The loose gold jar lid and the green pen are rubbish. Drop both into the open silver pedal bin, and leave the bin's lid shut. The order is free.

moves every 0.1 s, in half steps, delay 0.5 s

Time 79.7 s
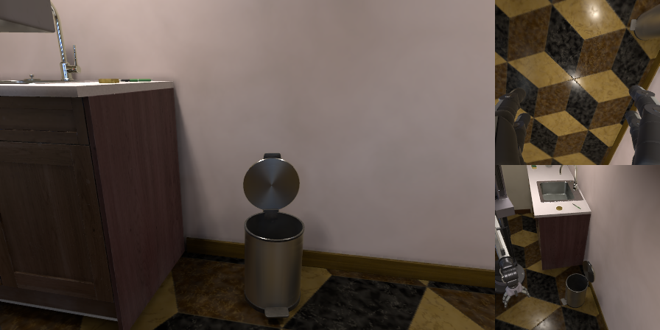C516 R616491369500600500491500600126t518426647i518574647m482574647r482426647e591430368

hold
R493500505500498500500t500506500i500494500m500494500r500506500
R481500514500496500500t500512500i500489500m500489500r500511500
R462500527500492500500i500489500m500489500r500511500
R441500540500488500500t500509499i500489499m500489499r500511499
R423500551500486500500t500506500i500489500m500489500r500511500
R415500558500484500500t500506500i500489500m500489500r500511500
R413500562500484500500t500506500i500495500m500495500r500505500
R411500561500484500500t500507500i500496500m500496500r500504500
R410500562502482501500i500500499m500500499r500500499
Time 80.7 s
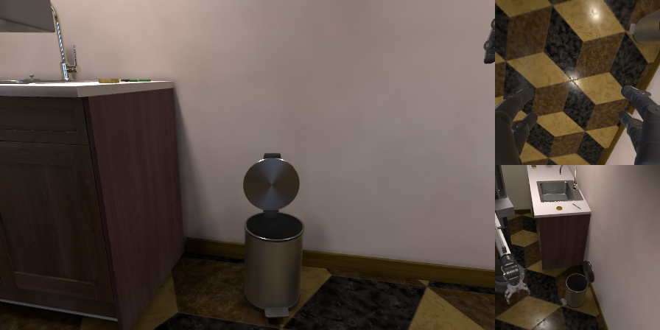C516 R608491375500600500485500599107t518438647i518561647m482561647r482439647e583430373

R408500563502482501500t500499501i500492500m500492500r500508500
R411500561500482500500t500498500i500498500m500498500r500502500
R410500562500482500500t500501500
R411500561499484502500t500508500i500492500m500492500r500508500
R410500562501484503500t500503500i500501500m500501500r500499500
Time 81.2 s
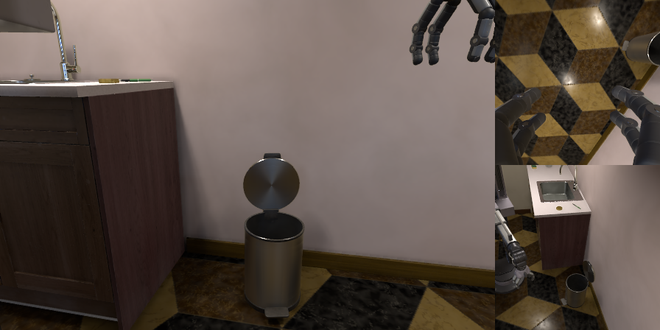C516 R583491392500600500470500595087t518448647i518551647m482551647r482449647e558430388

R410500562502482501500t500504500i500496500m500496500r500504500
R411500561500482500500t500499500i500504500m500504500r500496500
R411500561500482500500i500503500m500503500r500497500
R410500562502482501500
R411500561502484501500
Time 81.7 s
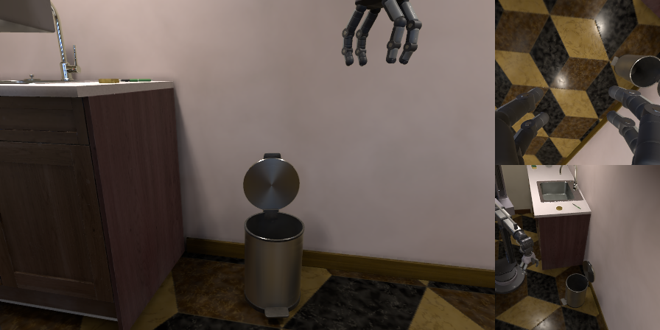C516 R558491409500600500455500589077t518452647i518545647m482545647r482455647e534430402

R410500562502484501500
R410500562500482500500
R410500562500482500500
R410500562501482503500
R413500562501482503500
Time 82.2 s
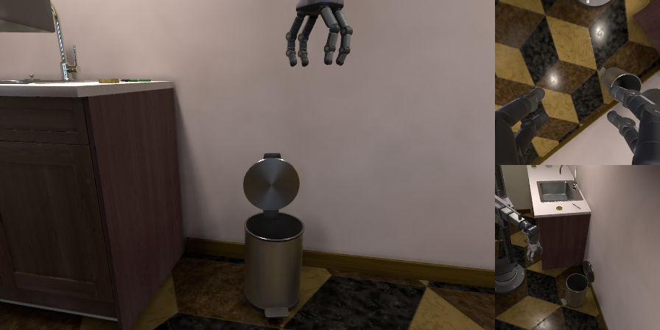C516 R533491426500600500440500580082t518451647i518548647m482548647r482452647e510430416

R410500562502482501500
R411500561502484501500
R411500561500484500500
R410500562500482500500
R411500561502482501500
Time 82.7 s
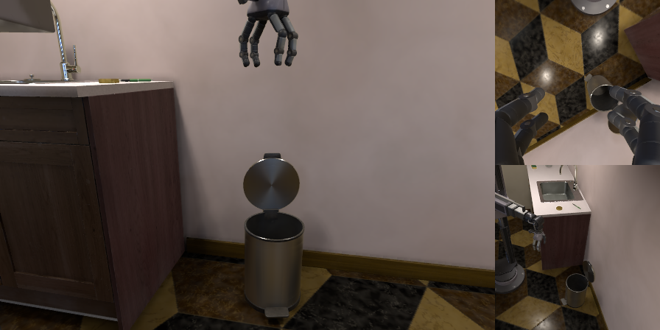C516 R509491443500600500427500569082t518451647i518549647m482549647r482451647e488430429

R411500561502484501500
R411500561501484503500
R413500562501482503500
R410500562502482501500
R411500561502484501500
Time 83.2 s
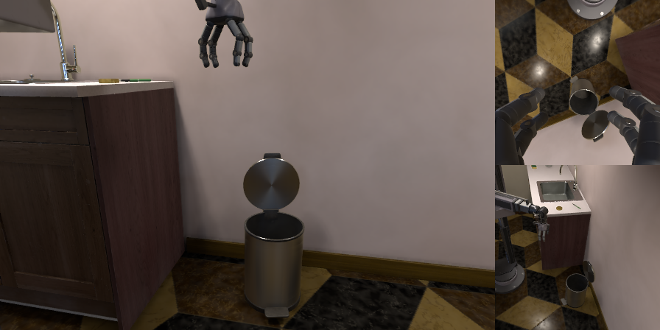C516 R484491460501600500417501556082t518451647i518549647m482549647r482451647e466430442

R410500562500482500500
R413500562500482500500
R410500562501482503500
R411500561501484503500
R413500562502484501500
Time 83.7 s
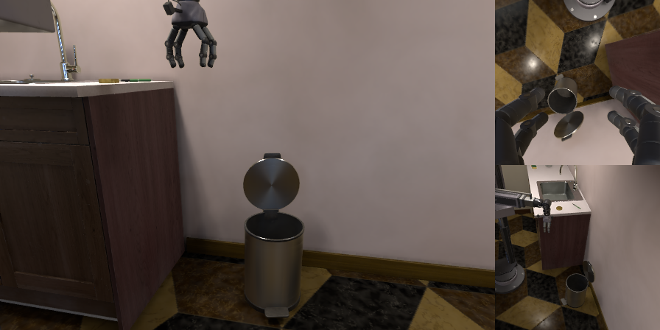C516 R458491477500600500409500541082t518451647i518549647m482549647r482451647e445430456

R410500562502482501500
R411500561499482502500
R410500562499482502500
R412500563502482501500
R414500560502484501500
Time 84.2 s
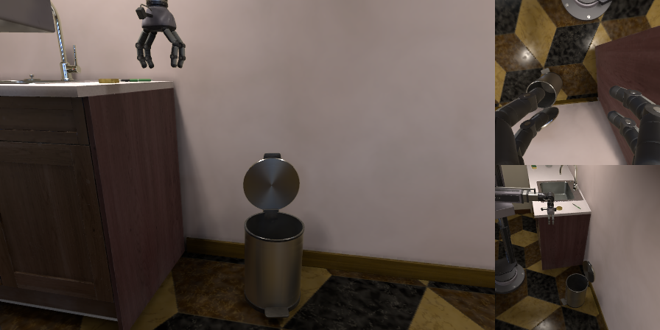C516 R434491494501600500403501525082t518451647i518549647m482549647r482451647e425430471

R412500559501484503500
R411500561501482503500
R421500555500484500500
R430500548500486500500
R448500535502490501500
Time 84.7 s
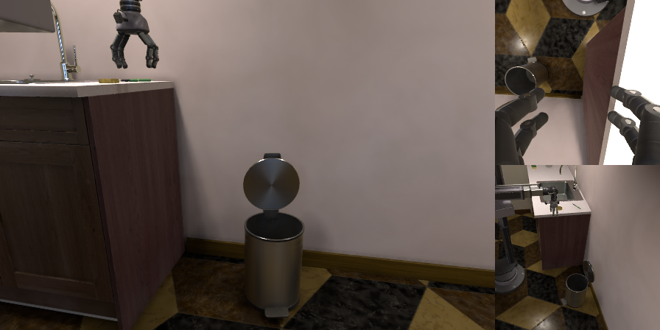C516 R409491511501600500400501509082t518451647i518549647m482549647r482451647e405430487

R467500523501494503500
R482500513
R494500506500498500500
hold
hold
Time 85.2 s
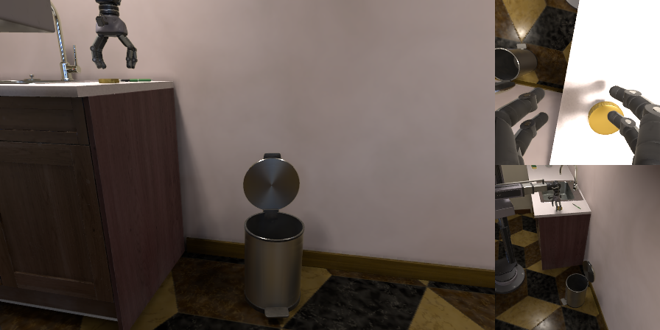C516 R388491525501600500400501495082t518451647i518549647m482549647r482451647e388430500

R492500510
R481500522
R468500537500502500500
R461500545
R467500539
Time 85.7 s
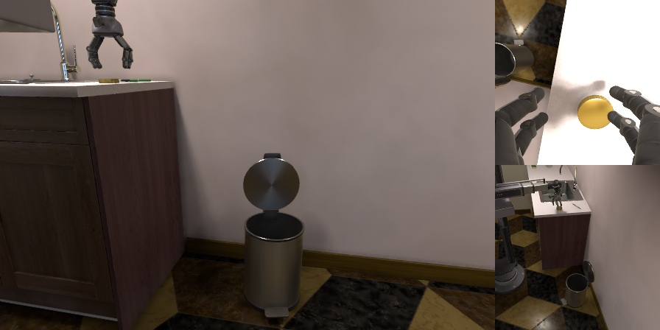C516 R386491527500600500400500493082t518451647i518549647m482549647r482451647e386430502

R479500525
R490500510
hold
R500500500
hold
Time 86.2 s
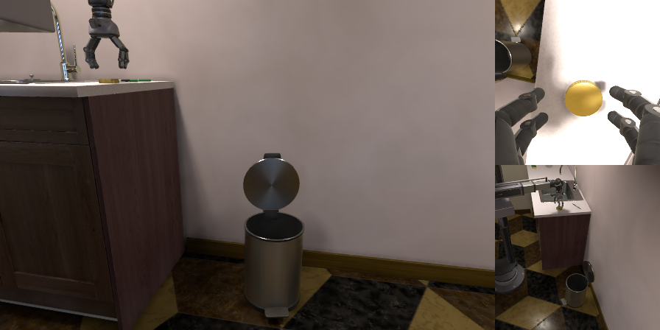C516 R378491536500600500400500494082t518451647i518549647m482549647r482451647e379430511

hold
R500504500
R500518500e502518501
R500534500e502534501
R500546500e500542500
R500546500e500544500
R500538500e500538500
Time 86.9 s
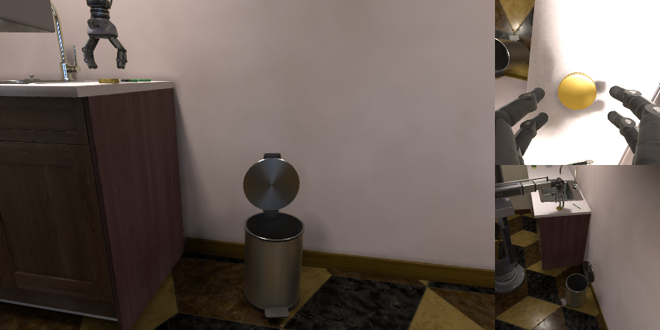C516 R377491537500600500400500494082t518451647i518549647m482549647r482451647e378430513

R500522500e502522501
hold
hold
hold
hold
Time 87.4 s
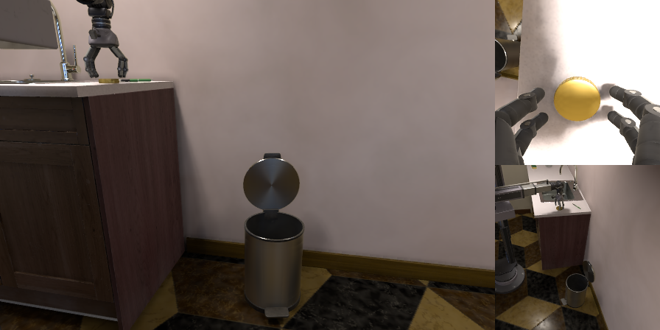C516 R377501537500600500400500494082t518451647i518549647m482549647r482451647e378441513

Rt500504500i500497500m500497500r500503500
Rt500510500i500491500m500491500r500509500
Rt500512500i500488500m500488500r500512500
Ri500488500m500488500r500512500
Rt500509500i500488500m500488500r500512500
Rt500511500i500488500m500488500r500512500
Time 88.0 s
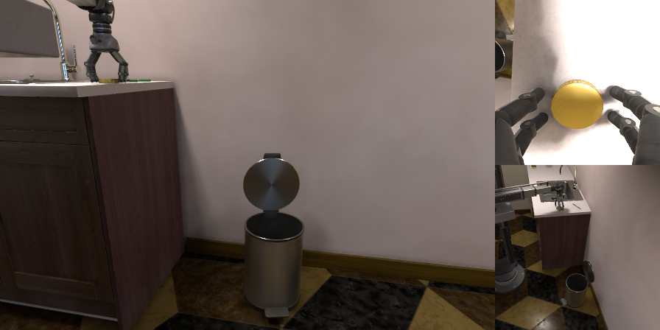C516 R377503537500600500400500494081t518452647i518548647m482548647r482452647e378442513

Rt500504499i500495499m500494499r500506499
Rt500508498i500487497m500486497r500513497
Rt500513496i500479494m500479494r500520494
Ri500480495
Rr500520495
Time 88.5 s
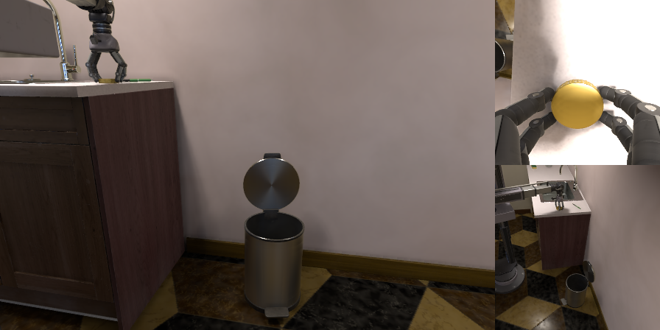C516 R377503537500600500400500494054t518465647i518535647m482535647r482465647e378442513

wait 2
R500498500
R500488500e500488500
R500472500e500472500
R500460500e500460500
R500460500e500460500
R500472500e500472500
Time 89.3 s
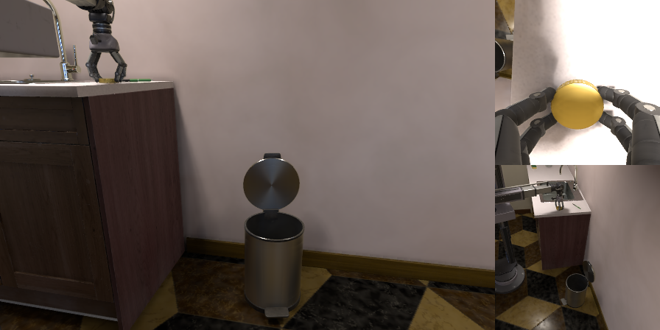C516 R377503537500600500400500494052t519466646i518534646m482534646r482466646e378441513

hold
hold
hold
hold
R513500501
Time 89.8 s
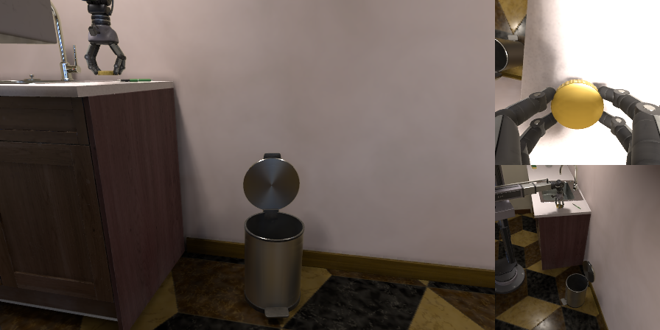C516 R377495537500600500400500494052t519466646i518534646m482534646r482466646e378433513

R532500500
R557500497
R579500498
R595500498500502500500
R602500497
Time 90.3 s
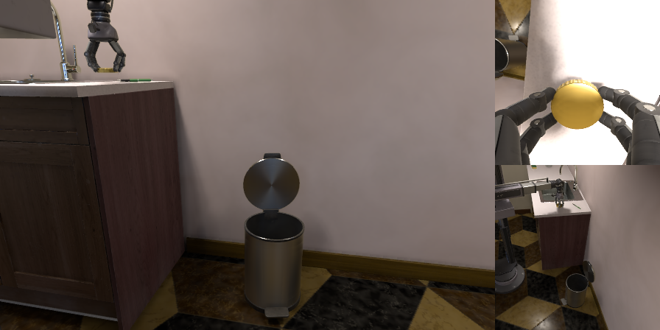C516 R378494538500600500400500494052t519466646i518534646m482534646r482466646e379433513

R605500497
R610500495
R608500496
R607500498
R607500498
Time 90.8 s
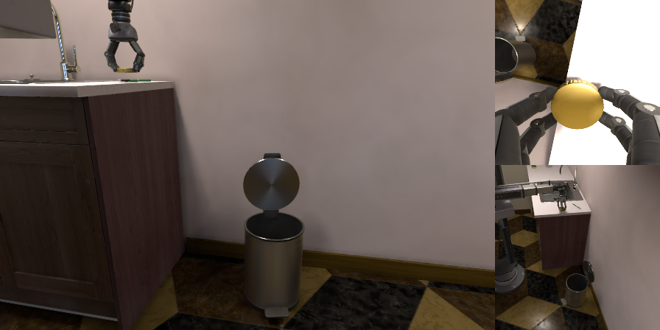C516 R400494537500600500400500495052t519466646i518534646m482534646r482466646e398433512

R605500497
R608500496
R607500498
R608500499
R609500497500502500500
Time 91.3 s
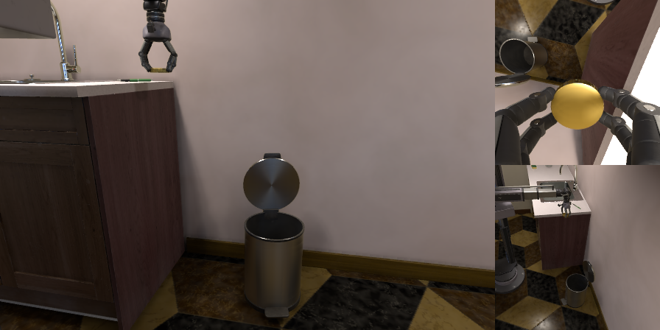C516 R430494536500600500400500495052t519466646i518534646m482534646r482466646e424433512

R608500496
R605500497
R607500498
R605500497
R605500497
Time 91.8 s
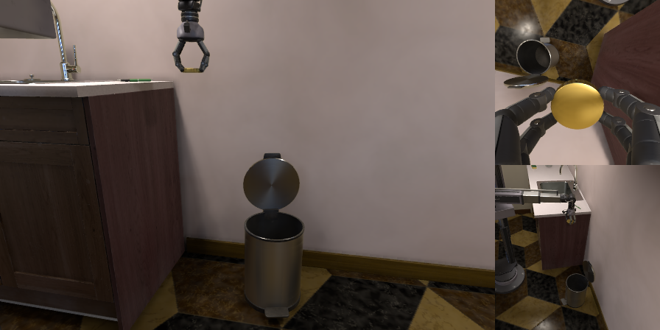C516 R460494535499600500400499495052t519466646i518534646m482534646r482466646e451433512

R607500498499502497500
R608500496
R605500497
R605500497
R604500498
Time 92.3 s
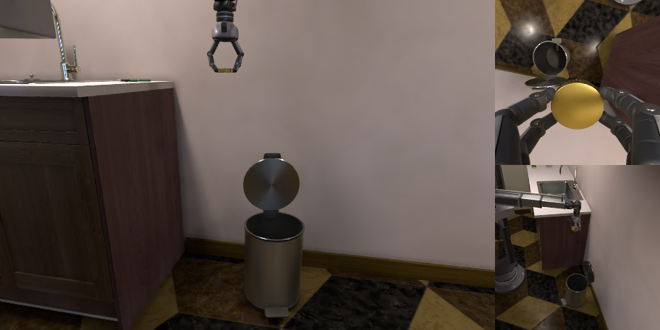C516 R489494534499600500400499496052t519466646i518534646m482534646r482466646e477433513

R591500498
R574500498
R554500498
R533500498
R516500500
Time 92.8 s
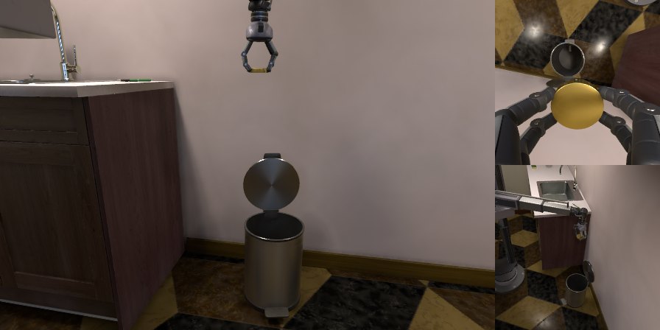C516 R519494534500600500400500496052t519466646i518534646m482534646r482466646e504433514

R504500500
hold
hold
R500502500
R500506500
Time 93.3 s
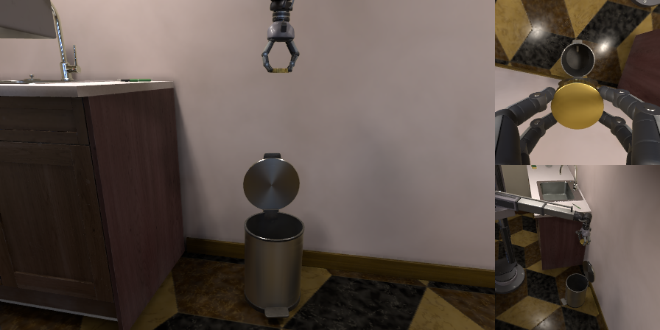C516 R532494533500600500400500496052t519466646i518534646m482534646r482466646e516433514

R500512500e501512498
R500520500e501520498
R500526500e501526498
R500532500e501532498
R500538500e500536500
R500544500i501481495m501481495r501519495e500542500
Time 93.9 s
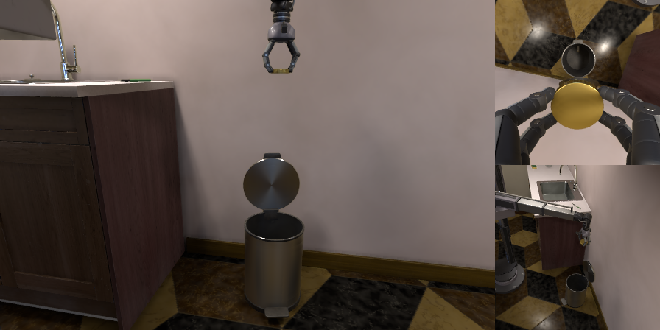C516 R532496533500600500400500496052t519466646i518534646m482534646r482466646e516434514

R500550500i501481495m501481495r501519495e500544500
R500556500i501481495m501481495r501519495e500544500
R500558500i501482496m501481496r501520496e500544500
R500556500i501482496m501481496r501520496e500542500
R500556500i501482496m501481496r501520496e500542500
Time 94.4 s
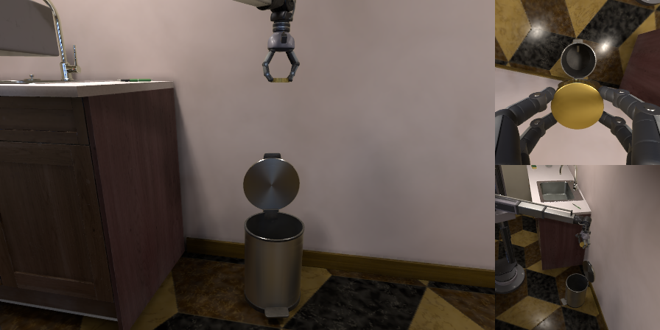C516 R532505533500600500400500496052t519466646i518534646m482534646r482466646e516443514

R500556500t499513497i501482496m501481496r501520496e500544500
R500558500i501482496m501481496r501520496e500544500
R500556500i501482496m501481496r501520496e500542500
R500556500i501482496m501481496r501520496e500542500
R500558500i501482496m501481496r501520496e500544500
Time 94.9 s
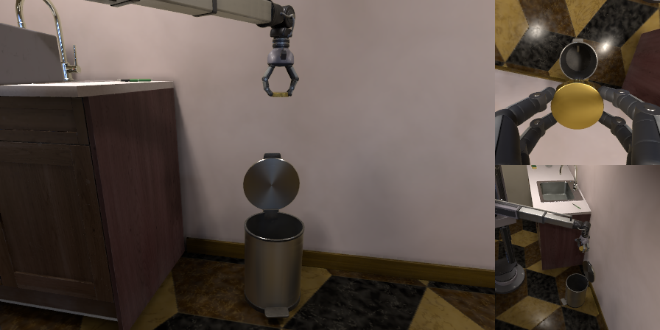C516 R532517533500600500400500496052t519466646i518533646m482534646r482466646e516456514

R500558500i501482496m501481496r501520496e500544500
R500556500i501482495m501481495r501520495e500542500
R500558500i501482495m501481495r501520495e500542500
R500556500i501482496m501481496r501520496e500542500
R500556500i501482496m501481496r501520495e500544500
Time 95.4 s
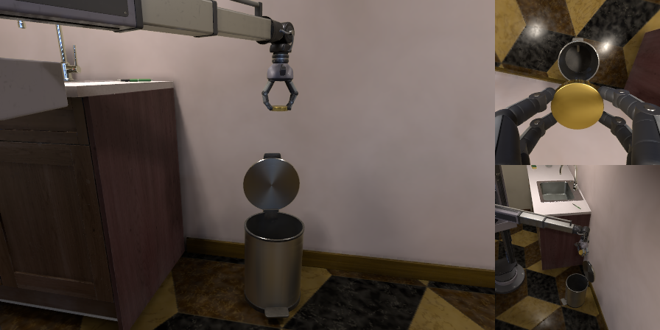C516 R532530533500600500400500496052t518466646i518533646m482534646r482466646e516469514

R500558500i501482496m501481496r501520495e500544500
R500558500i501482496m501481496r501520495e500544500
R500558500i501482496m501481496r501519495e500544500
R500558500i501482496m501481496r501519495e500542500
R500554500i501482496m501481496r501519496e500542500
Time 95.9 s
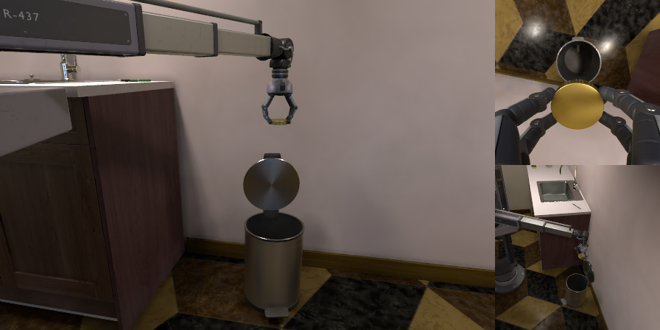C516 R532542533500600500400500496052t518466646i518534646m482534646r482466646e516481514

R500554500i501481496m501481496r501519496e500542500
R500558500i501482496m501481496r501519496e500544500
R500556500i501482496m501481496r501519496e500542500
R500556500i501481496m501481496r501519496e500544500
R500558500i501481496m501481496r501519496e500544500
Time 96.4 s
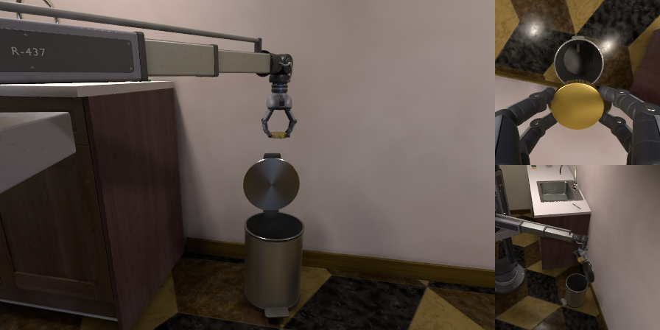C516 R532555533500600500400500496052t518466646i518534646m482534646r482466646e516493514

R500558500i501481496m501481496r501519496e500544500
R500558500i501481496m501481496r501519496e500544500
R500556500i501481496m501481496r501519496e500544500
R500556500i501481496m501481496r501519496e500542500
R500556500i501481496m501481496r501519496e500544500
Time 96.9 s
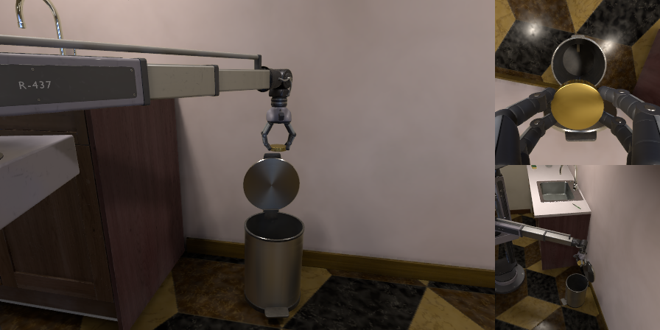C516 R532567533500600500400500496052t518466646i518534646m482534646r482466646e516506514

R500556500i501481496m501481496r501519496e500542500
R500556500i501481496m501481496r501519496e500544500
R500554500i501481496m501481496r501519496e500544500
R500546500i501481496m501481496r501519496e500542500
R500538500i501481496m501481496r501519496e500538500
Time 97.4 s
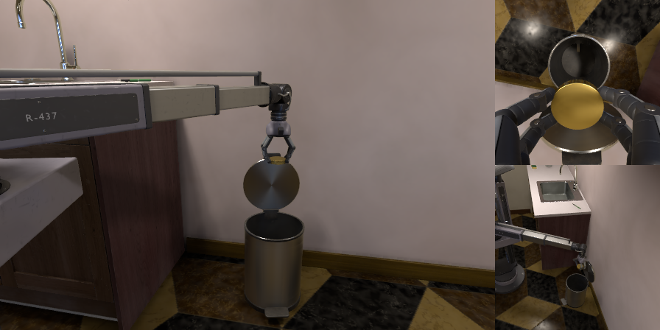C516 R532580533500600500400500496052t518466646i518534646m482534646r482466646e516518514

R500526500i501481496m501481496r501519496e500526500
R500516500i501481496m501481496r501519496e500516500
R500510500i501481496m501481496r501519496e500508500
Ri501481496m501481496r501519496
Ri501481496m501481496r501519496
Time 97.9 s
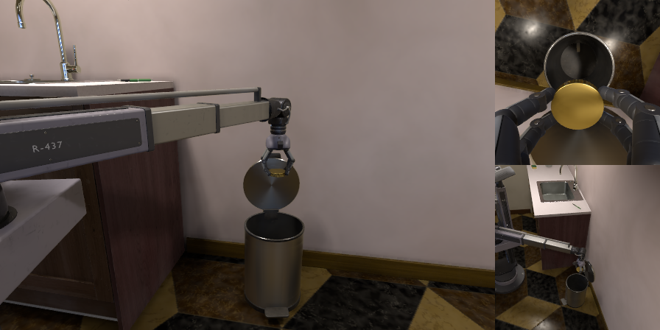C516 R532592533500600500400500496052t518466646i518534646m482534646r482466646e516530514

Ri501481496m501481496r501519496
Ri501481496m501481496r501519496
Ri501481496m501481496r501519496
Ri501481496m501481496r501519496
R500506500i501481496m501481496r501520496e500508500
R500518500i501481496m501481496r501520496e500518500
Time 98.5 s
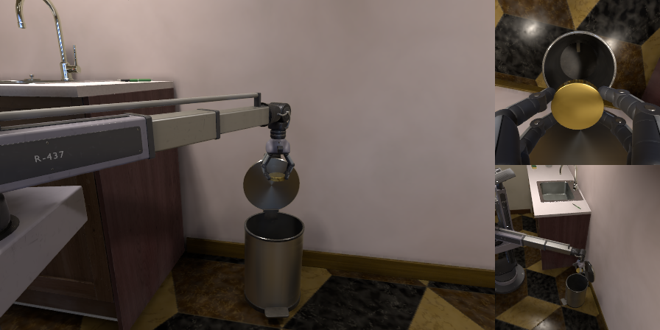C516 R532594533500600500400500496052t518466646i518534646m482534646r482466646e516533514

R499532502i501481496m501481496r501520496e500532500
R499542502i501481496m501481496r501520495e500540500
R500550500e501544498
R500558500e501544498
R500556500e501542498
R500556500e501542498
R500556500e501542498
R500556500e501542498
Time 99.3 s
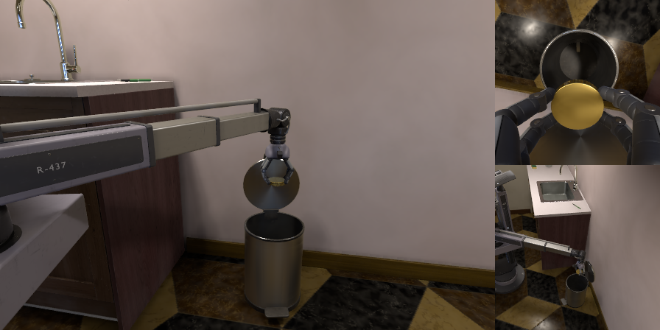C516 R532602533500600500400500496052t518466646i518534646m482534646r482466646e516542514

R500556500e501542498
R500558500e501542498
R500556500e501544498
R500556500e501544498
R500556500e501542498
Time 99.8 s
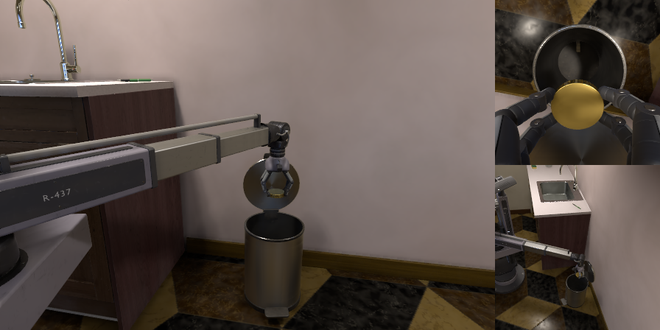C516 R532614533500600500400500496052t518466646i518534646m482534646r482466646e516554514

R500556500e501542498
R500556500e501542498
R500556500e501544498
R500550500e501542498
R500540500e501540498
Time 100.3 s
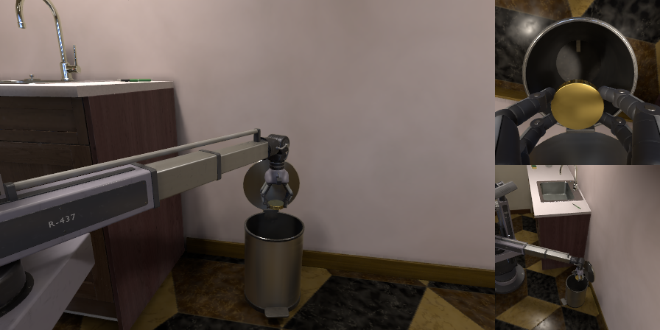C516 R532627533500600500400500496052t518466646i518534646m482534646r482466646e516567514

R500526500e501526498
hold
R500500500
hold
hold
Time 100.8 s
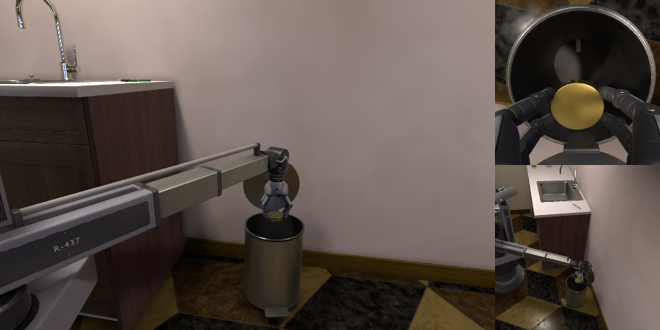C516 R532639533500600500400500496052t518466646i518534646m482534646r482466646e516579514

Rt500510499i501484497m501483497r501517497
Rt500500502i501498502m501497502r501503502
Rt500479504i500518504m500518504r500485504
Rt500467501i500535501m500535501r500467501
Rt500466498i500533499m500533499r500463498
Ri500522497
Rt500490498i500512497m500512497
hold
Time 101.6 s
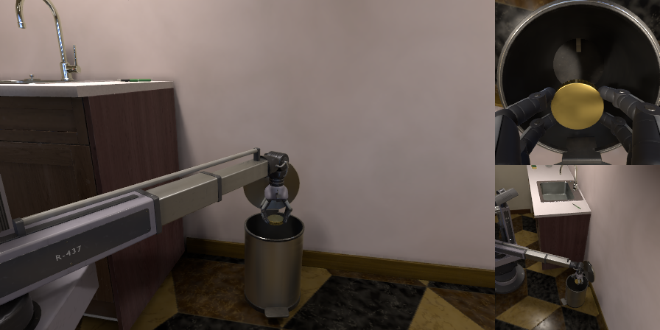C516 R532641533500600500400500496055t518464648i518535647m482535647r482465648e516580514

Rt500499500
Rt500499500
R500498500i500501500
R500494500
R500488500t500501500e501488498
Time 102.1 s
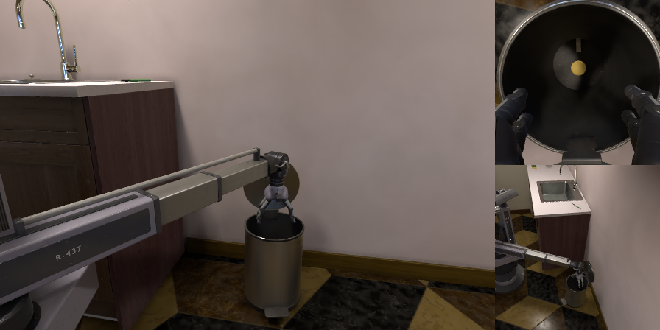C516 R532641533500600500400500496126t518427647i518571647m482571647r482427647e516580514

R500480500e501480498
R500474500e501474498
R500468500e501468498
R500462500e500464500
R500454500e500458500
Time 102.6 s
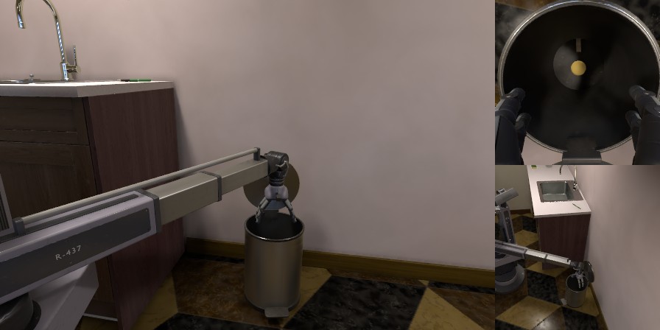C516 R532641533500600500400500496126t518425647i518574646m482574647r482427647e516579514

R500450500e500456500
R500446500e501456498
R500444500e501458498
R500444500e501456498
R500444500e500458500
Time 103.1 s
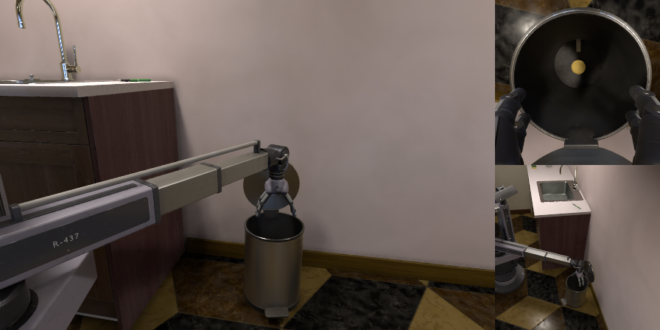C516 R532632533500600500400500496126t518426647i518574647m482574647r482427647e516569514

R500442500e500458500
R500442500e500456500
R500444500e501458498
R500444500e501458498
R500444500e500458500
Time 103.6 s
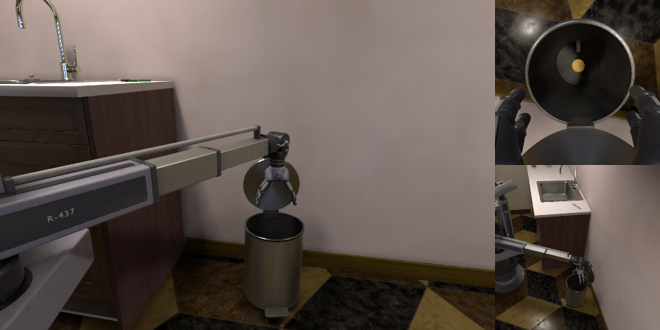C516 R532619533500600500400500496126t518426647i518574647m482574647r482427647e516557514

R500444500e500458500
R500444500e500458500
R500442500e500456500
R500442500e500458500
R500444500e500456500
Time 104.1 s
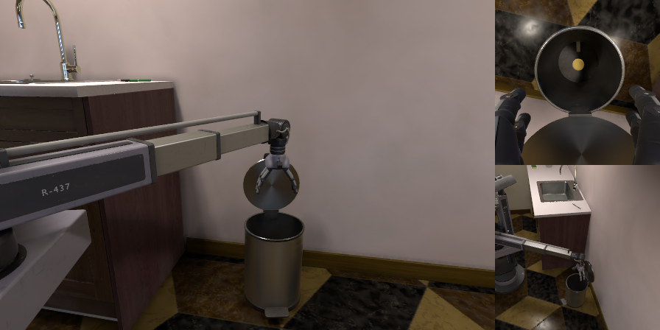C516 R532607533500600500400500496126t518426647i518574647m482574647r482427647e516544514

R500444500e500456500
R500442500e500456500
R500442500e500456500
R500442500e500458500
R500442500e500456500
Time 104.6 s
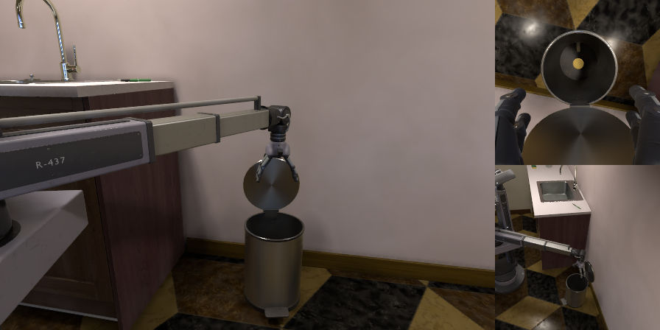C516 R532594533500600500400500496126t518426647i518574647m482574647r482427647e516532514

R500442500e500458500
R500442500e500456500
R500444500e500458500
R500444500e500456500
R500442500e500456500
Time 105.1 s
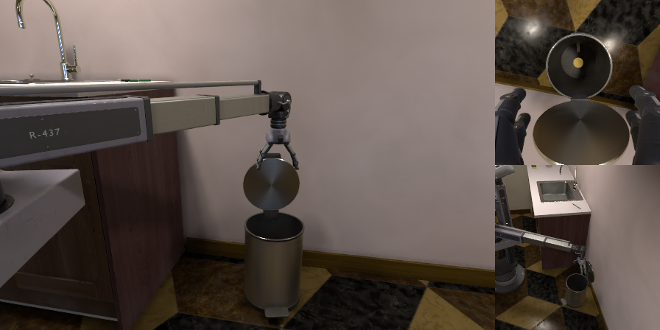C516 R532582533500600500400500496126t518426647i518574647m482574647r482427647e516519514

R500444500e500458500
R500444500e500458500
R500444500e500456500
R500444500e500458500
R500442500e500456500
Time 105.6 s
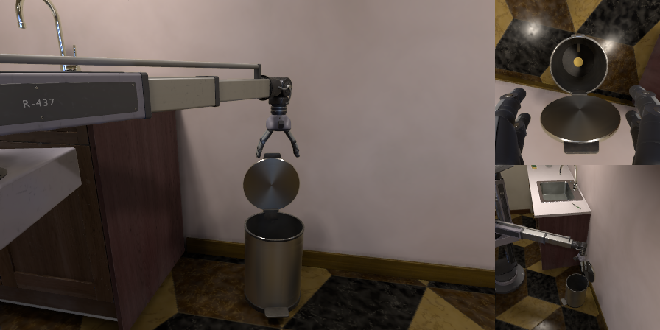C516 R532569533500600500400500496126t518426647i518574647m482574647r482427647e516507514

R500444500e501458498
R500446500e500458500
R500448500e500456500
R500454500e500458500
R500462500e500462500
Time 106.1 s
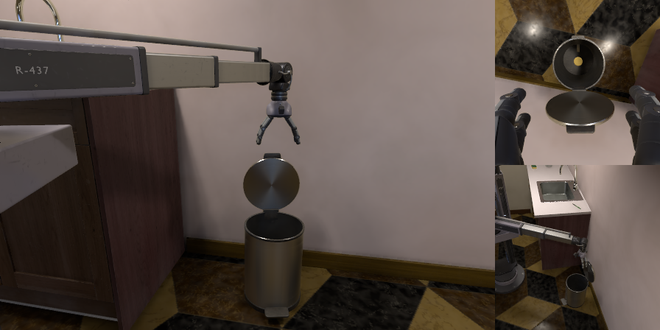C516 R532557533500600500400500496126t518426647i518574647m482574647r482427647e516494514

R500474500e500474500
R500486500e500486500
R500492500e500492500
hold
hold
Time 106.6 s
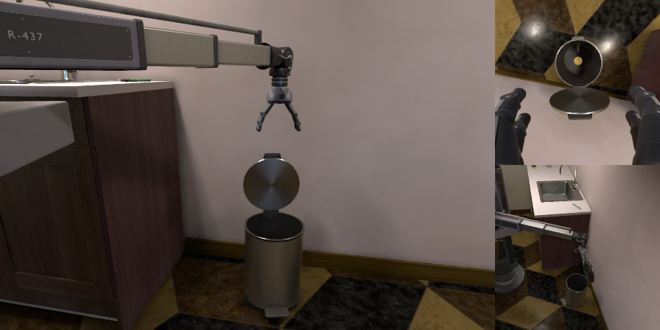C516 R532544533500600500400500496126t518426647i518574647m482574647r482427647e516482514

hold
R500496500
R500488500e500488500
R500476500e500476500
R500464500e500466500
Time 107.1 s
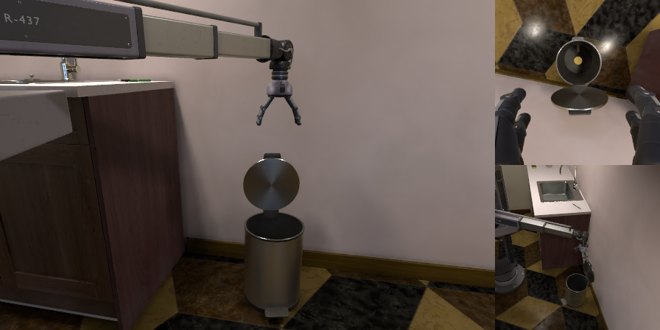C516 R532541533500600500400500496126t518426647i518574647m482574647r482427647e516480514

R500452500e500458500
R500444500e500456500
R500442500e500456500
R500442500e500458500
R500444500e500456500
R500444500e500456500
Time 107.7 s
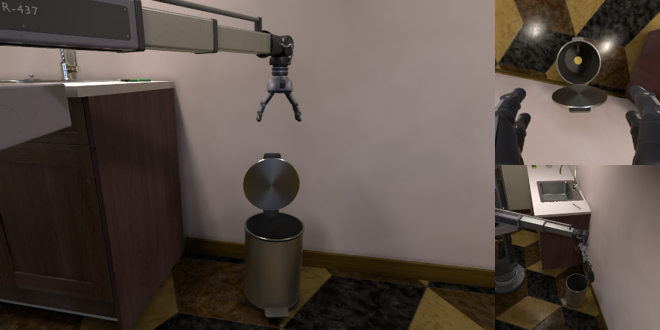C516 R532535533500600500400500496126t518426647i518574647m482574647r482427647e516472514

R500442500e500458500
R500444500e500458500
R500442500e500458500
R500446500e500458500
R500442500e500456500
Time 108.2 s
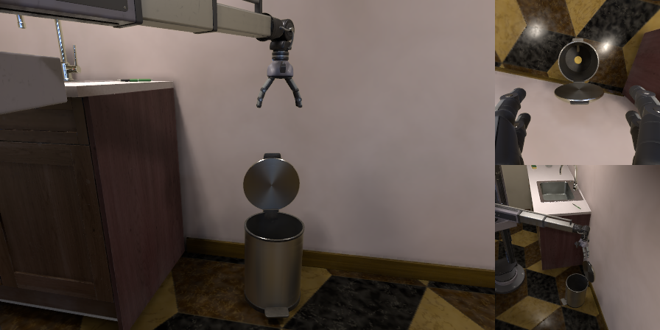C516 R532523533500600500400500496126t518426647i518574647m482574647r482427647e516460514

R500444500e500458500
R500442500e500456500
R500444500e500456500
R500448500e500456500
R500458500e500458500
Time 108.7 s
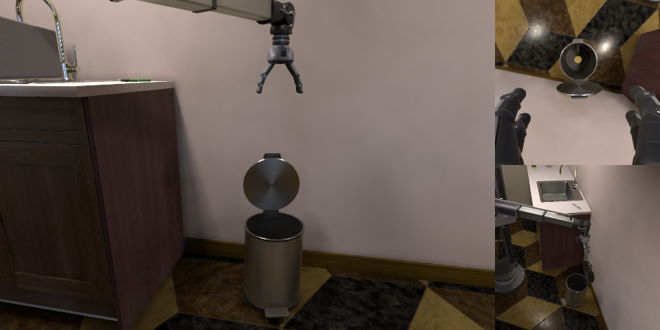C516 R532510533500600500400500496126t518426647i518574647m482574647r482427647e516447514

R500474500e500474500
R500492500
hold
hold
hold
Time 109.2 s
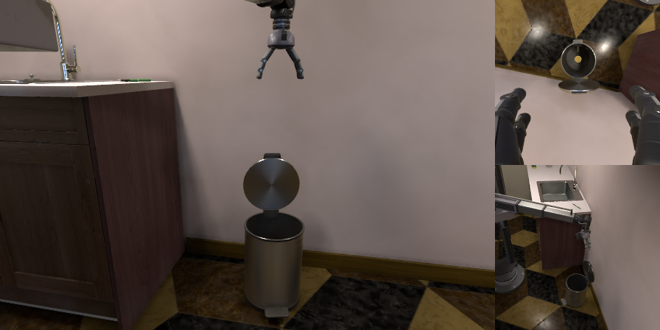C516 R532498533500600500400500496126t518426647i518574647m482574647r482427647e516435514

R485498506500504500500t500503500i500497500m500496500r500503500
R468498512500508500500t500509500i500491500m500491500r500509500
R445500520500514500500t500511500i500488500m500488500r500512500
R425500527500518500500t500510500i500489500m500489500r500511500
R407500535500522500500t500508500i500489500m500489500r500511500
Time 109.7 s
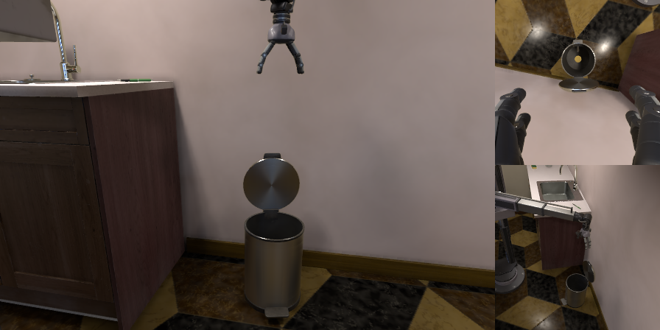C516 R532496533500600500400500496126t518426647i518574647m482574647r482427647e516434514

R400500536500524500500i500489500m500489500r500511500
R394500537502526501500t500505500i500489500m500489500r500511500
R394500539502526501500t500506500i500489500m500489500r500511500
R397500537500524500500t500507499i500489496m500489496r500511496
R394500537499526502500t500508499i500489492m500488491r500511491
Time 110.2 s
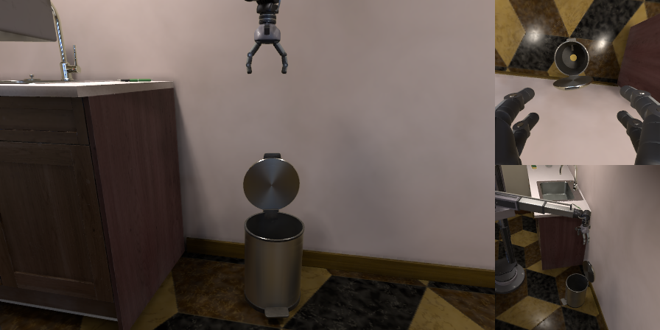C516 R515495539500600500401500511104t518440647i518560647m482559647r482441647e500434519

R394500537499526502500t500508499i500488487m500488486r500512486
R399500538502524501500t500509497i500488487m500488487r500512487
R396500538502524501500t500509493i500489491m500489492r500511492
R394500539500526500500t500509490i500490495m500491496r500510496
R397500537500526500500t500511487i500497499m500497499r500502499
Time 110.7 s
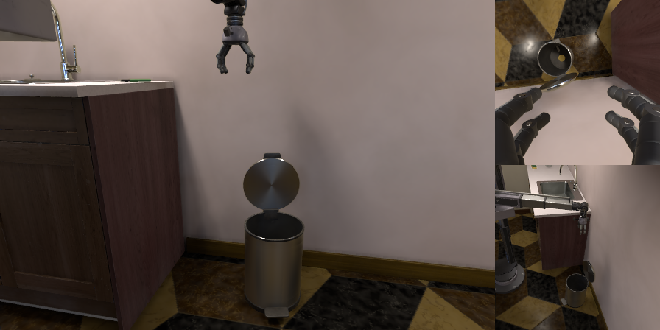C516 R486495550500600500406500535076t518450647i518542644m482541643r482459643e474434528

R397500537502526501500t500511491i500496500m500496500r500504500
R397500537501524503500t500509494m500498500r500502500
R396500538499524502500t500507498
R396500538500526500500t500495503i500498499m500498499r500502499
R396500538500526500500t500499501i500494498m500494498r500506498
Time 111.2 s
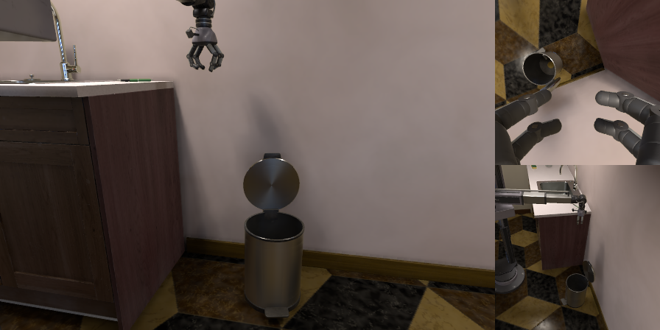C516 R457495560501600500418501557046t518465636i518526631m482526631r482474631e448434536

R394500539502526501500t500503499i500499500m500499500r500501500
R397500537502526501500i500501501m500501501r500499501
R394500537499526502500i500503501m500503501r500497501
R397500537499524502500
R396502538500524500500
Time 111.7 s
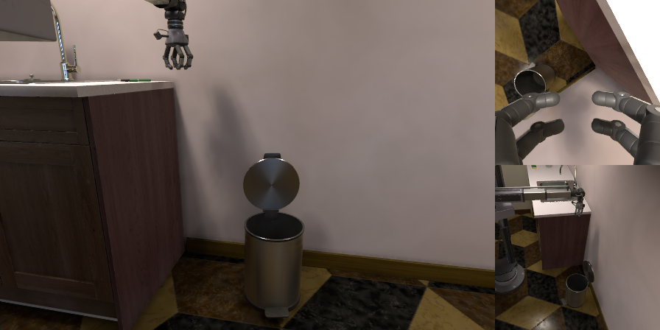C516 R428495570501600500434501575037t518470633i518523630m482523630r482477630e423434546

R402500537502524501500
R411500533502522501500
R425500527500518500500
R448500519499512502500
R468500512499508502500
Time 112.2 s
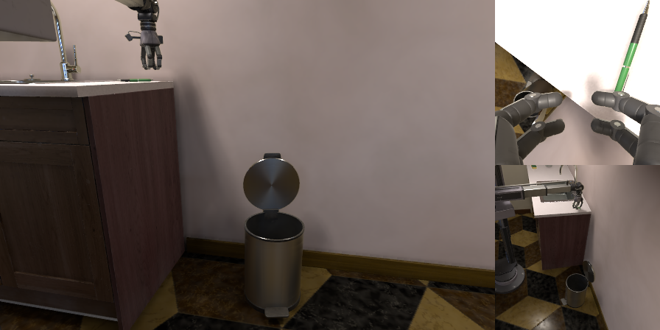C516 R399496581501600500454501589032t518476630i518524631m482524631r482476631e397434556

R484500505500504500500
hold
hold
hold
hold
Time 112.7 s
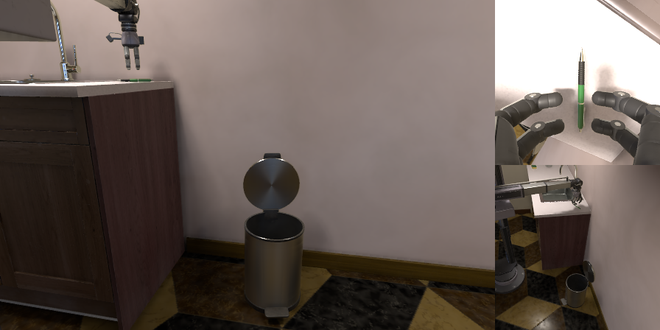C516 R382496587500600499468501595032t518476630i518524631m482524631r482476631e382434562

R500502500
R500512500e503512499
R500526500e503526499
R500540500e503538499
R500548500e503544499
R500546500e501544498
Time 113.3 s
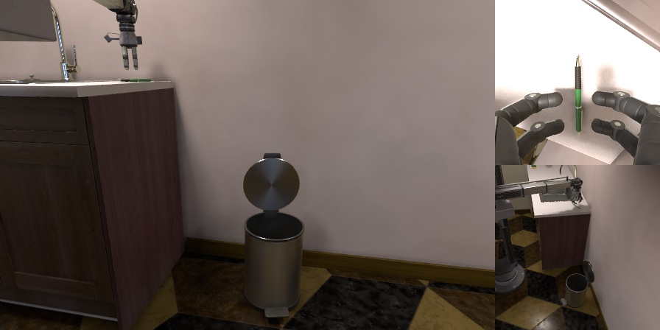C516 R381496587500600500468500595032t518476630i518524631m482524631r482476631e381434563

R500534500e501534498
R500514500
hold
hold
hold
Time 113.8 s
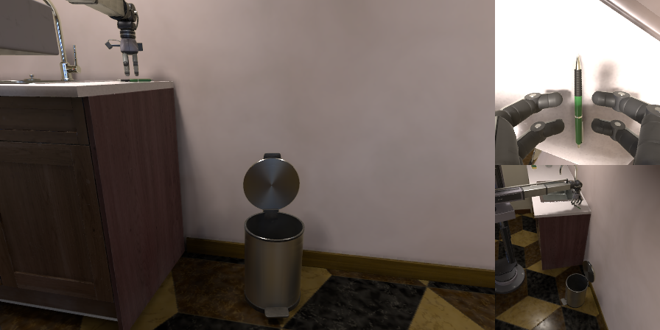C516 R381504587500600500468500595032t518476630i518524631m482524631r482476631e381444562

hold
Rt500505500i500495500m500495500r500505500
hold
Rt500505500i500495500m500495500r500505500
Ri500495500m500495500r500505500
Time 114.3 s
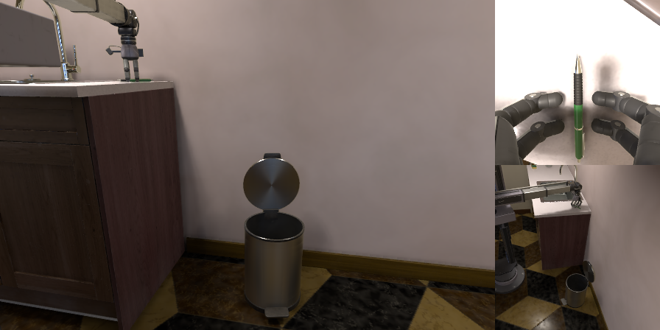C516 R381508587500600500468500595032t518476630i518524631m482524630r482476631e381446562

Rt500502500i500495500m500495500r500505500
Rt500502500i500495500m500495500r500505500
Rt500503500i500495500m500495500r500505500
Rt500503500i500495500m500495500r500505500
Rt500504500i500495500m500495500r500505500
Rt500504500i500495500m500495500r500505500
Rt500504500i500495500m500500499r500500499
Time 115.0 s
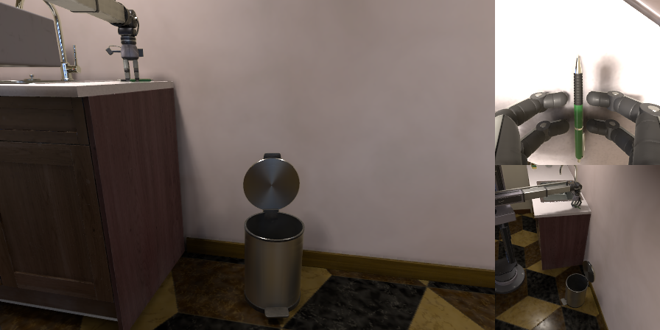C516 R381508587500600500468500595018t518482630i518516631m482516630r482484631e381446562

Rt500504500i500500499m500501500r500500499
Rt500500499i500498498m500497498r500503498
Rt500502498i500494496m500493497r500507497
Rt500503497i500490495m500490495r500510496
Rt500504497
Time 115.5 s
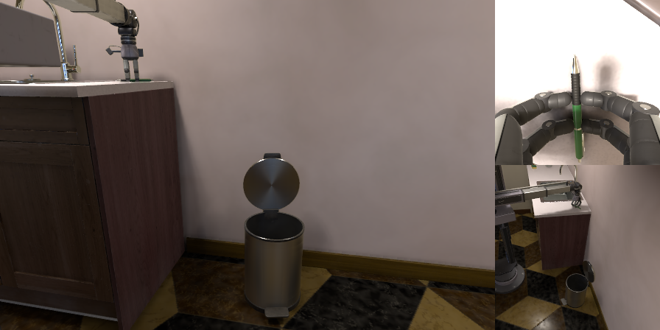C516 R381507587500600500468500595007t518487631i518510631m482511631r482489631e381446562

hold
Rm500492496
Ri500493496
Rt500504498
hold
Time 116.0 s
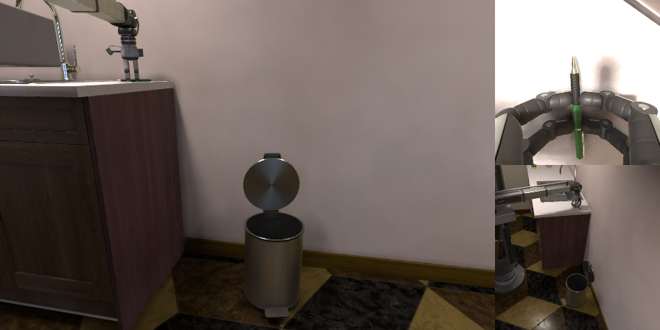C516 R381508587500600500468500595005t518488630i518509630m482510630r482489630e381446562

R500496500
R500482500e503482499
R500466500e503466499
R500458500e503458499
R500464500e503464499
R500480500e501480498
hold
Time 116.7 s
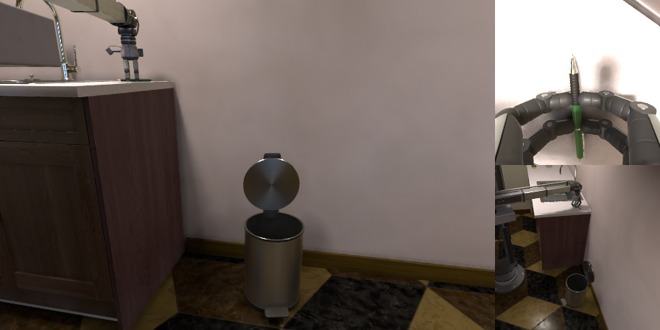C516 R381507587500600500468500595005t518488630i518509630m482510630r482490630e381444562

hold
hold
hold
R514500496
R531500490500502500500
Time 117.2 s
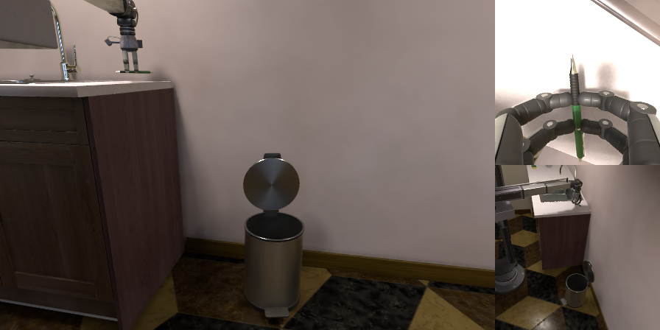C516 R381499587500600500468500595005t518488630i518509630m482510630r482490630e381437562

R556500478502504501500
R576500471502504501500
R593500465500506500500
R598500463498506499500
R601500462498506499500
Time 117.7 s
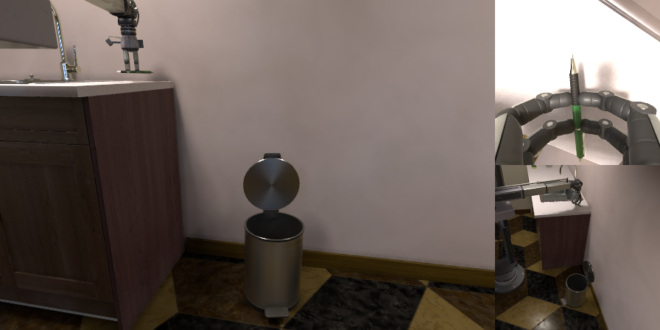C516 R384499586500600500469500595005t518488630i518509630m482510630r482490630e384437561

R606500461500506500500
R605500460500506500500
R605500460500506500500
R604500462501506498500
R604500462501506498500
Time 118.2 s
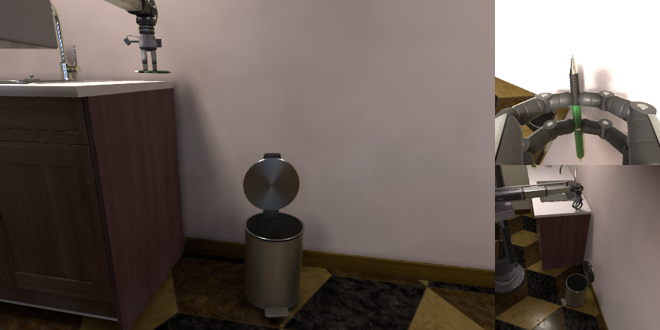C516 R409499577500600500474500597005t518488630i518509630m482510630r482490630e406437552

R601500462498504499500
R601500462498504499500
R604500462500506500500
R604500462500506500500
R604500462501506498500
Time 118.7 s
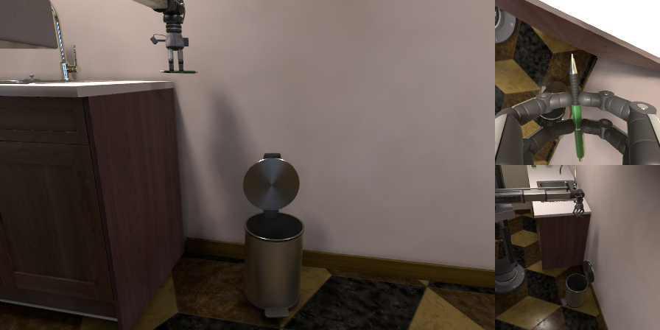C516 R438499566500600501479499598005t518488630i518509630m482510630r482490630e432437542

R601500462499506497500
R605500460498506499500i500494497m500491495
R604500462500506500500
R604500462500506500500
R602500461500506500500
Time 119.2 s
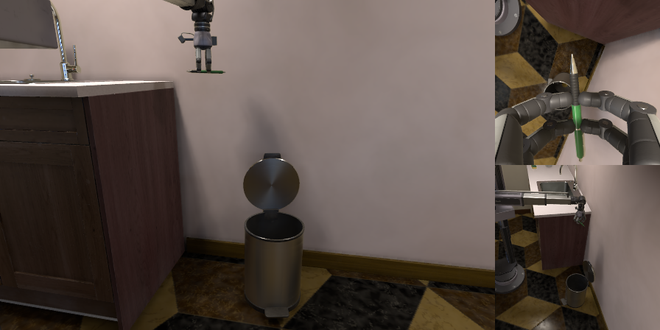C516 R466499556500600500484500599005t518488630i518509630m482510630r482490630e457437532

R604500462499506497500
R601500462499506497500
R598500463500506500500
R598500463500506500500
R590500466
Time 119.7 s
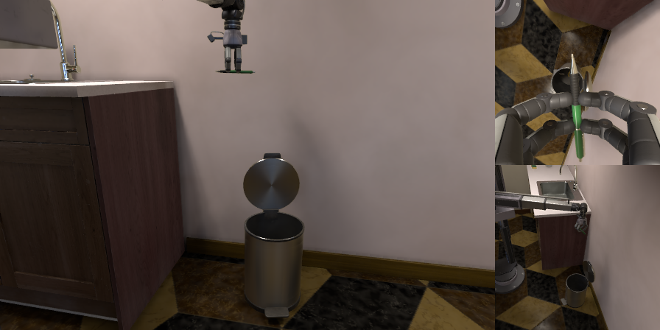C516 R495499545499600500490500600005t518488630i518509630m482510630r482490631e483437523

R575500473498504499500
R552500481
R532500488501502498500
R515500494
hold
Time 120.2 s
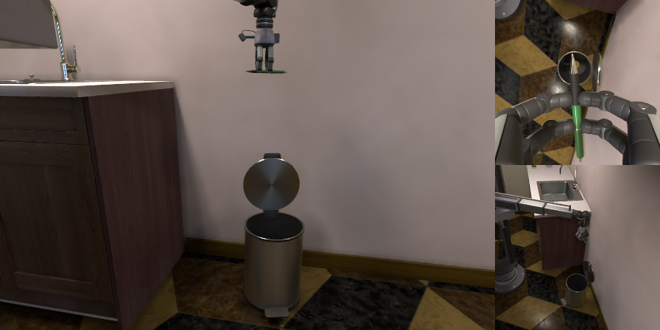C516 R522499535500600500495500600005t518488630i518509630m482510630r482490631e507437515

hold
hold
hold
hold
R500502500
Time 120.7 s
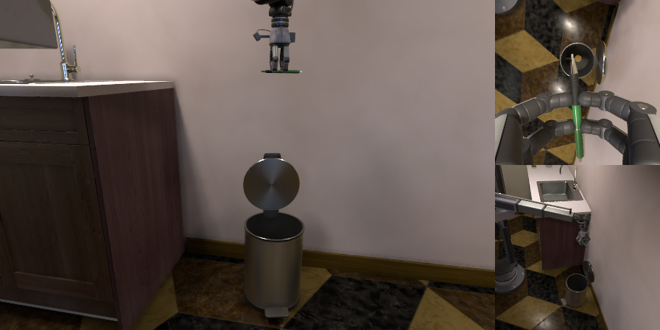C516 R531499532500600500497500600005t518488630i518509630m482510630r482490631e514437512

R500508500e502508501
R500516500e502516501
R500524500e502524501
R500530500e502530501
R500536500e502536501
R500540500e502540501
R500546500e502542501
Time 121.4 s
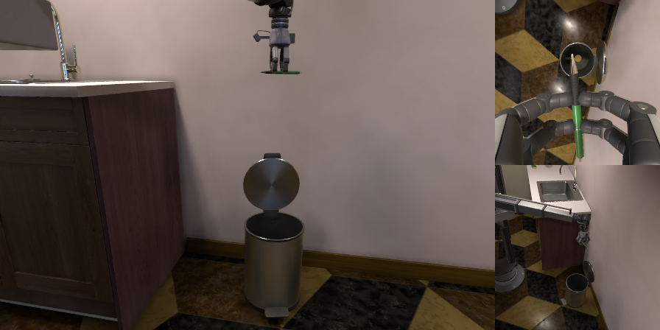C516 R531501532500600500497500600005t518488630i518509630m482510630r482490631e514439512

R500552500e502544501
R500556500e502544501
R500554500e502542501
R500556500e502544501
R500558500e502544501
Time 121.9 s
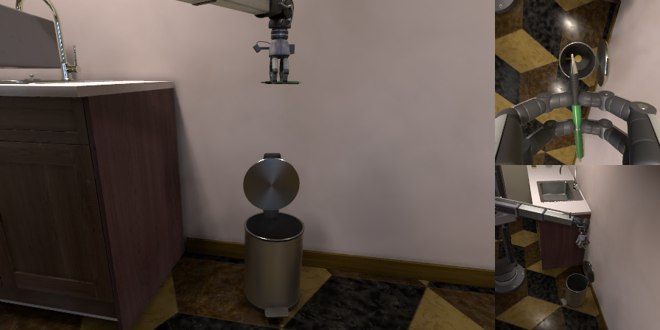C516 R531511532500600500497500600005t518488630i518509630m482510630r482490631e514449512

R500554500e502542501
R500556500e502542501
R500556500e502544501
R500556500e502542501
R500556500e502542501
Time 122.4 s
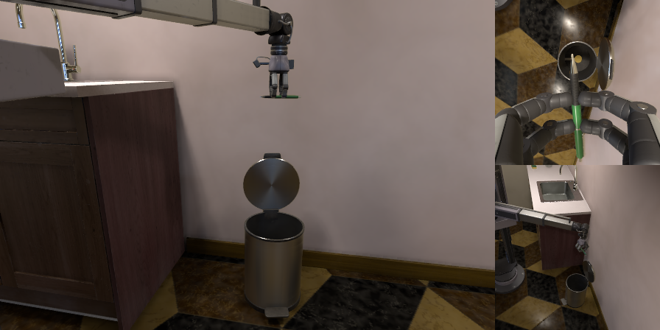C516 R531523532500600500497500600005t518488630i518509630m482510630r482490631e514462512

R500558500e502544501
R500558500e502542501
R500558500e502542501
R500556500e502542501
R500556500e502542501
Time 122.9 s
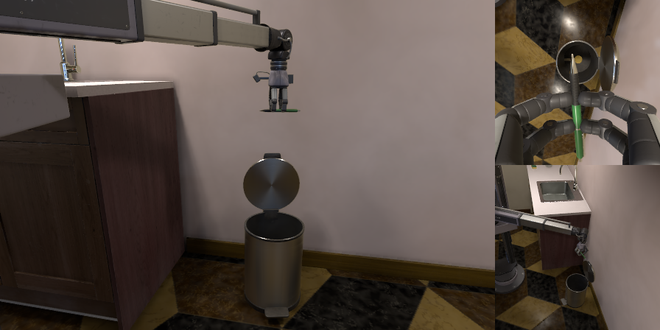C516 R531536532500600500497500600005t518488630i518509630m482510630r482490631e514474512

R500556500e502542501
R500558500e502544501
R500558500e502544501
R500556500e502544501
R500556500e502544501
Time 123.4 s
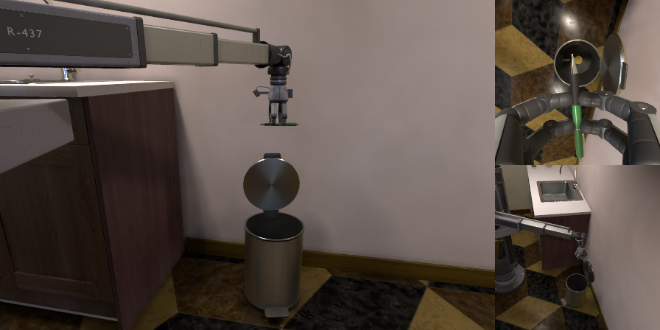C516 R531548532500600500497500600005t518488630i518509630m482510630r482490631e514487512

R500554500e502542501
R500558500e502544501
R500556500e502542501
R500556500e502544501
R500556500e502544501
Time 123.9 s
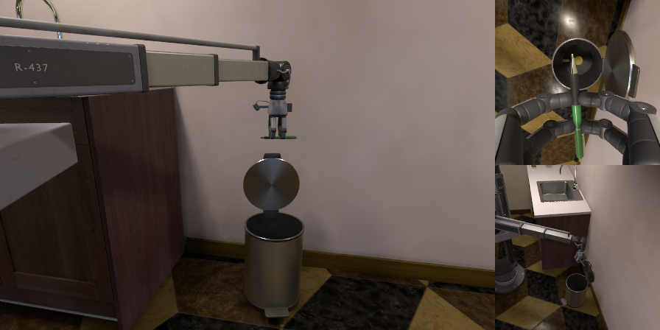C516 R531561532500600500497500600005t518488630i518509630m482510630r482490631e514499512

R500556500e502542501
R500556500e502542501
R500556500e502542501
R500556500e502542501
R500556500e502542501
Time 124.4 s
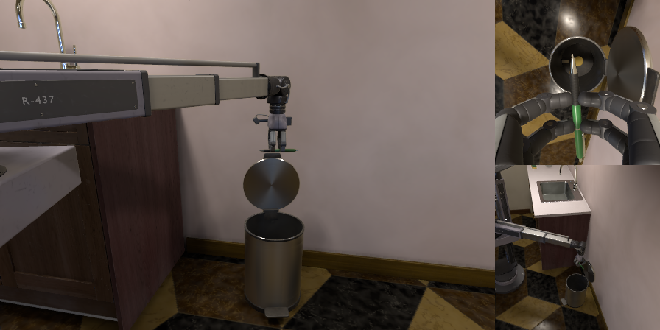C516 R531573532500600500497500600005t518488630i518509630m482510630r482490631e514512512

R500556500e502544501
R500552500e502542501
R500548500e502542501
R500542500e502542501
R500532500e502532501
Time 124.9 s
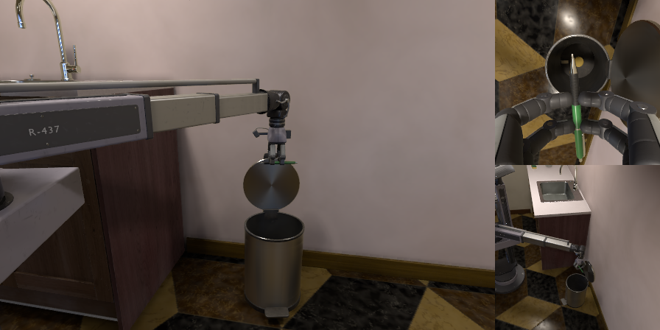C516 R531586532500600500497500600005t518488630i518509630m482510630r482490631e514524512

R500520500e502522501
R500512500e502512501
R500506500
hold
hold
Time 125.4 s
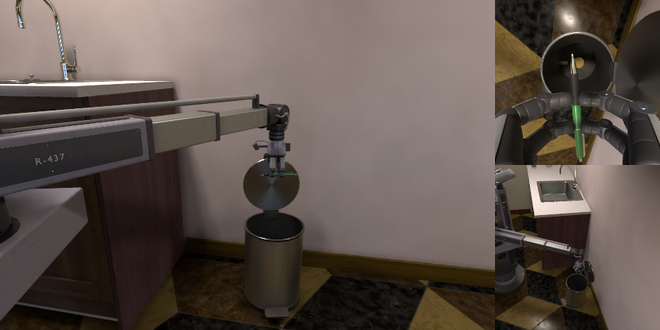C516 R531597532500600500497500600005t518488630i518509630m482510630r482490631e514536512

hold
R500508500e502508501
R500518500e502518501
R499532502e502530501
R500542500e502540501
R500552500e502544501
R500556500e502544501
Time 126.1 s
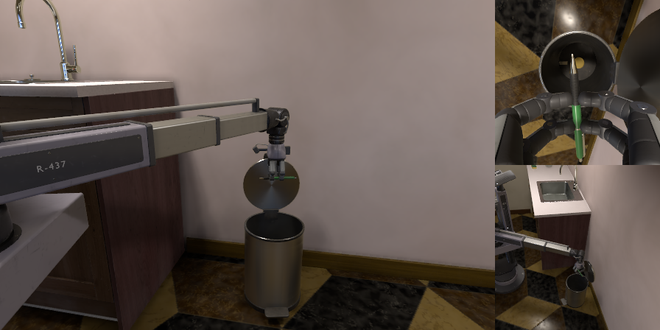C516 R531599532500600500497500600005t518488630i518509630m482510630r482490631e514538512

R500556500e502544501
R500556500e502542501
R500556500e502544501
R500558500e502544501
R500556500e502544501
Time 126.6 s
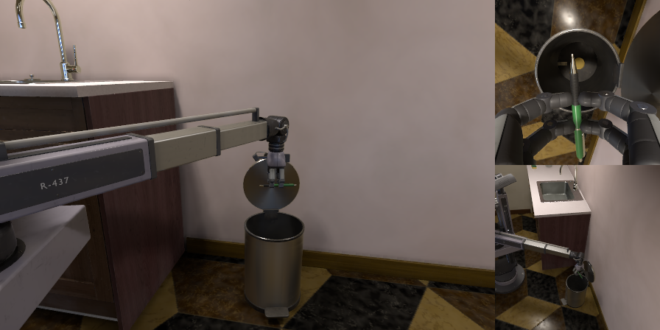C516 R531609532500600500497500600005t518488630i518509630m482510630r482490631e514549512

R500558500e502544501
R500558500e502542501
R500556500i500495498r500509495e502542501
R500556500e502544501
R500556500e502544501
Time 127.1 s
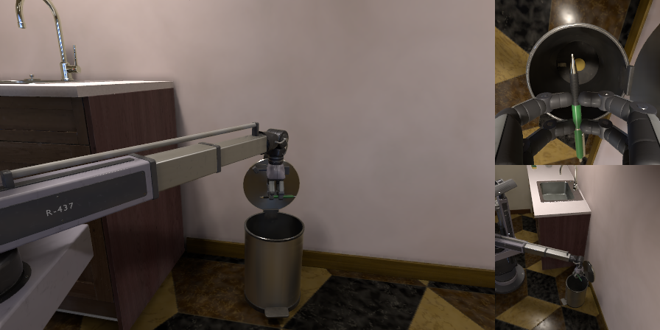C516 R531621532500600500497500600005t518488630i518509630m482510630r482490631e514561512

R500552500e502544501
R500544500e502544501
R500530500e502530501
R500512500e502512501
hold
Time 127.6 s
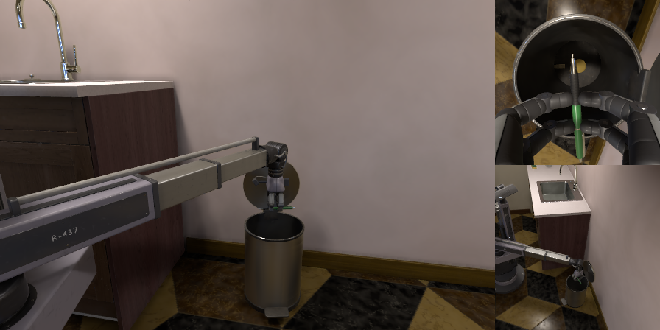C516 R531634532500600500497500600005t518488630i518509630m482510630r482490630e514574512

hold
Rt500503499i500495499m500492497r500507497
Rt500494507i500504506m500503507r500497506
Rt500471518i500531518m500529518r500471518
Rt500448517i500553517m500552517r500448517
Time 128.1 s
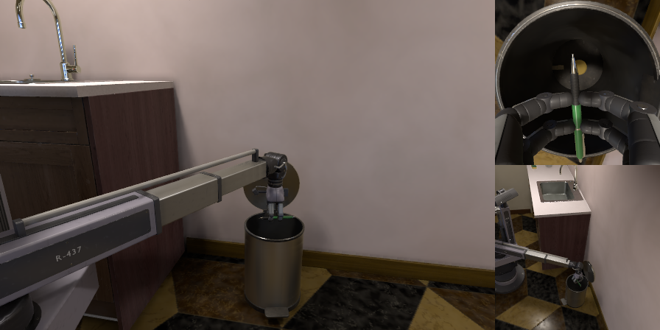C516 R531642532500600500497500600005t518488630i518509630m482510630r482490630e514580512

Rt500447509i500558509m500554509r500446510
Rt500467500
Rt500485498i500520497m500519497r500481497
Rt500494499i500507498m500510498r500491498
hold
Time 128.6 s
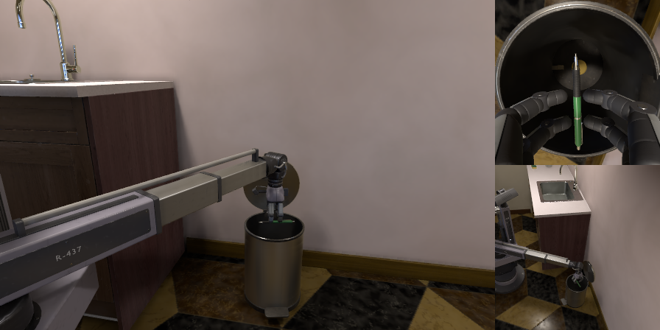C516 R531642532500600500497500600055t518463647i518533648m482533647r482467647e514580512

Rt500498499
hold
hold
hold
R500498500
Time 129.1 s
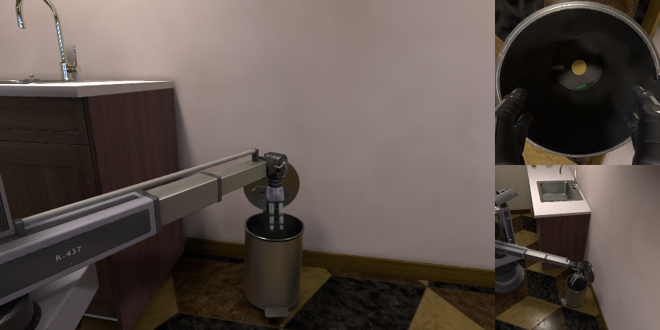C516 R531642532500600500497500600126t518426647i518574647m482573647r482427647e514580512

R500492500e502492501
R500482500e502482501
R500470500e502470501
R500460500e502462501
R500450500e502456501
R500444500e502456501
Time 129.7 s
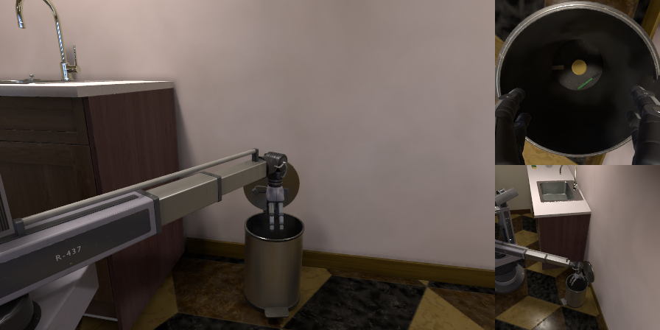C516 R531641532500600500497500600126t518426646i518574647m482574647r482426647e514580512

R500444500e502458501
R500442500e502458501
R500444500e502458501
R500444500e502456501
R500442500e502458501
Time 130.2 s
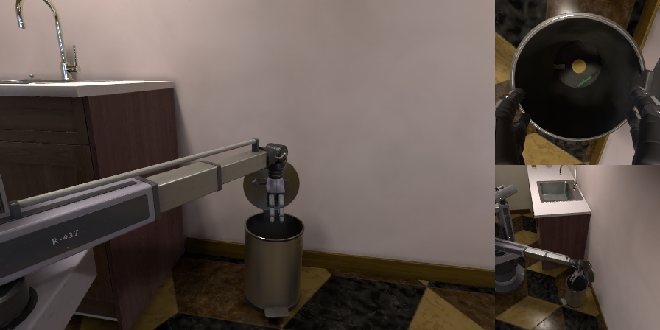C516 R531630532500600500497500600126t518426646i518574647m482574647r482426647e514569512

R500442500e502456501
R500444500e502458501
R500444500e502458501
R500442500e502456501
R500442500e502456501
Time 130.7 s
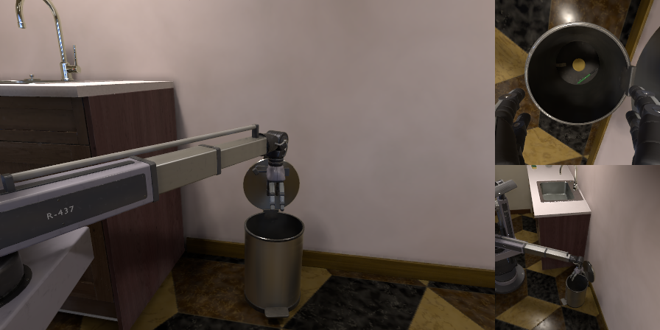C516 R531618532501600500497500600126t518426646i518574647m482574647r482426647e514556512

R500444500e502456501
R500444500e502458501
R500446500e502458501
R500450500e502458501
R500460500e502460501
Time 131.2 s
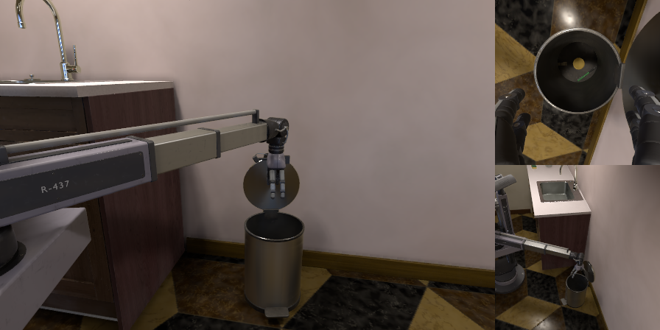C516 R531605532501600500497500600126t518426646i518574647m482574647r482426647e514544512

R500472500e502472501
hold
hold
hold
hold
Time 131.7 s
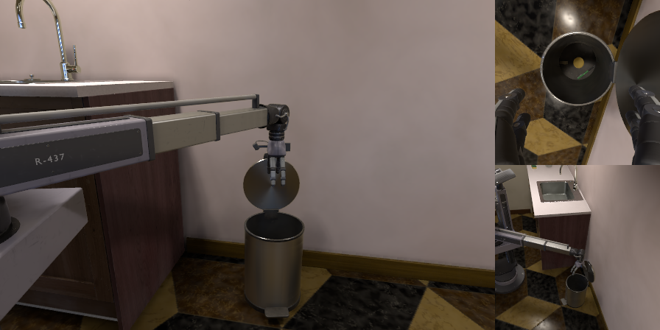C516 R531593532500600500497500600126t518426646i518574647m482574647r482426647e514532512

R500500500504500500500
R498500499511500501500
R499498497520500502500
R500494500527500501500
R499490502531500501500
R501484503534500501500
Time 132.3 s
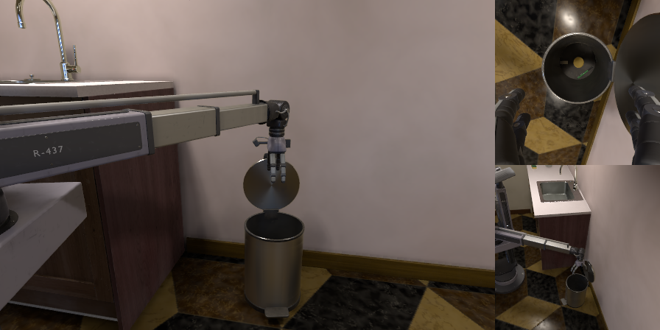C516 R531592532500600501497499600126t518426646i518574647m482574647r482426647e514531512

R501480507537500500500
R500476516536500502500
R500476530531500501500
R498476540525500500500
R498484545516500500500
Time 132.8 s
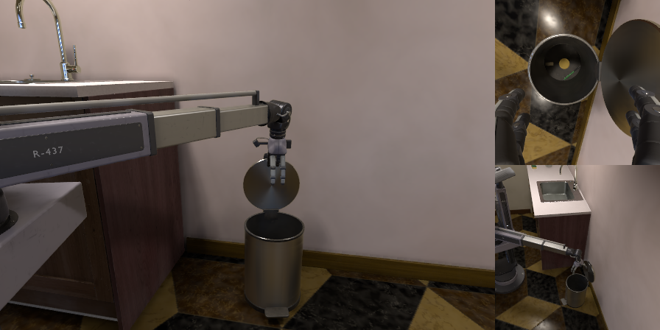C516 R531590532499597523497477597126t518426646i518574647m482574647r482426647e514530498

R499490543509500500500
R498494540504500500500
R499498534
R500502532498500499500
R500504530496500500500
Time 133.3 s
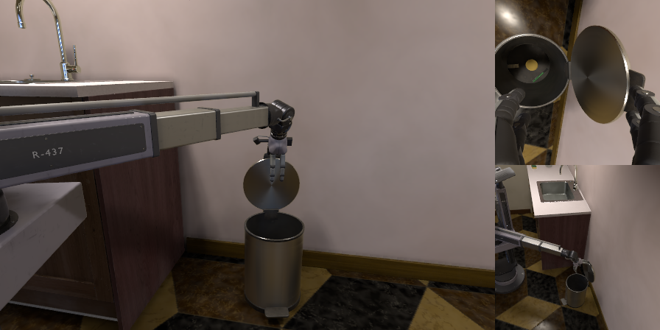C516 R530584540499587549497451587126t518426646i518574647m482574647r482426647e514531493

R498508524491500500500
R500512516488500500500
R501512507487500499500
R500514496484500500500
R500512488487500499500
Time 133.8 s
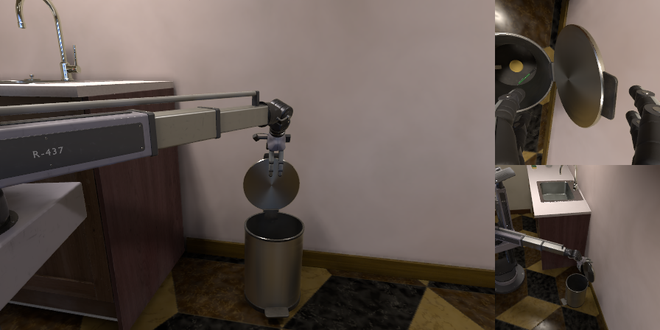C516 R530583551499586551497449586126t518426646i518574647m482574647r482426647e514531502

R500508484489500499500
R499504477
R501502469497500501500
R501500462
R501500457497500501500
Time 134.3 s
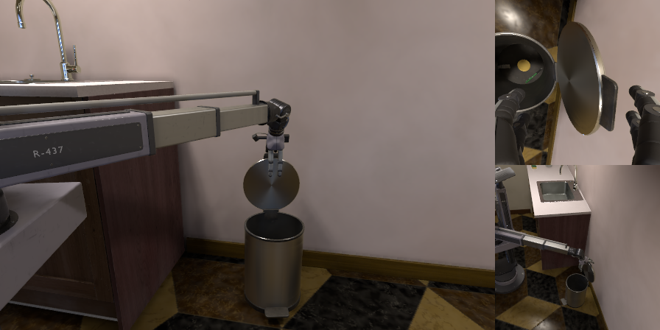C516 R530587552499592540497460591126t518426646i518574647m482574647r482426647e515531509

R501502453
R502504451496500500500
R501504448494500499500
R502504444491500500500
R501506436488500500500
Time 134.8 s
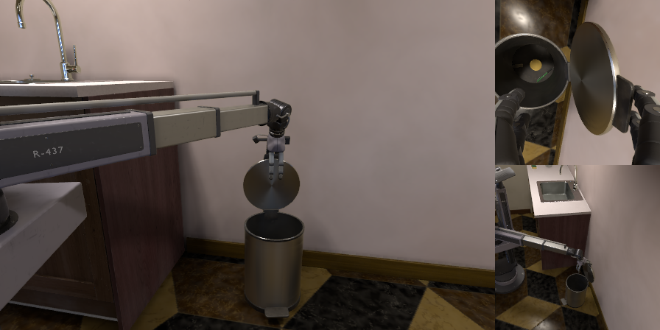C516 R530588544499593537497463593126t518426646i518574647m482574647r482426647e514530502

R503510433484500500500
R502512430478500499500
R502512435473500499500
R502510446473500499500
R502506460473500499500
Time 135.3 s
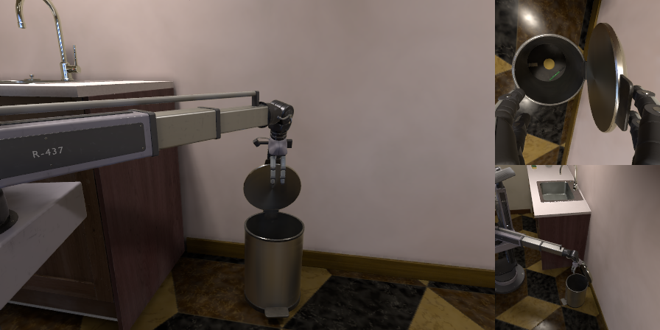C516 R531589529499595531497469595126t518426646i518574647m482574647r482426647e514530491

R501504478480500498500
R500502488488500500500
hold
hold
R500500500
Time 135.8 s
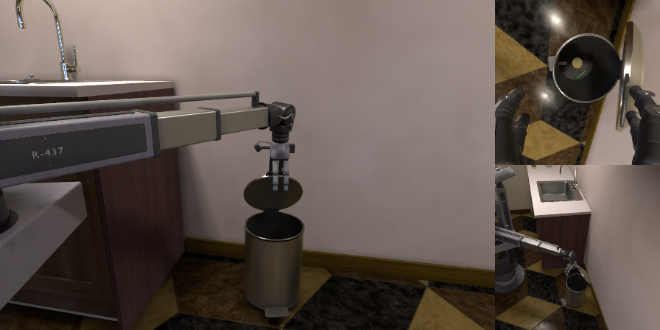C516 R531592512500600510497490599126t518426646i518574647m482574647r482426647e514530489

hold
hold
hold
hold
R500500488
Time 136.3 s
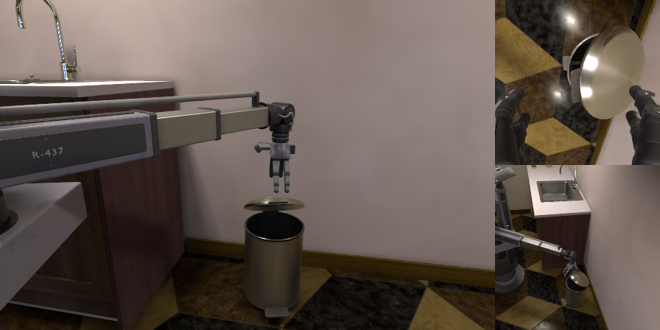C516 R531592509500600502497498600126t518426646i518574647m482574647r482426647e514531490

R500500475
R503498454
R503500437
R501500432
R501500441
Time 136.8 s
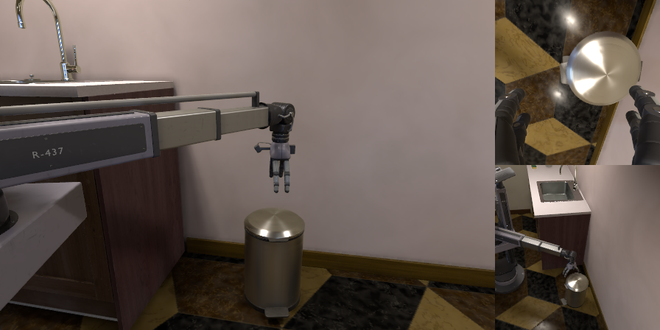C516 R531592509500600502497498600126t518426646i518574647m482574647r482426647e514531489

R502500455498500499500
R499500472
R501500487
hold
hold
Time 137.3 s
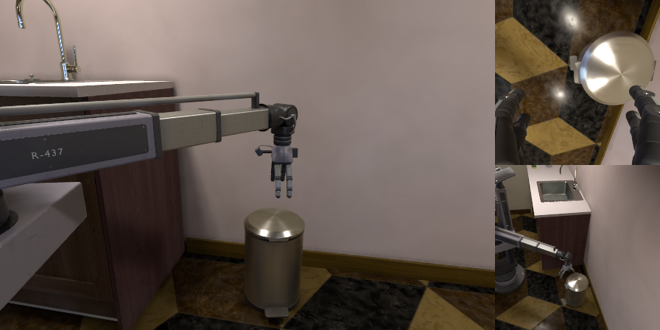C516 R532592494500600502497498600126t518426646i518574647m482574647r482426647e513531475

hold
hold
hold
hold
hold
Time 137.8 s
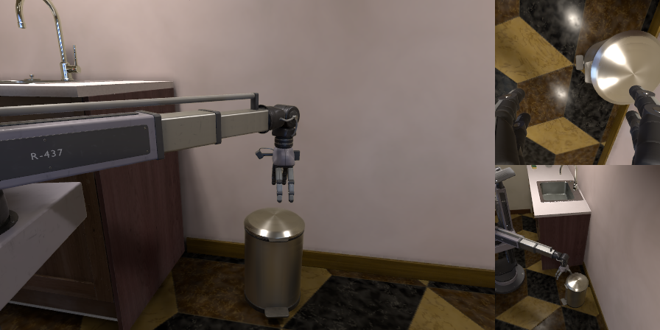C516 R532592489500600502497498600126t518426646i518574647m482574647r482426647e513531471

hold
hold
hold
hold
hold
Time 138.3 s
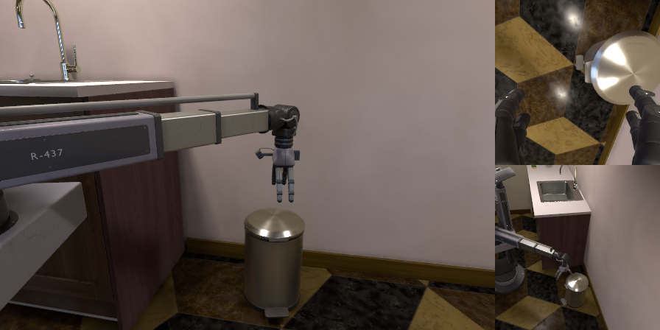C516 R532592489500600501497499600126t518426646i518574647m482574647r482426647e513531472

hold
hold
hold
hold
hold
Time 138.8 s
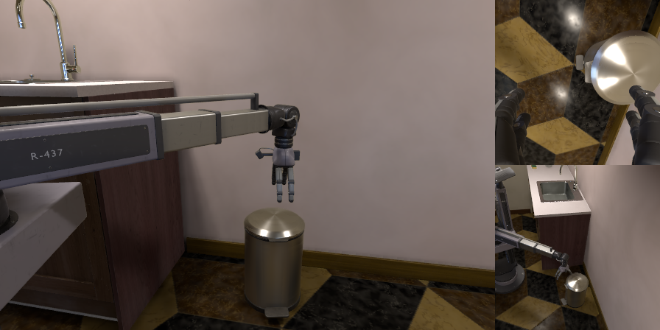C516 R532592489500600501497499600126t518426646i518574647m482574647r482426647e513531472

done
